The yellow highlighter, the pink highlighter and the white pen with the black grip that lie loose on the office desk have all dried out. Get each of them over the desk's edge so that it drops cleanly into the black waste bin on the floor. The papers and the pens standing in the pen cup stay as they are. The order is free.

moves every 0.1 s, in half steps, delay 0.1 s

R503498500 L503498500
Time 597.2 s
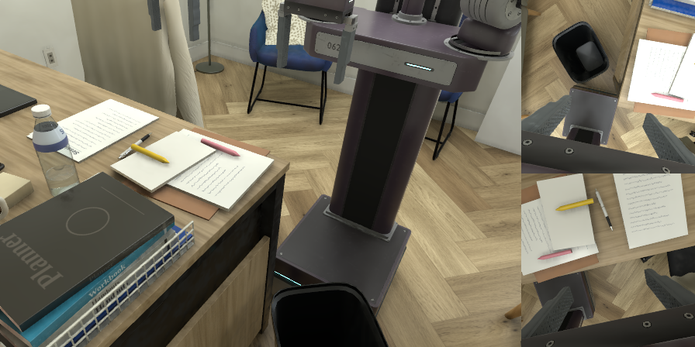C536 R450575491500600500415500553110e506480506 L526571428500600500415500553110e583483451

R503504500 L503504500
R502518501e500518500 L502518501e500518500
R503534502e500536500 L503534502e500536500
R504544501e500546500 L504546501e500546500
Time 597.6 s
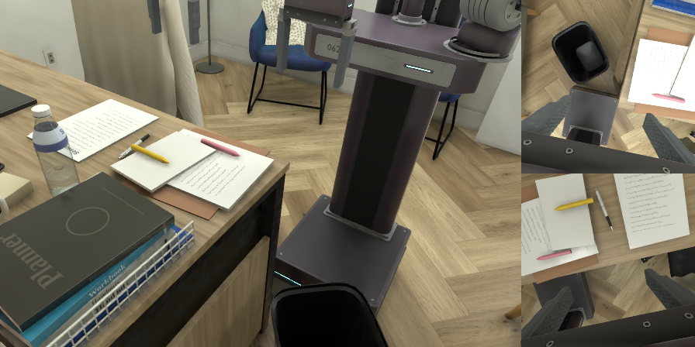C536 R450577491500600500415500553110e506481506 L526572428500600500415500553110e582485450

R503546500e498544499 L503546500e500544500
R503542500e498542499 L503542500e500542500
R502530501e503538502 L502530501e502540501
Re504524501 L502514501e502524501
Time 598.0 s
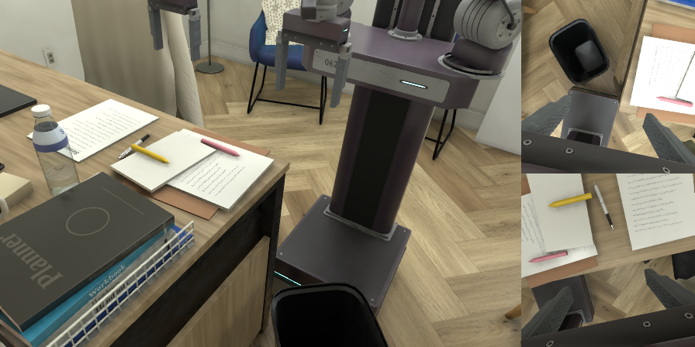C536 R451588491500600500415500553110e506491506 L526583428500600500415500553110e582494450

hold
hold
hold
hold
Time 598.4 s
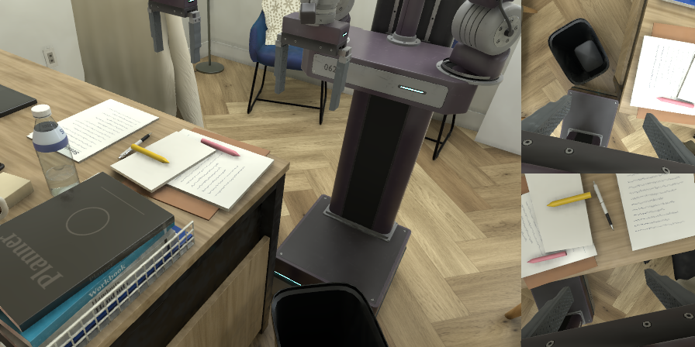C536 R450589491500600500415500553110e506493506 L526584428500600500415500553110e583497451

R499512482500514500500 L528498493
R496522462500530500500 L555498487
R497524455500536500500 L575500482
R496522459499536502500 L585500477
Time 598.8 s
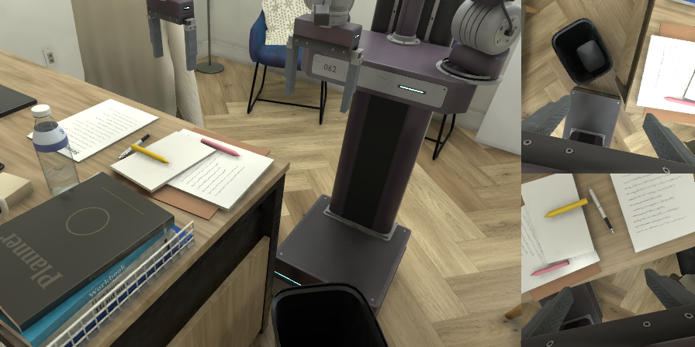C536 R449592486501600501423500564110e504495504 L533584426500600500415500553110e586494450

R495522464499536502500 L590498478
R495520464499536502500 L591498479
R496520466500536500500 L593498478
R496520466500536500500 L594498476
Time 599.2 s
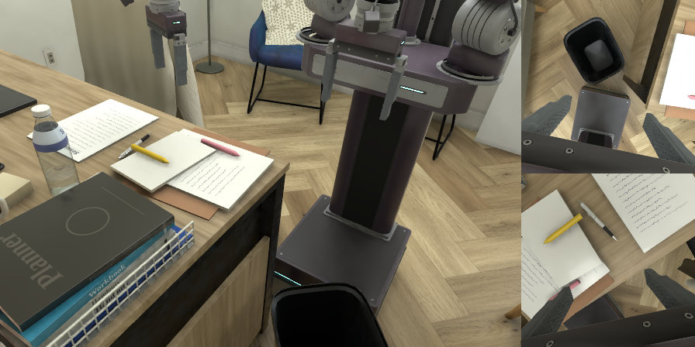C536 R448597478500600501443500582110e501499499 L551584421499600500415499553110e599488451

R497520468499536502500 L594500476
R497518468499536502500 L594500476
R497516468499536502500 L593498478
R496516469499536502500 L591498476
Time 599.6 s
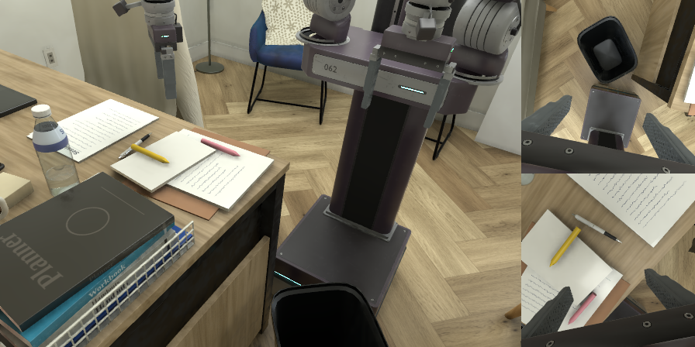C536 R447602471500600501467499595110e498503495 L571585416499600500415499553110e610484453

R496518469499536502500 L588498477
R496520469499536502500 L584500479
R497518468499536502500 L572500482
R497518468498536499500 L554498486
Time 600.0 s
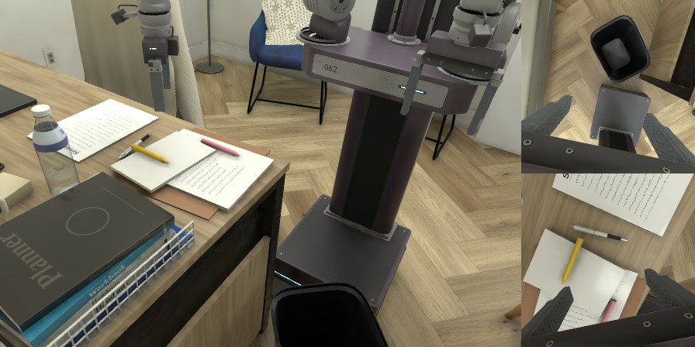C536 R445606464500600501494499600110e496508491 L588585411499600500415499553110e617482456

R496518466498536499500 L530498493
R494520468499536502500
R493520467499536502500 L503500500
R495522464499536502500
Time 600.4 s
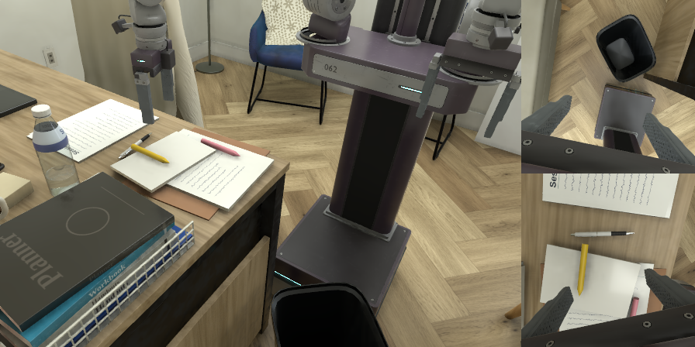C536 R444610457500600500521500598110e494513486 L593584410500600500415500553110e619482457

R496522462500536500500
R495524461500534500500
R494524458499530502500
R495522461499524502500
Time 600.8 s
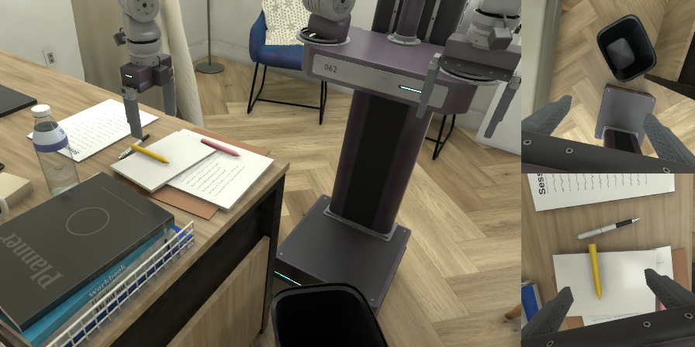C536 R443616448500600501546499589110e491522481 L593585410500600500415500553110e619482457

R498512476
R500504493
R500498500497500500500
hold
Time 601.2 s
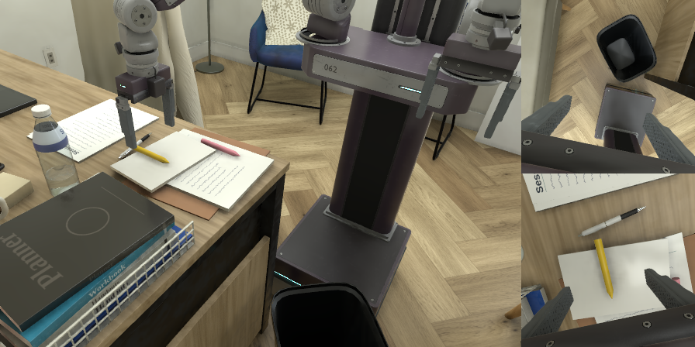C536 R442619444500600500553500585110e491527478 L593585410500600500415500553110e619482457

hold
hold
hold
L503498500
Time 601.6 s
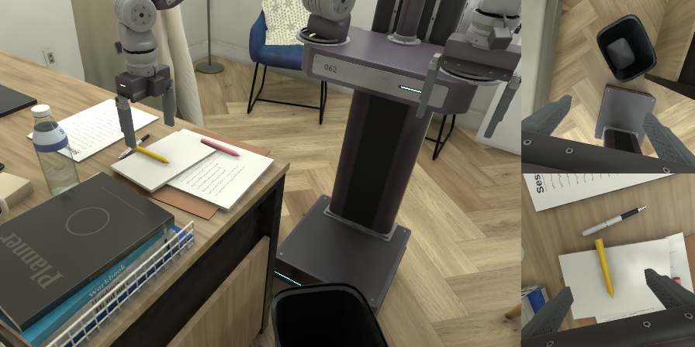C536 R442618444500600500553500585110e491527478 L593585410500600500415500553110e619482457

R503496502
hold
L503498502
hold
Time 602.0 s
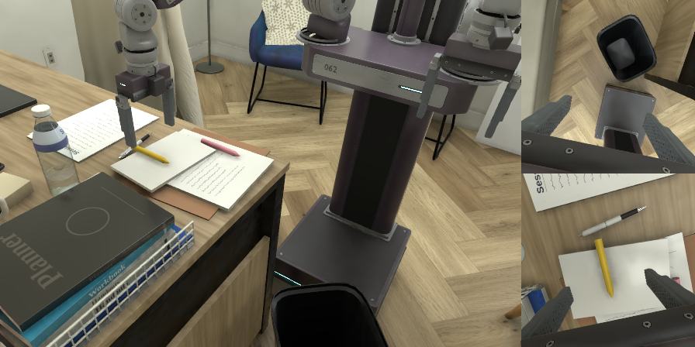C536 R442618444500600500553500585110e491527478 L594584410500600500415500553110e619482457

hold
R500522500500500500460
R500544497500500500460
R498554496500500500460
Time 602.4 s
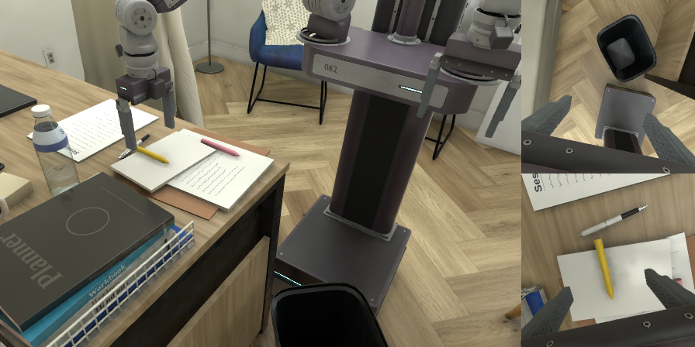C536 R442622444500600500553500585099e490528478 L594584410500600500415500553110e619482457

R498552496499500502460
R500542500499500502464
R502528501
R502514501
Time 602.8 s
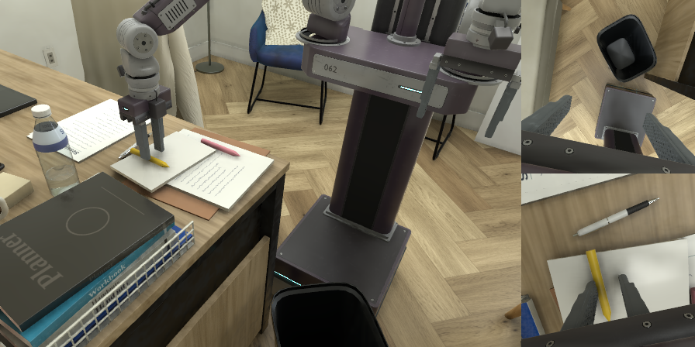C536 R441632443500600499553500585034e489535477 L594584410500600500415500553110e619482457

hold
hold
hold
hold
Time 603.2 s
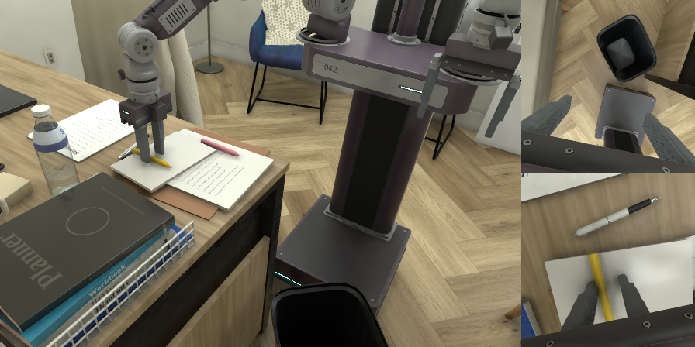C536 R441633443500600499553501585034e488537477 L594584410500600500415500553110e619482457

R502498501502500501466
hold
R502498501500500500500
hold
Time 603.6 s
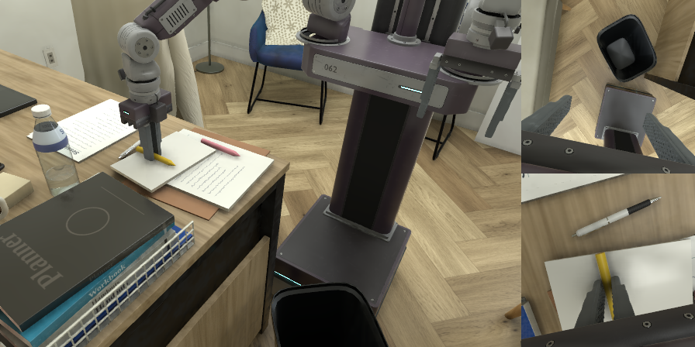C536 R441633443499600500553500585013e488537476 L594584410500600500415500553110e619482457

hold
hold
R503472500
R506446499
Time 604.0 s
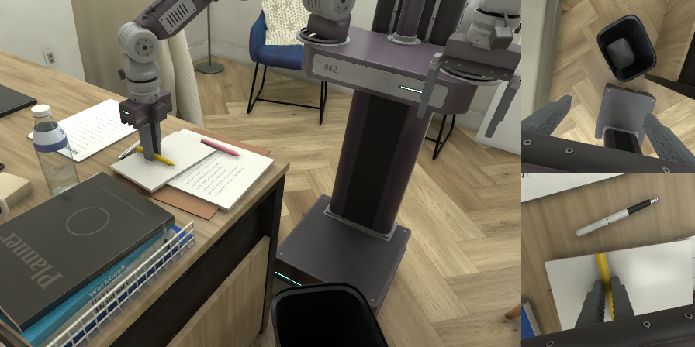C536 R441633443500600500553500585013e488537476 L594584410500600500415500553110e619482457

R519424495
R540420488
R568436474
R591460464
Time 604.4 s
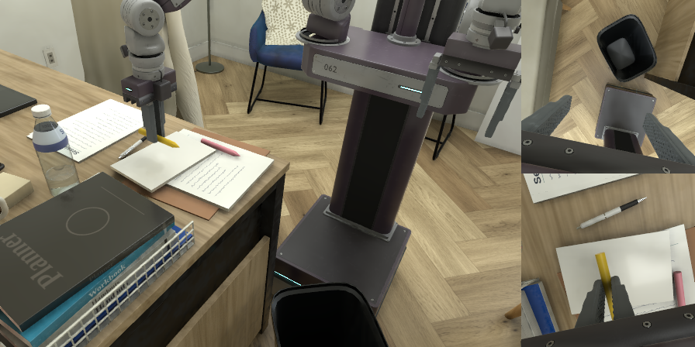C536 R447618441499600500553501585013e492525477 L594584410500600500415500553110e619482457

R602482459
R604494459
R604498459
R604498459
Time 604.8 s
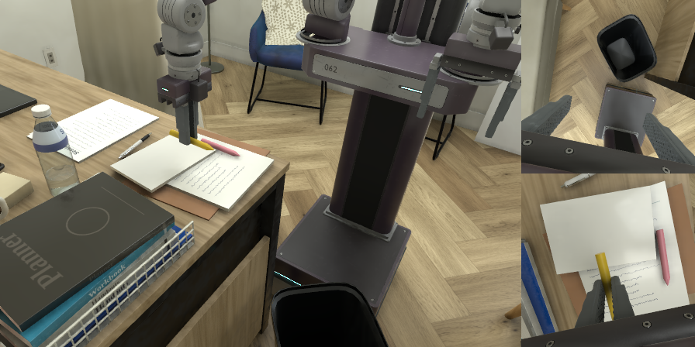C536 R468614432499600500553501585013e504514473 L594584410500600500415500553110e619482457

R604498459498500499500
R603500458496500499500
R603500458494500501500
R603502458494500501500
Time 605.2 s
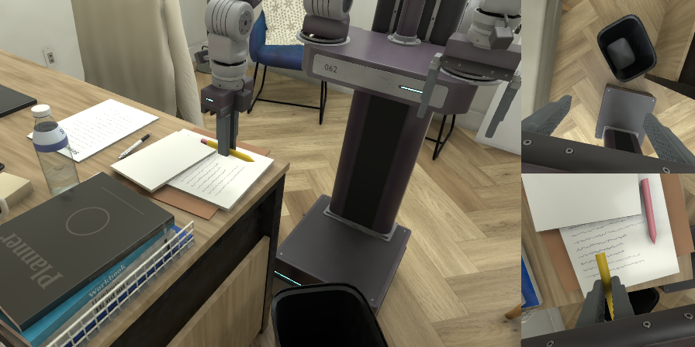C536 R489615422498600499553502585013e515509468 L594584410500600500415500553110e619482457

R603506458493500500500
R603514458493500500500
R600526458493500500500
R596538460491500498500
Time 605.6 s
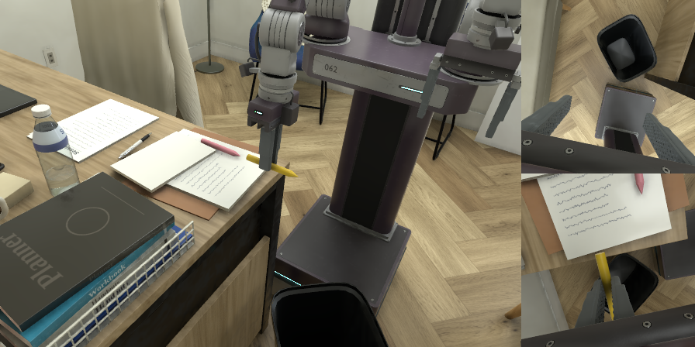C536 R511617413497600494553506585013e527508464 L594584410500600500415500553110e619482457

R589550462490500497500
R584560463491500498500
R576572467491500498500
R566582470490500497500
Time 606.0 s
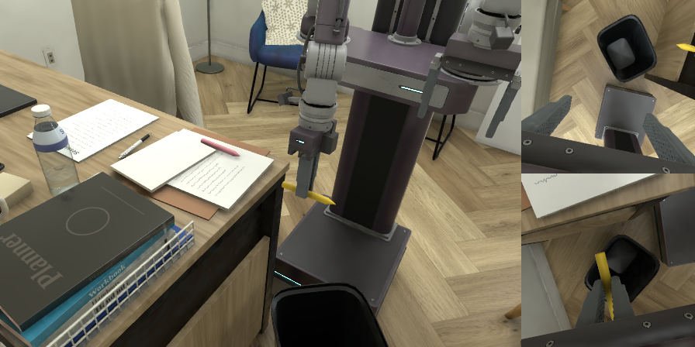C536 R530628405497599489553511584013e536513457 L594584410500600500415500553110e619482457

R555590474490500497500
R547596478491498498500
R539602482491498498500
R534604486490500497500
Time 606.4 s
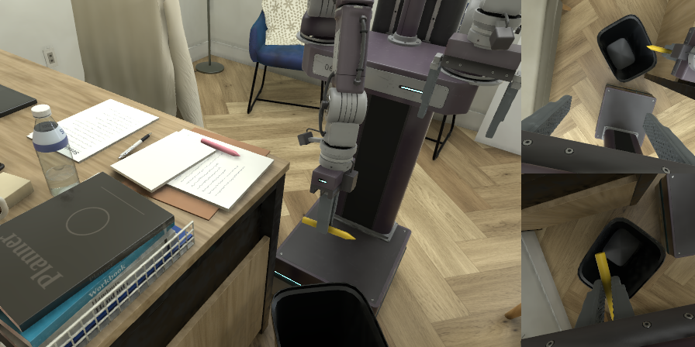C536 R541648399499599484552515584013e543528450 L594584410500600500415500553110e619482457

R531604486490500497500
R528606486491500498500
R528606486491500498500
R528606486491500498500
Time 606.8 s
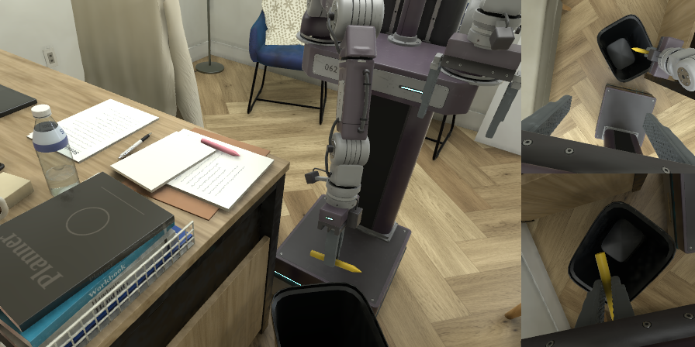C536 R548671396500598479553518583013e547547445 L594584410500600500415500553110e619482457

R529604489492500497500
R527598488492500497500
R523586490492500497500
R517568491
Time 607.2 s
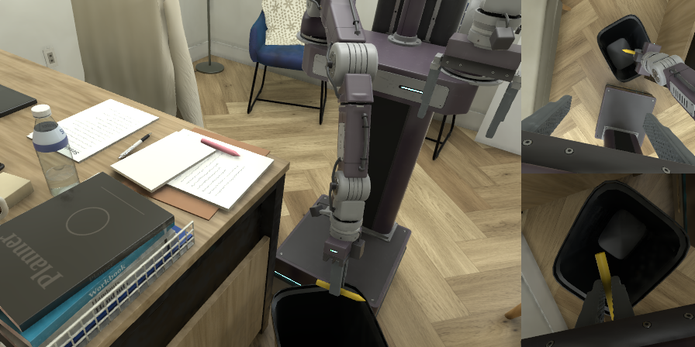C536 R554692393501597475553521582013e550572448 L594584410500600500415500553110e619482457

R509538494
hold
hold
R499500502
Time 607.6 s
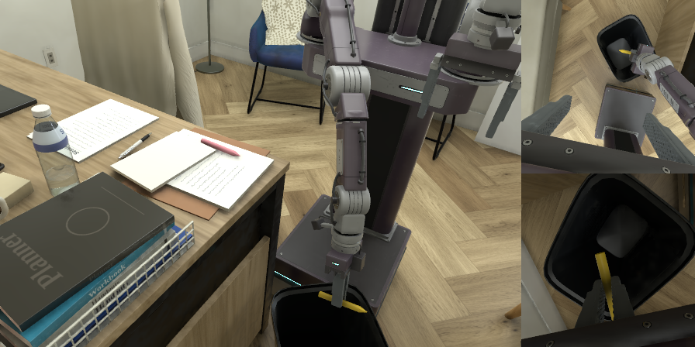C536 R556699392502596473553522582013e551586454 L594584410500600500415500553110e619482457

hold
R499498502
hold
hold
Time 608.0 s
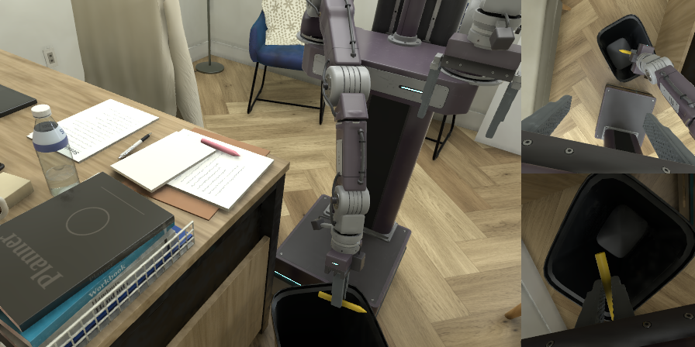C536 R556699392502596473553522582013e551587454 L594584410500600500415500553110e619482457

hold
hold
hold
R499498502
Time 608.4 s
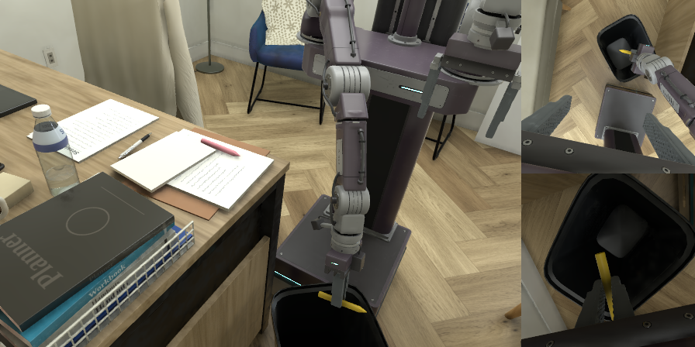C536 R556699392502596473553522582013e551586454 L594584410500600500415500553110e619482457

hold
hold
R499500502500500500521
hold
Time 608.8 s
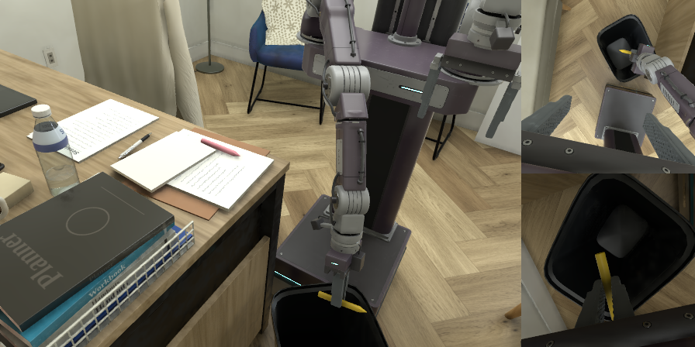C536 R556699392502596473553522582013e551586454 L594584410500600500415500553110e619482457

hold
hold
hold
hold
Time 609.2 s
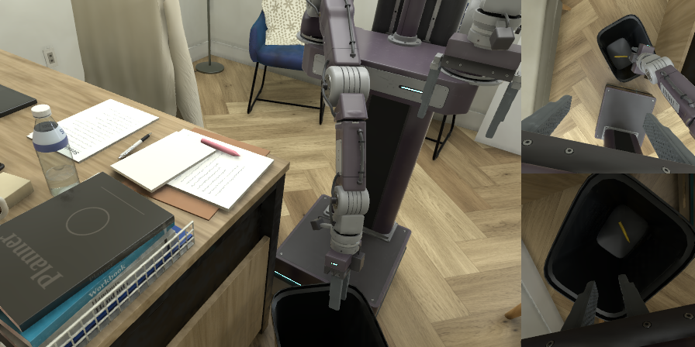C536 R556699392502596473553522582034e551587454 L594584410500600500415500553110e619482457

hold
hold
R490468507
R477436513502498501500
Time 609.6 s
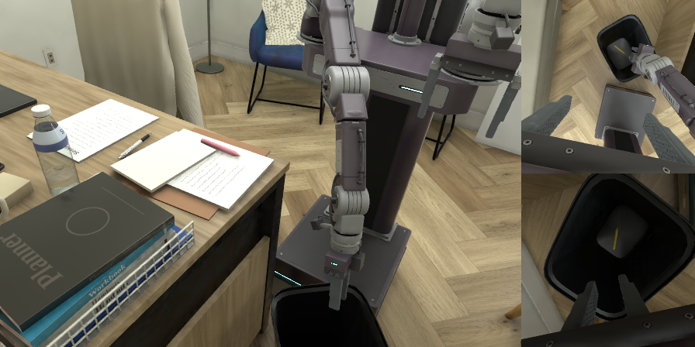C536 R556699393502596473553522582034e551587454 L594584410500600500415500553110e619482457

R468410518504492505500
R465400523507484508500
R461394525507478508500
R461394525508474509500
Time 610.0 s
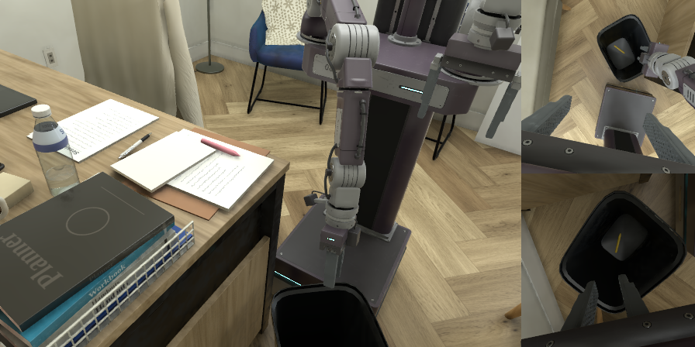C536 R549680396501597475546522586034e548562446 L594584410500600500415500553110e619482457

R461392525508472509500
R461392525508472509500
R461394525508470509500
R458396526511468509500
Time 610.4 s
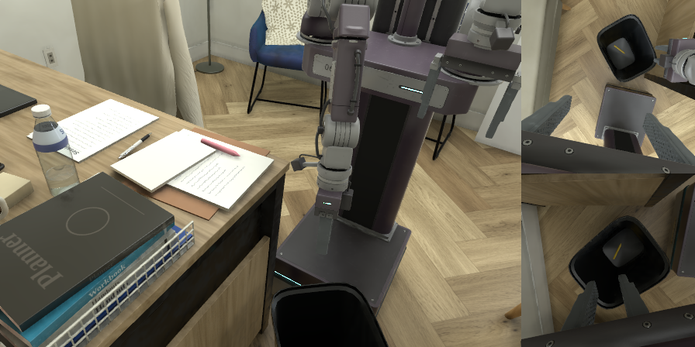C536 R541657401499598480526520594034e543538447 L594584410500600500415500553110e619482457

R453398529511466509500
R447402533510466507500
R436410537510466507500
R428418541511466506500
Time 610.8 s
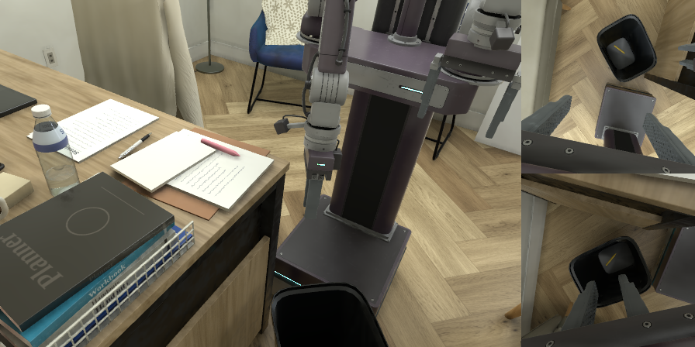C536 R531637407498599485502515599034e538520453 L594584410500600500415500553110e619482457

R422428546511464506500
R414438550511464506500
R407452552509462504500
R403464554510462503500
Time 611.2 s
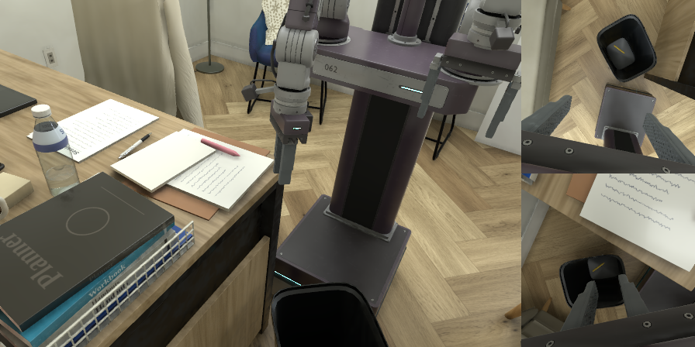C536 R516624415498600491479509597034e530508463 L594584410500600500415500553110e619482457

R401476557510464503500
R399486556509464502500
R398494558507464500500
R398500558507464500500
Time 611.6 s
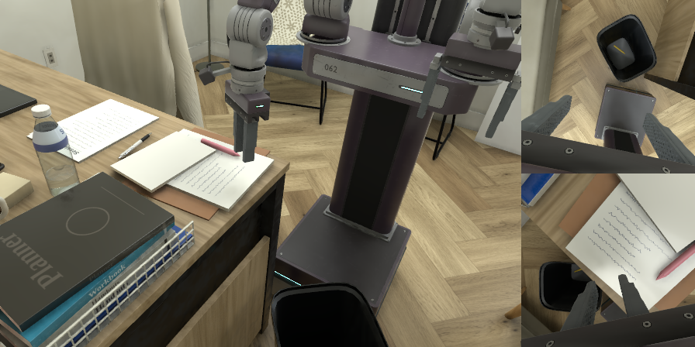C536 R493618428499600497451503587034e519506469 L594584410500600500415500553110e619482457

R399502556504464501500
R399504556504464501500
R398504558503466502500
R399502556502466501500
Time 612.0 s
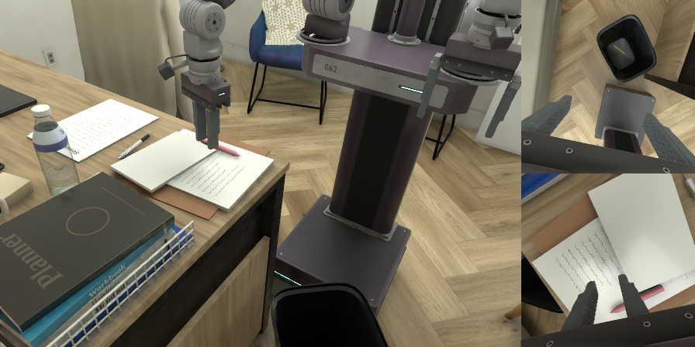C536 R472619440501600499430501571034e507509475 L594584410500600500415500553110e619482457

R397502555502468501500
R397504555500470503500
R399504556500470503500
R399504556500472503500
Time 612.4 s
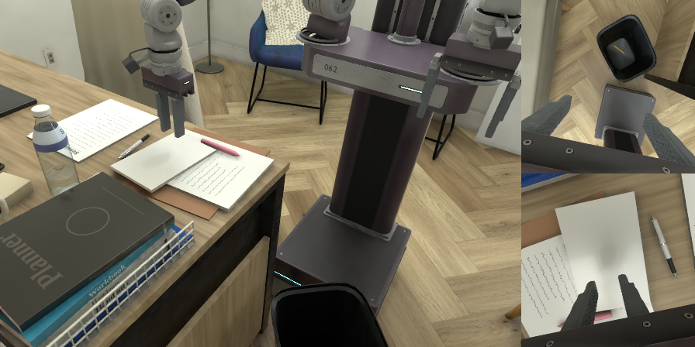C536 R450620451501600499416501554034e496516481 L594584410500600500415500553110e619482457

R401510553500474503500
R410516549500478503500
R427520540500486503500
R447520530
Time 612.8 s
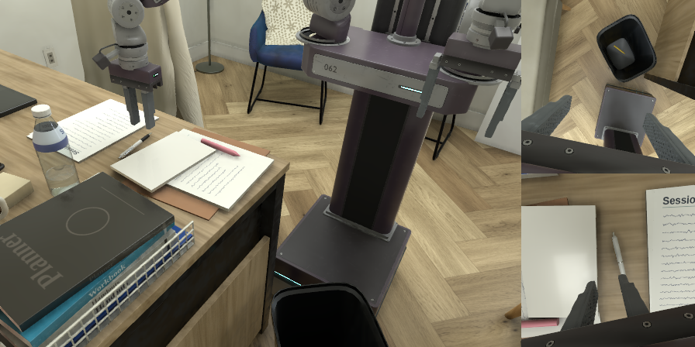C536 R433622461501600499408501539034e485528487 L594584410500600500415500553110e619482457

R472512517
R491502506
hold
hold
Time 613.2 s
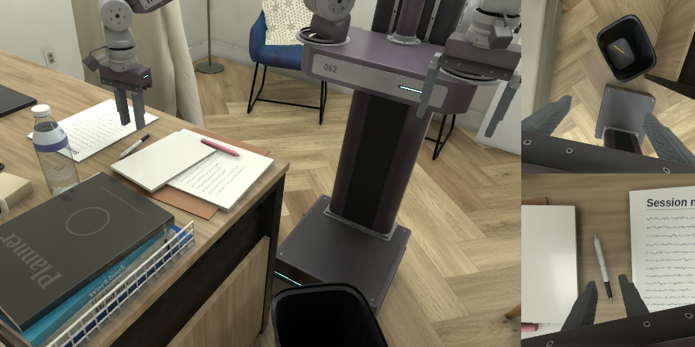C536 R425625465500600500407500537034e481537489 L594584410500600500415500553110e619482457

R502498501
hold
R503510500
R506530495
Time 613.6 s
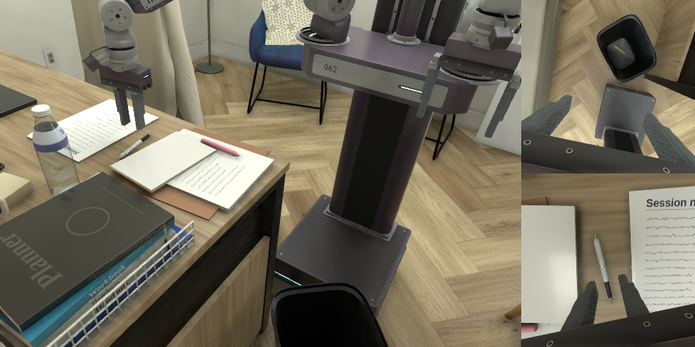C536 R425625465500600500407500537034e481537489 L594584410500600500415500553110e619482457

R506544492
R505548494
R504544498500500500500
R503534500
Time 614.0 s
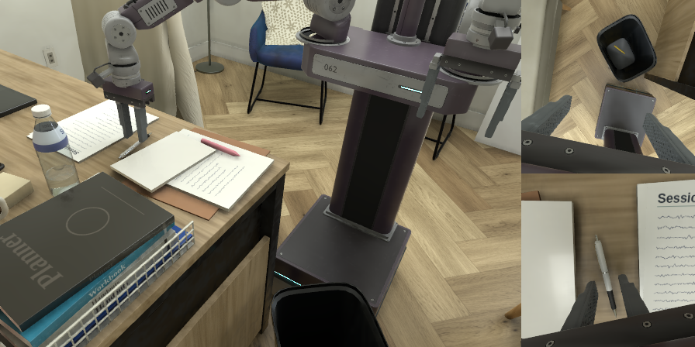C536 R426635463500600500407500537034e481543488 L594584410500600500415500553110e619482457

R503520500
hold
hold
hold
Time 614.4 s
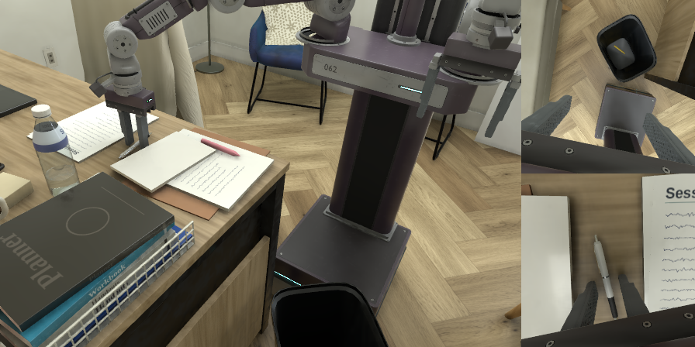C536 R426639463500600500407500537034e480547488 L594584410500600500415500553110e619482457

hold
hold
hold
hold
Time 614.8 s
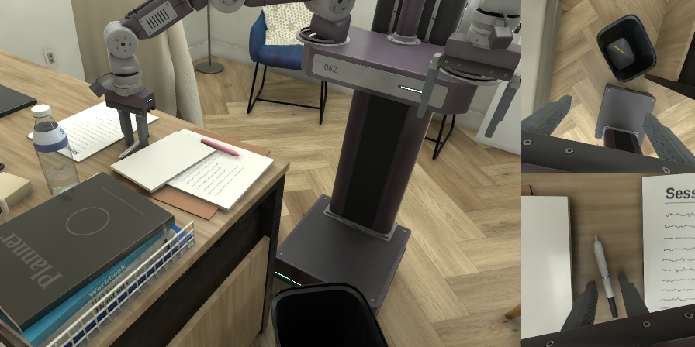C536 R426639463500600500407500537034e480546488 L594584410500600500415500553110e619482457

R503496500500500500466
hold
hold
R502498501
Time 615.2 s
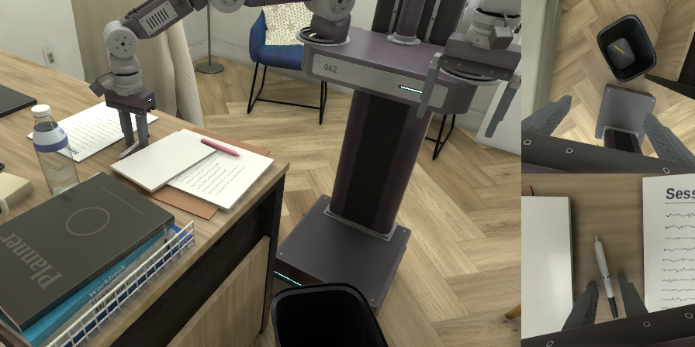C536 R426639463500600500407500537017e480546488 L594584410500600500415500553110e619482457

hold
hold
hold
hold
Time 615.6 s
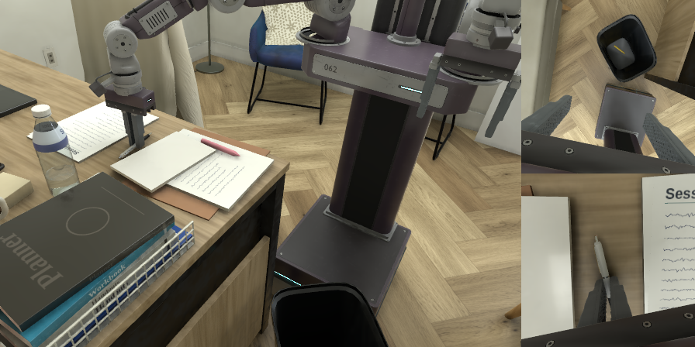C536 R426639463500600500407500537009e480546488 L594584410500600500415500553110e619482457

R502474501
R504446501
R514420495
R527410488
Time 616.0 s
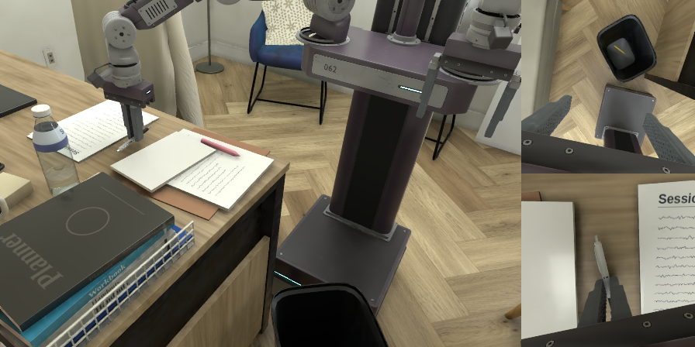C536 R426632463500600500407500537009e481542488 L594584410500600500415500553110e619482457

R554420476
R578442464
R591466456
R598486451
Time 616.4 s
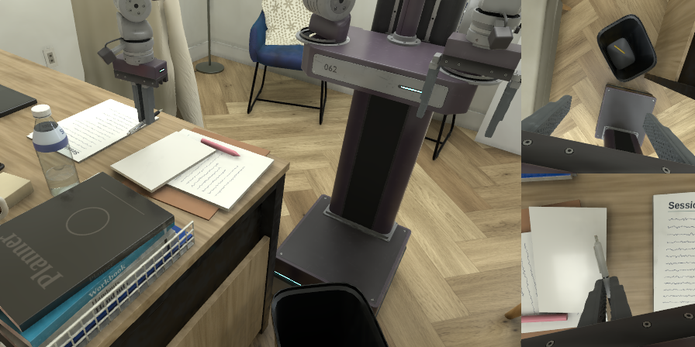C536 R438617457499600500407499537009e488523486 L594584410500600500415500553110e619482457

R600496451
R600498451
R599498450
R599500450497500500500
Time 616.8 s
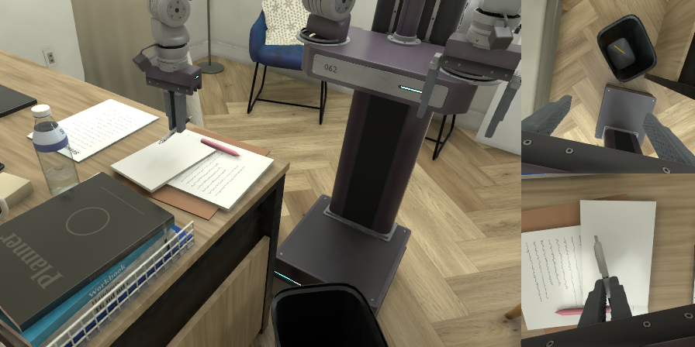C536 R459616446499600500407499537009e499512480 L594584410500600500415500553110e619482457

R599500450
R599498450496500502500
R599498450494500501500
R599500450494500501500
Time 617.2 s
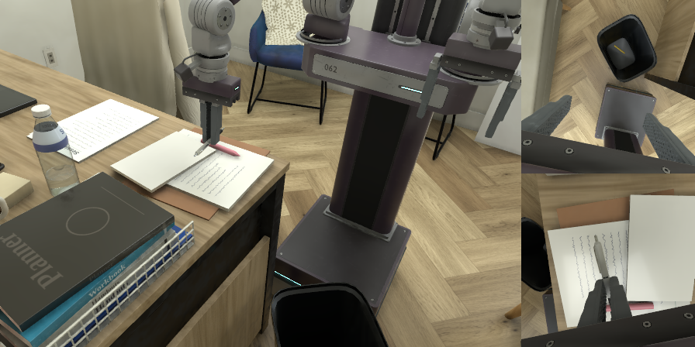C536 R477616436497600499407498537009e510507475 L594584410500600500415500553110e619482457

R597502449493500500500
R597504449493500500500
R596510450493500500500
R596520450491498498500
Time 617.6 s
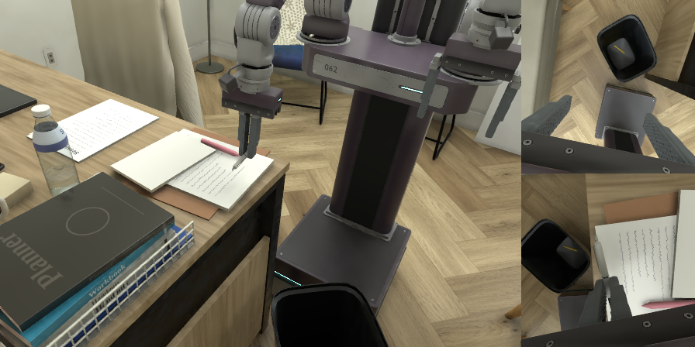C536 R500617424496600494407499538009e521504470 L594584410500600500415500553110e619482457

R593532450491498498500
R589540452491500498500
R585550454491500498500
R581562456490500497500
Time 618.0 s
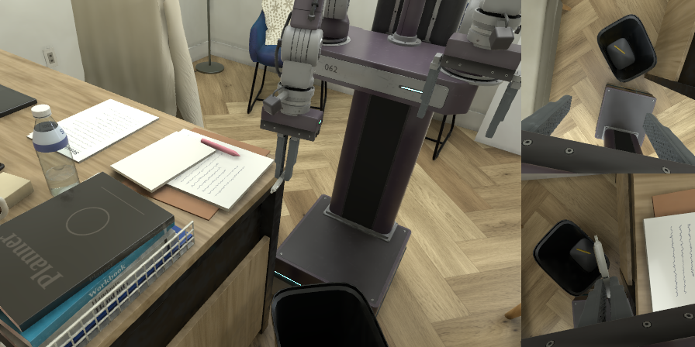C536 R519625414496599489407501537009e531508463 L594584410500600500415500553110e619482457

R573572460490500497500
R565580464491498496500
R557588468492498497500
R552592472491500498500
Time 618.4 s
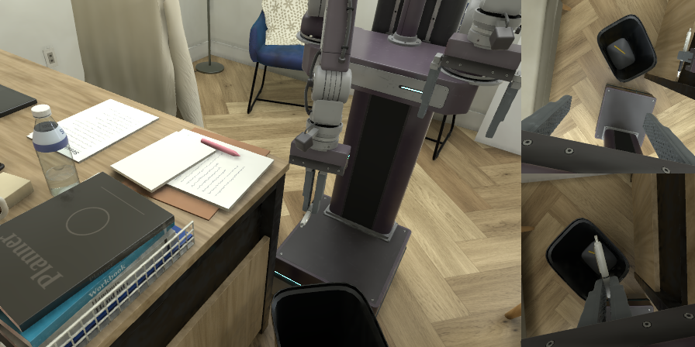C536 R534640405498599484407504537009e539519454 L594584410500600500415500553110e619482457

R545596474490500497500
R540598478490500497500
R539600479492500497500
R539600479492500497500
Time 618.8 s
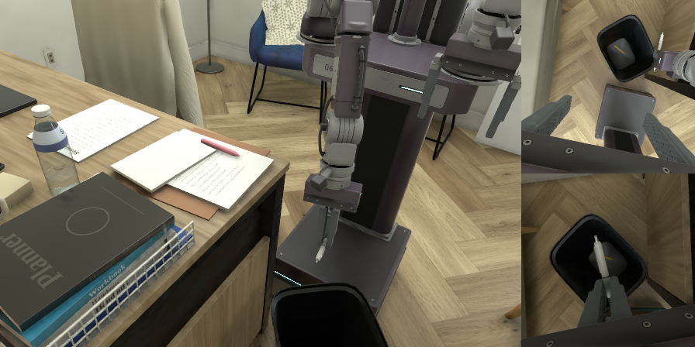C536 R544661400499598478407507537009e544536447 L594584410500600500415500553110e619482457

R539600479492498497500
R539600479491498498500
R537600481492500497500
R535596481492500497500
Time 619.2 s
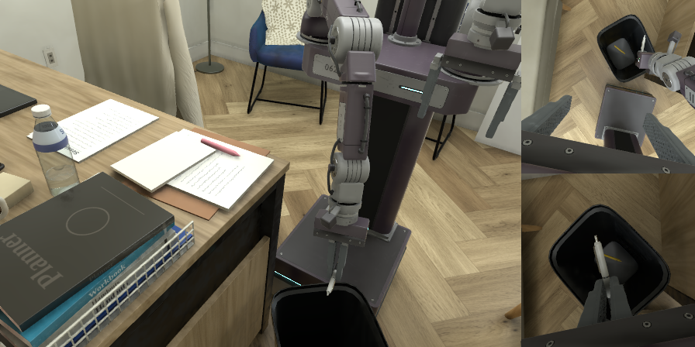C536 R552682395501597474407510536009e549559445 L594584410500600500415500553110e619482457

R532582484492500497500
R524564488
R513536493
R504512498
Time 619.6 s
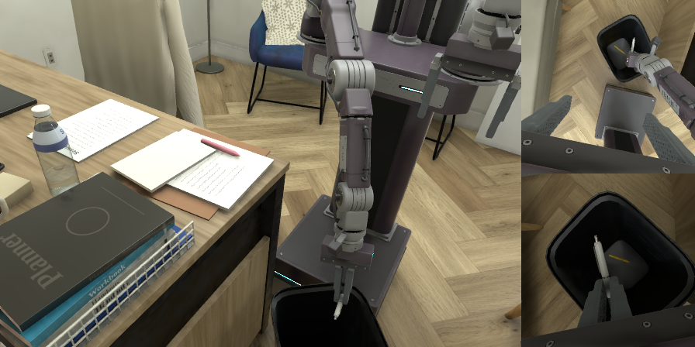C536 R558698392502596472407513536009e552582452 L594584410500600500415500553110e619482457

hold
hold
hold
hold
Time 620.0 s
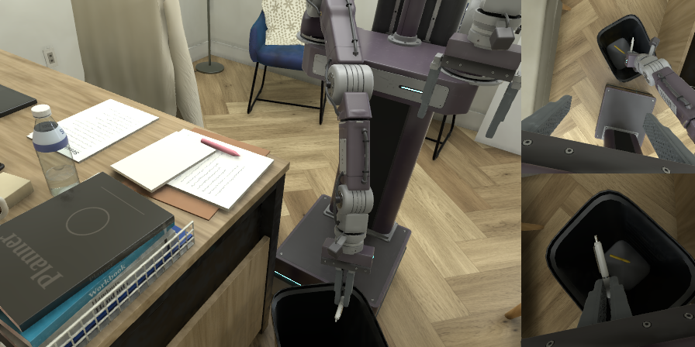C536 R558699392502596471407513536009e552585453 L594584410500600500415500553110e619482457

R498500503
hold
hold
R499498502
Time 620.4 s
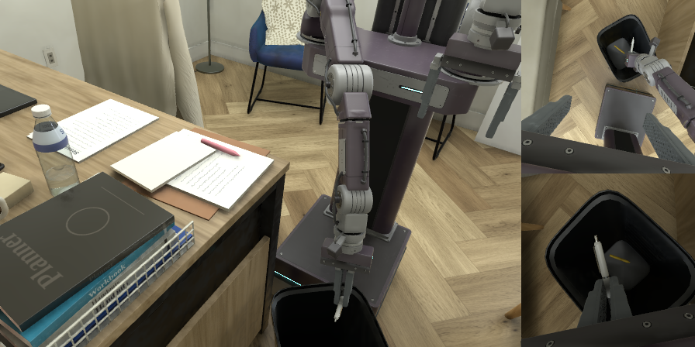C536 R558699392502596471407513536009e552585453 L594584410500600500415500553110e619482457

hold
hold
R500498500498500499525
hold
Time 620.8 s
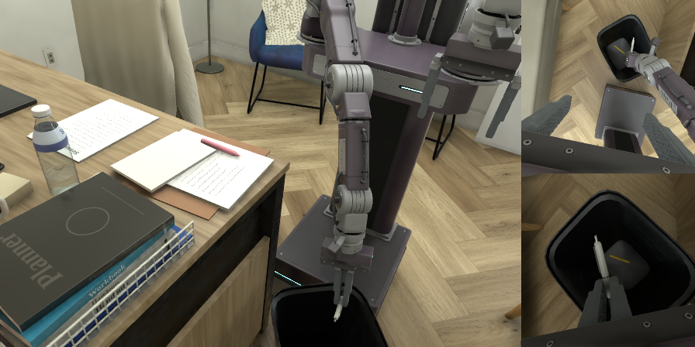C536 R558699392502596471407513536009e552585453 L594584410500600500415500553110e619482457

R499498502500500500500
hold
hold
hold
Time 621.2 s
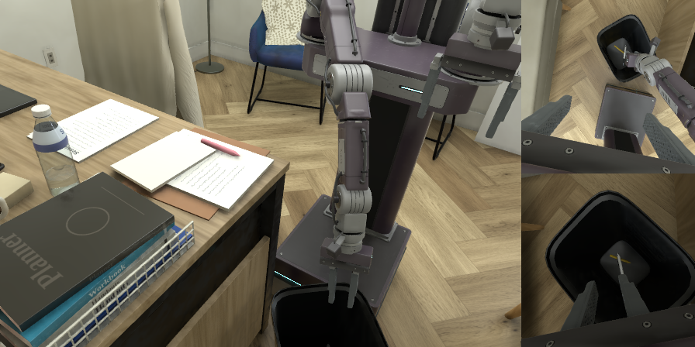C536 R558699392503596471407513535034e552585453 L594584410500600500415500553110e619482457

hold
hold
hold
R498494503
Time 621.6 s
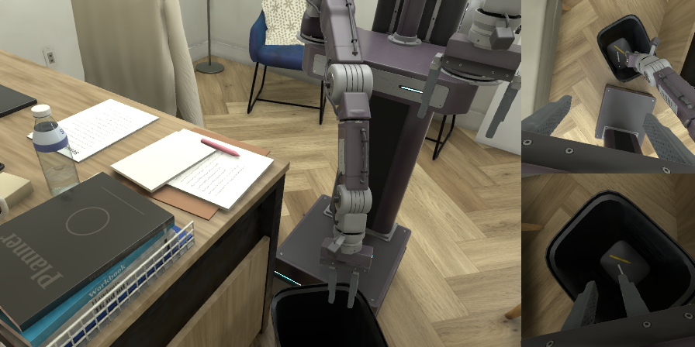C536 R558699392503596471407513535034e552585453 L594584410500600500415500553110e619482457

R490472510502500501500
R478446519504504501500
R469422527507514498500
R464410533508526496500
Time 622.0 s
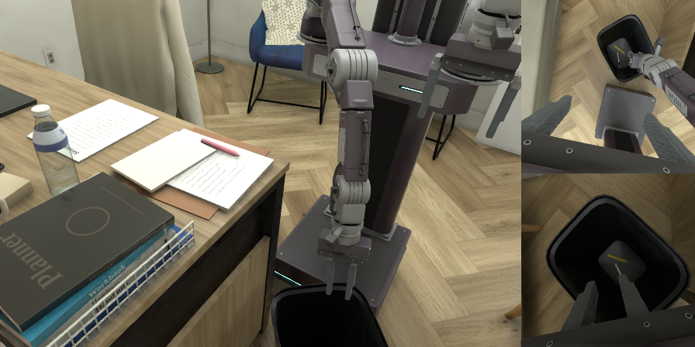C536 R556693394502596472408513537034e551575449 L594584410500600500415500553110e619482457

R462408536509532494500
R462410536512534494500
R463412532512536494500
R466416532511536496500
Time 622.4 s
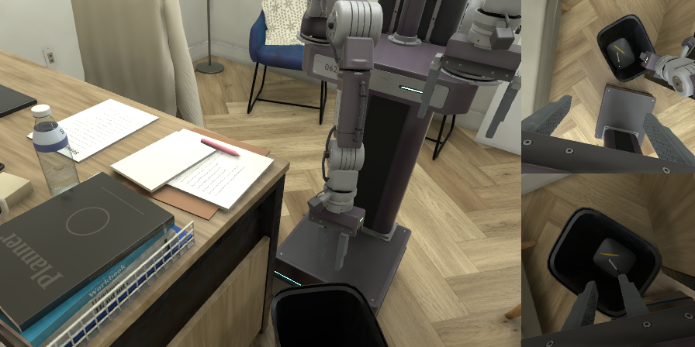C536 R547672401500598478420513559034e547551445 L594584410500600500415500553110e619482457

R466420532511536496500
R467422530509538494500
R468424528509538494500
R470426530511536496500
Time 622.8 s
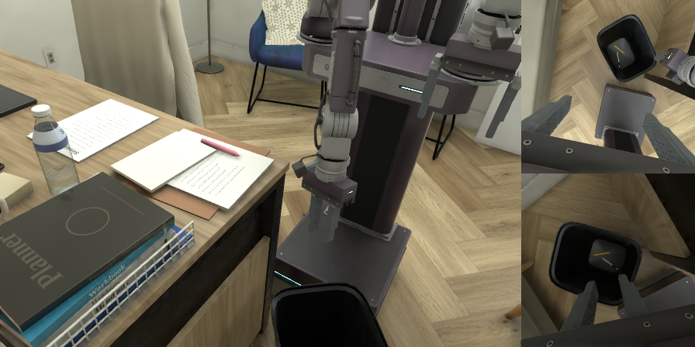C536 R541656408499599485439512578034e543534448 L594584410500600500415500553110e619482457

R468426531510536497500
R468428531510536497500
R466430532510536497500
R464434533508538496500
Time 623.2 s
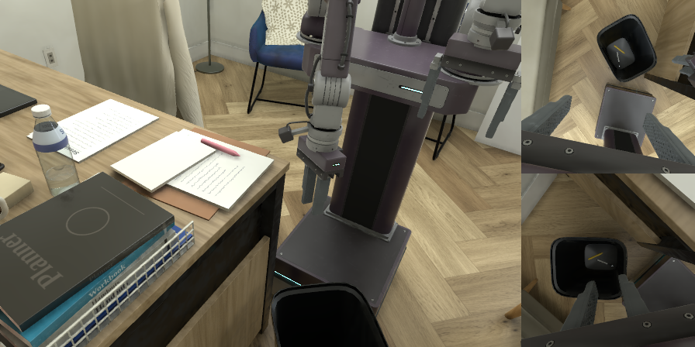C536 R534640414499600491462508592034e539520453 L594584410500600500415500553110e619482457

R460436535507538498500
R458438536508536499500
R454440540508536499500
R452444544507538498500
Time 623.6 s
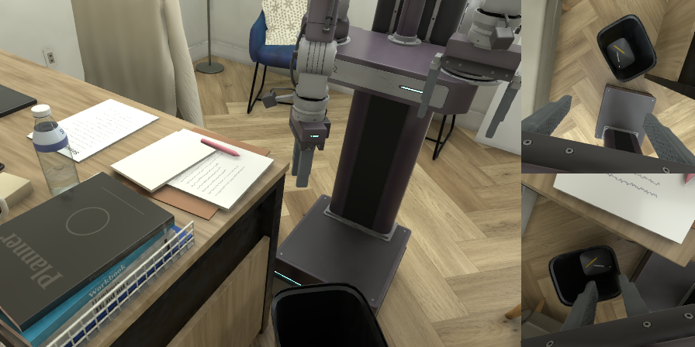C536 R526627421499600496488504599034e535509461 L594584410500600500415500553110e619482457

R448452548506538499500
R443460552506536499500
R435472556503536500500
R428484558502538501500
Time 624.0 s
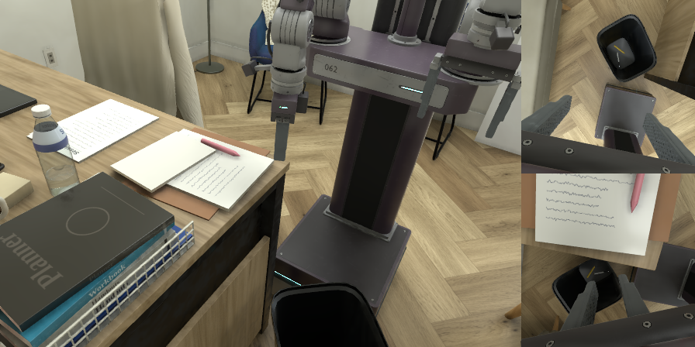C536 R514618431500600499515501599034e529501469 L594584410500600500415500553110e619482457

R424494563502538501500
R422500566502536501500
R422508566502534501500
R425512561502530501500
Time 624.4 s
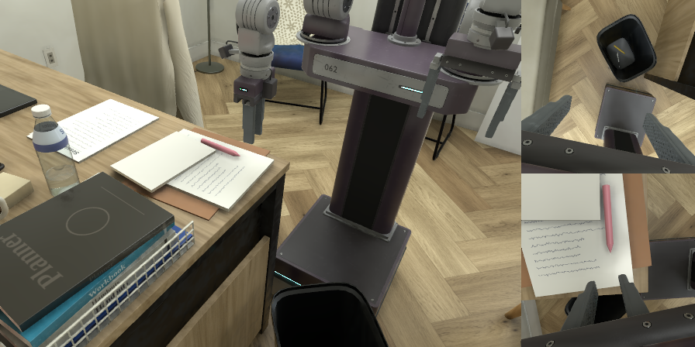C536 R498617444501600500542500591034e521498477 L594584410500600500415500553110e619482457

R441518551502520501500
R456518537500510503500
R476512522
R491504508
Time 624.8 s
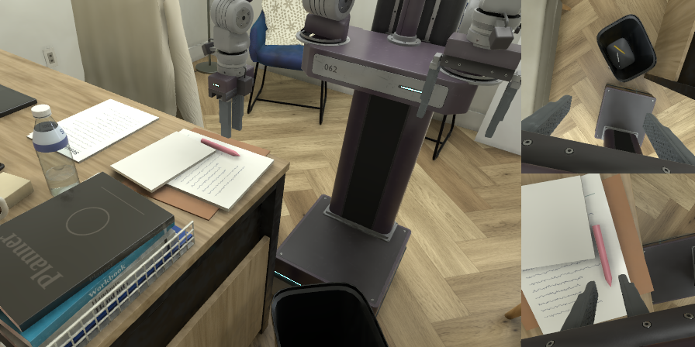C536 R487620454500600500553500585034e512500481 L594584410500600500415500553110e619482457

hold
hold
hold
hold
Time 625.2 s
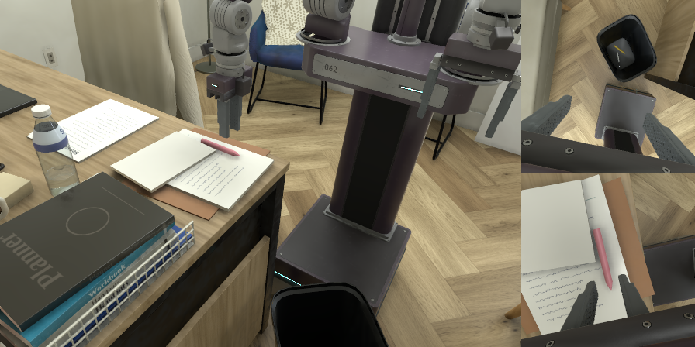C536 R486621454500600500553500585034e512500481 L594584410500600500415500553110e619482457

hold
R503498500
hold
hold
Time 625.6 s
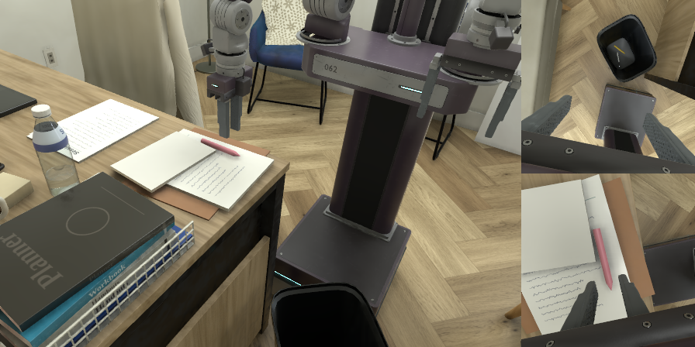C536 R486621454500600500553500585034e512500481 L594584410500600500415500553110e619482457

hold
R500522500
R500544500
R500554500
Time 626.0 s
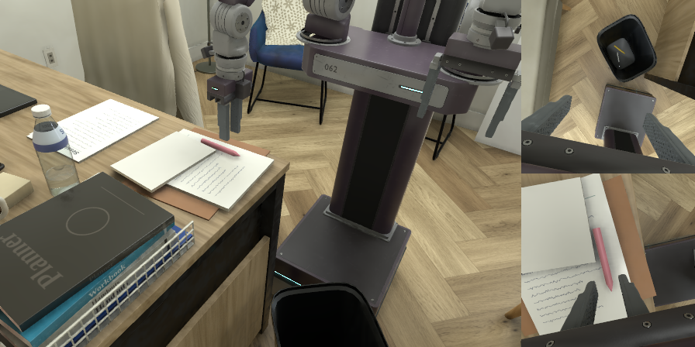C536 R487624454500600500553500585034e511501480 L594584410500600500415500553110e619482457

R500550500
R500540500
R502528501
R502514501
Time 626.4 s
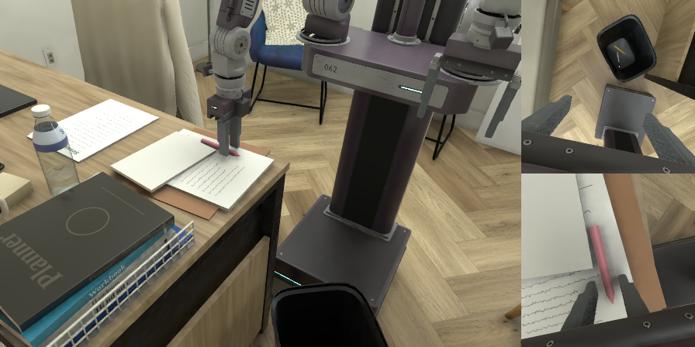C536 R486634454500600500553500585034e507509476 L594584410500600500415500553110e619482457

R502504501
hold
hold
R502498501500500500466
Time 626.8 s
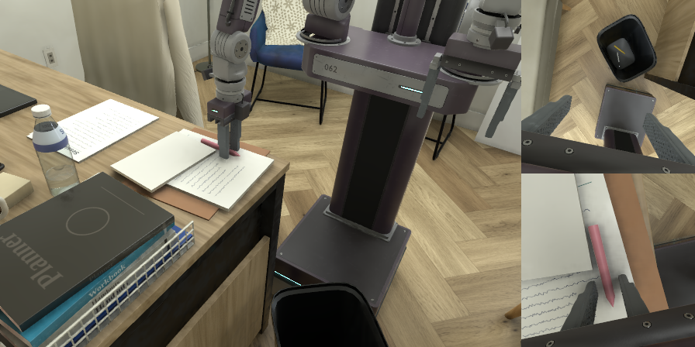C536 R486635454500600500553500585034e506510475 L594584410500600500415500553110e619482457

hold
hold
hold
hold
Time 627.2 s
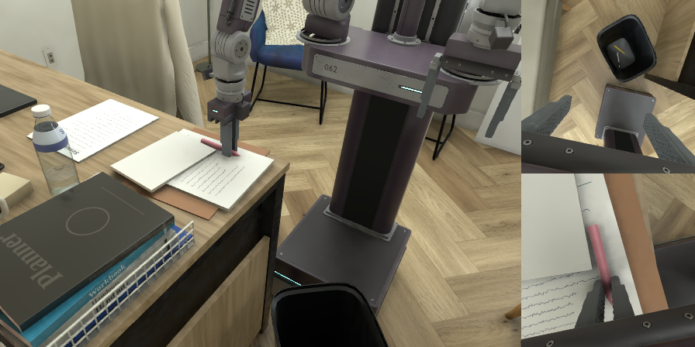C536 R486635454500600500553500585013e506510475 L594584410500600500415500553110e619482457

hold
R500472500
R503446500
R516426492
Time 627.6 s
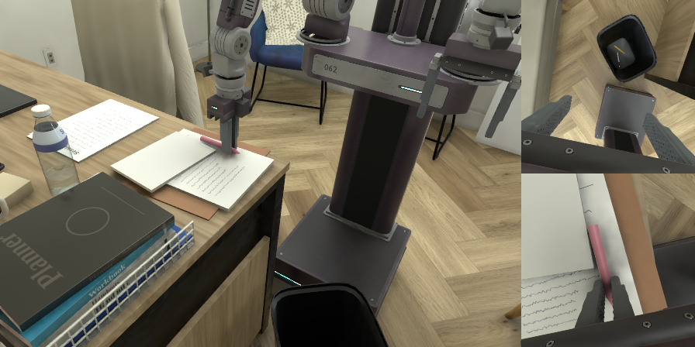C536 R486632454500600500553500585013e507509476 L594584410500600500415500553110e619482457

R531422479
R553438460
R573462445
R583482435
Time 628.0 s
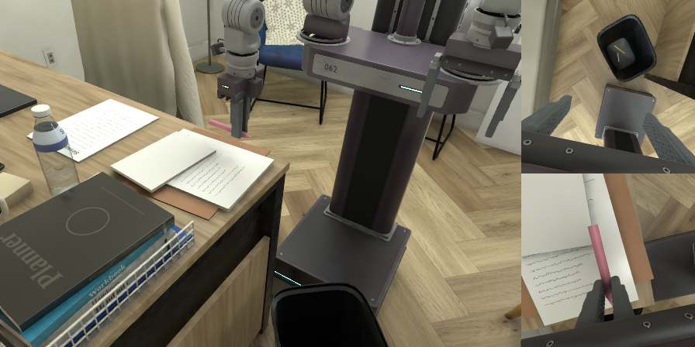C536 R494618447499600500553500585013e516499479 L594584410500600500415500553110e619482457

R585494432
R585500432497500498500
R587502433496500499500
R587506433493500500500
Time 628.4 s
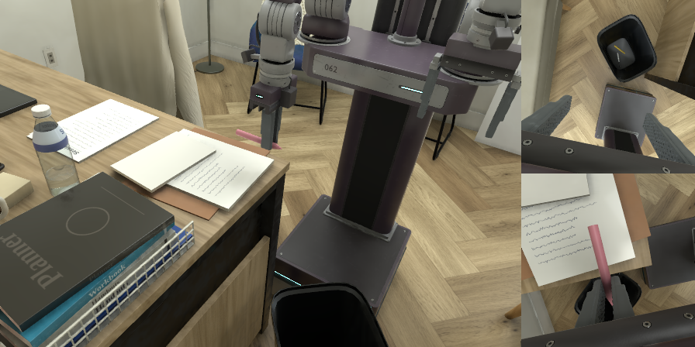C536 R512616433499600500553501585013e527499473 L594584410500600500415500553110e619482457

R585512432490498500500
R582524432490498500500
R581536434490500497500
R576548437490500497500
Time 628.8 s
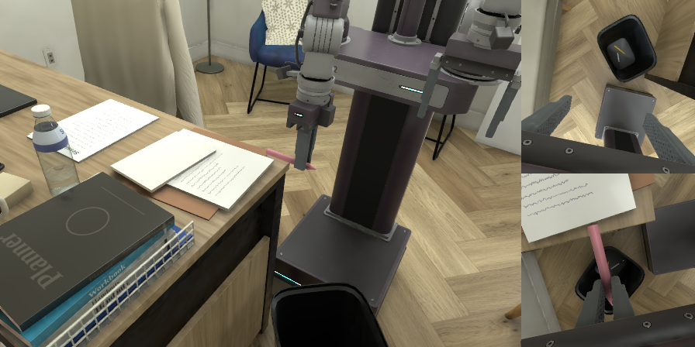C536 R529620418498600495552506585013e536504465 L594584410500600500415500553110e619482457

R569560442487500497500
R563572447487500497500
R558580454487500497500
R549588459487500497500
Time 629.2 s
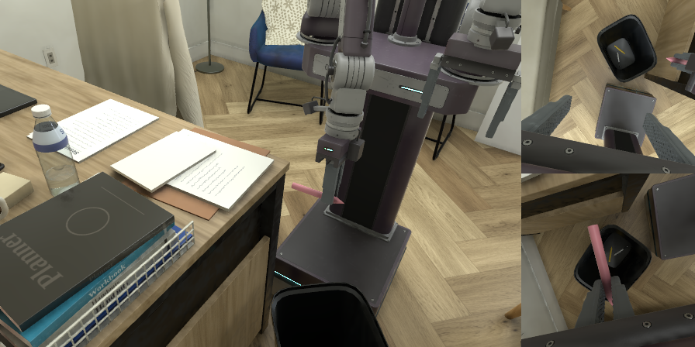C536 R544633406499599487552511584013e544514456 L594584410500600500415500553110e619482457

R541594466487500497500
R535598471487500497500
R529602475487500497500
R527602478488500496500
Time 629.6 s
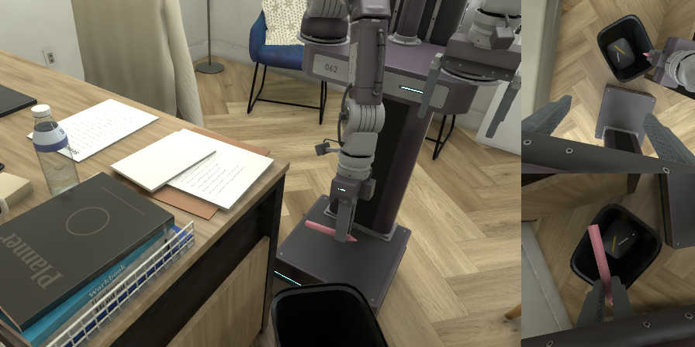C536 R552653399500598479553517583013e549531448 L594584410500600500415500553110e619482457

R527602478488500496500
R526604479487500497500
R526604479488500499500
R526600479490498497500
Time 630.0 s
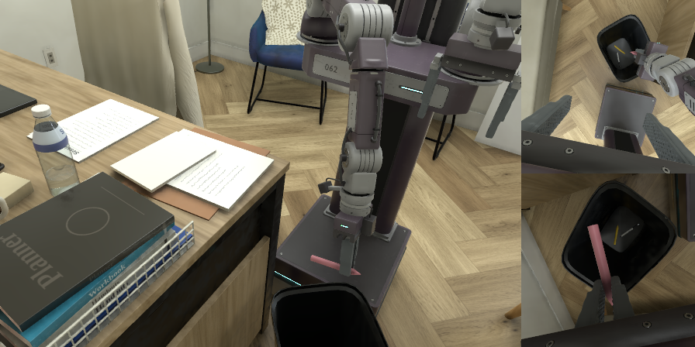C536 R558675394502596472553522582013e552552445 L594584410500600500415500553110e619482457

R525596481490498497500
R519584485492500497500
R516566489494500498500
R509538494
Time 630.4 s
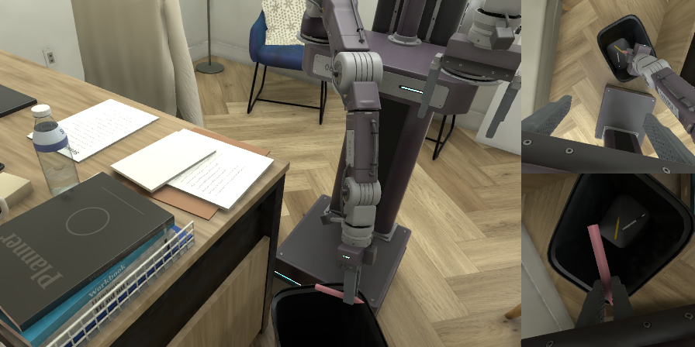C536 R562694389504595468553525581013e554577450 L594584410500600500415500553110e619482457

R503514500496500499500
hold
hold
hold
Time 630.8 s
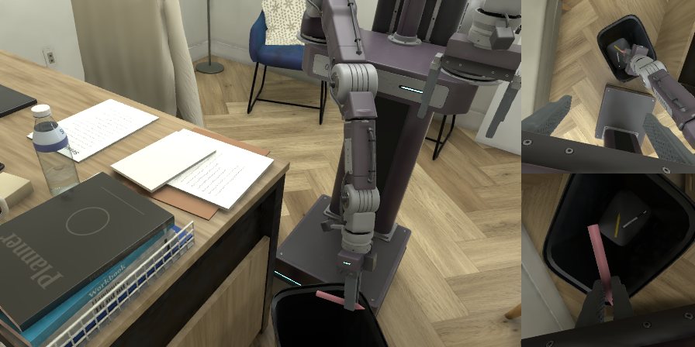C536 R563697389504594466553527580013e554585453 L594584410500600500415500553110e619482457

hold
hold
hold
hold
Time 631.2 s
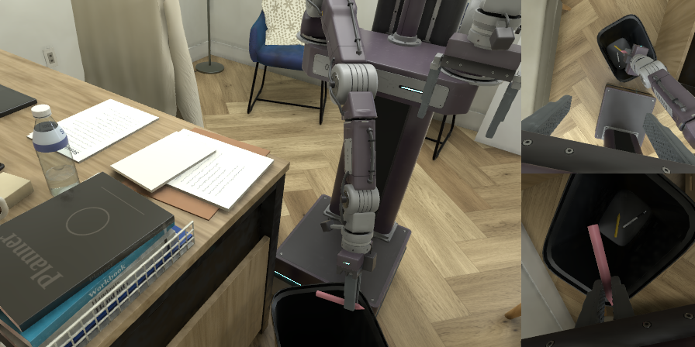C536 R563697389504594466553527580013e554585453 L594584410500600500415500553110e619482457

R499498502500500500521
hold
hold
hold
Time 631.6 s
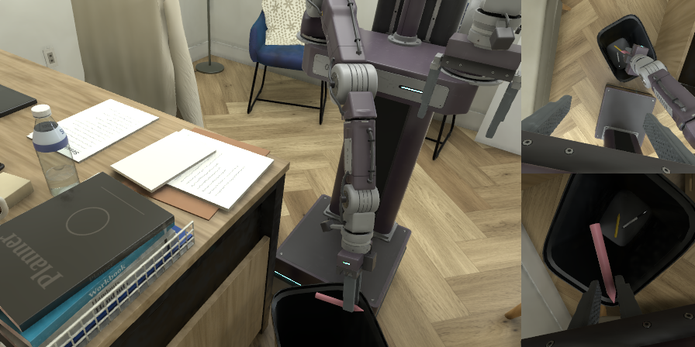C536 R563697389504594466553527580033e554585453 L594584410500600500415500553110e619482457

hold
hold
hold
hold
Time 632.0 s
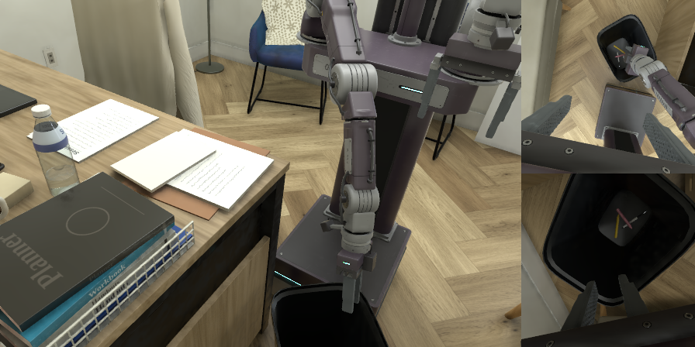C536 R563697389504594466553527580034e554585453 L594584410500600500415500553110e619482457

hold
R497472518507500500540
R496440535516500502540
R494416548523500503540
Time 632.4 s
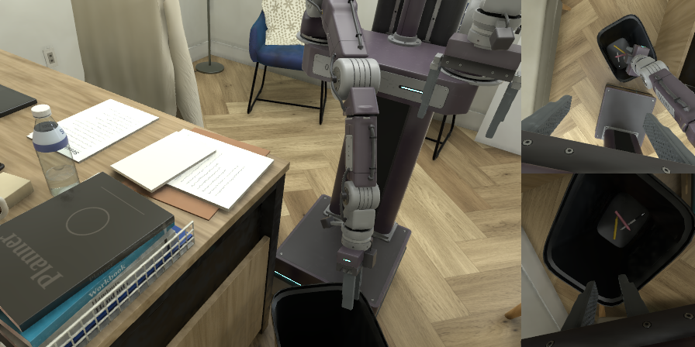C536 R563694391504595469553524581034e554581451 L594584410500600500415500553110e619482457

R492406557529500505540
R491402561532500504536
R492404560532500504500
R493416552528500503500
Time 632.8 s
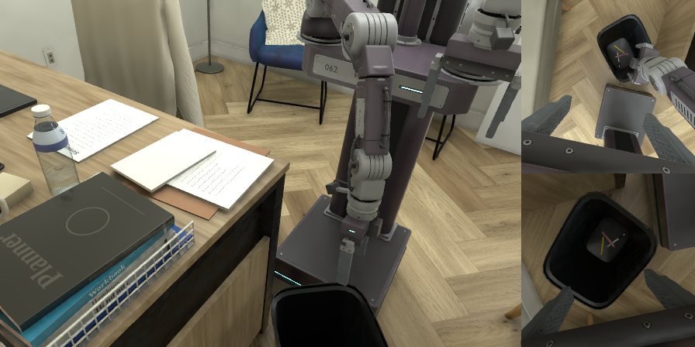C536 R561674402502599488553509585110e555556446 L594584410500600500415500553110e619482457

R494432541520500503500
R496460525
R499486512
hold
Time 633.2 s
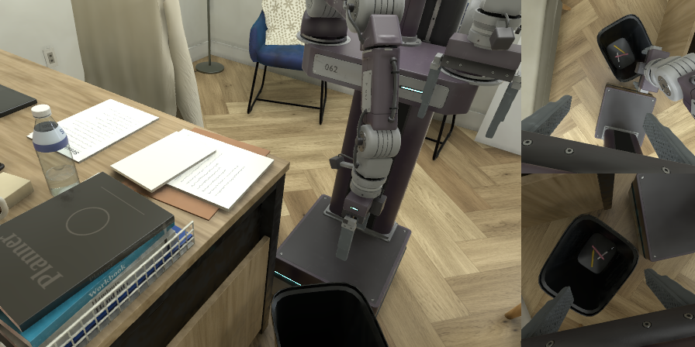C536 R560663409500600499553501585110e555543446 L594584410500600500415500553110e619482457

R500498503502500501500
hold
hold
hold
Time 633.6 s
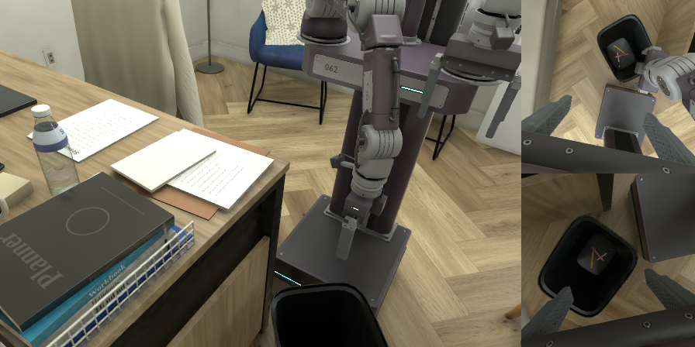C536 R560663409499600500553500585110e555543446 L594584410500600500415500553110e619482457

hold
hold
hold
hold
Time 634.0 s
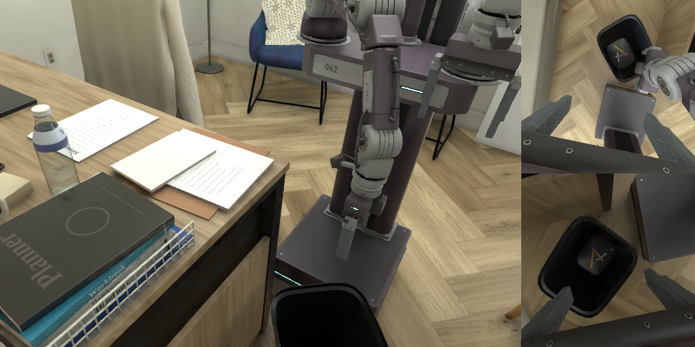C536 R560663409499600500553500585110e555543446 L594584410500600500415500553110e619482457

hold
hold
hold
hold
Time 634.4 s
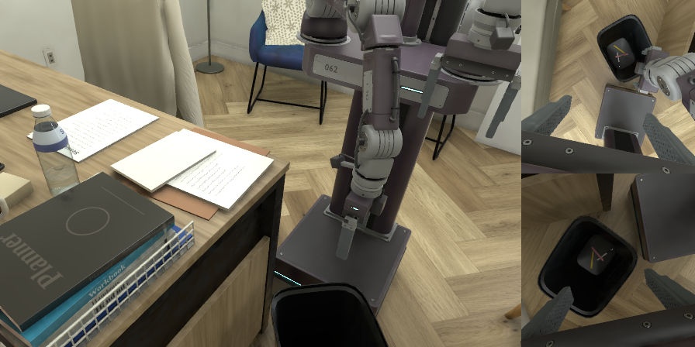C536 R560663409499600500553500585110e555543446 L594584410500600500415500553110e619482457

hold
hold
hold
hold
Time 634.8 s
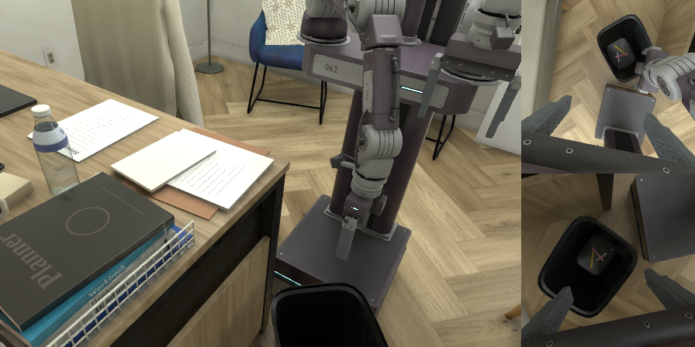C536 R560663409499600500553500585110e555543446 L594584410500600500415500553110e619482457

done
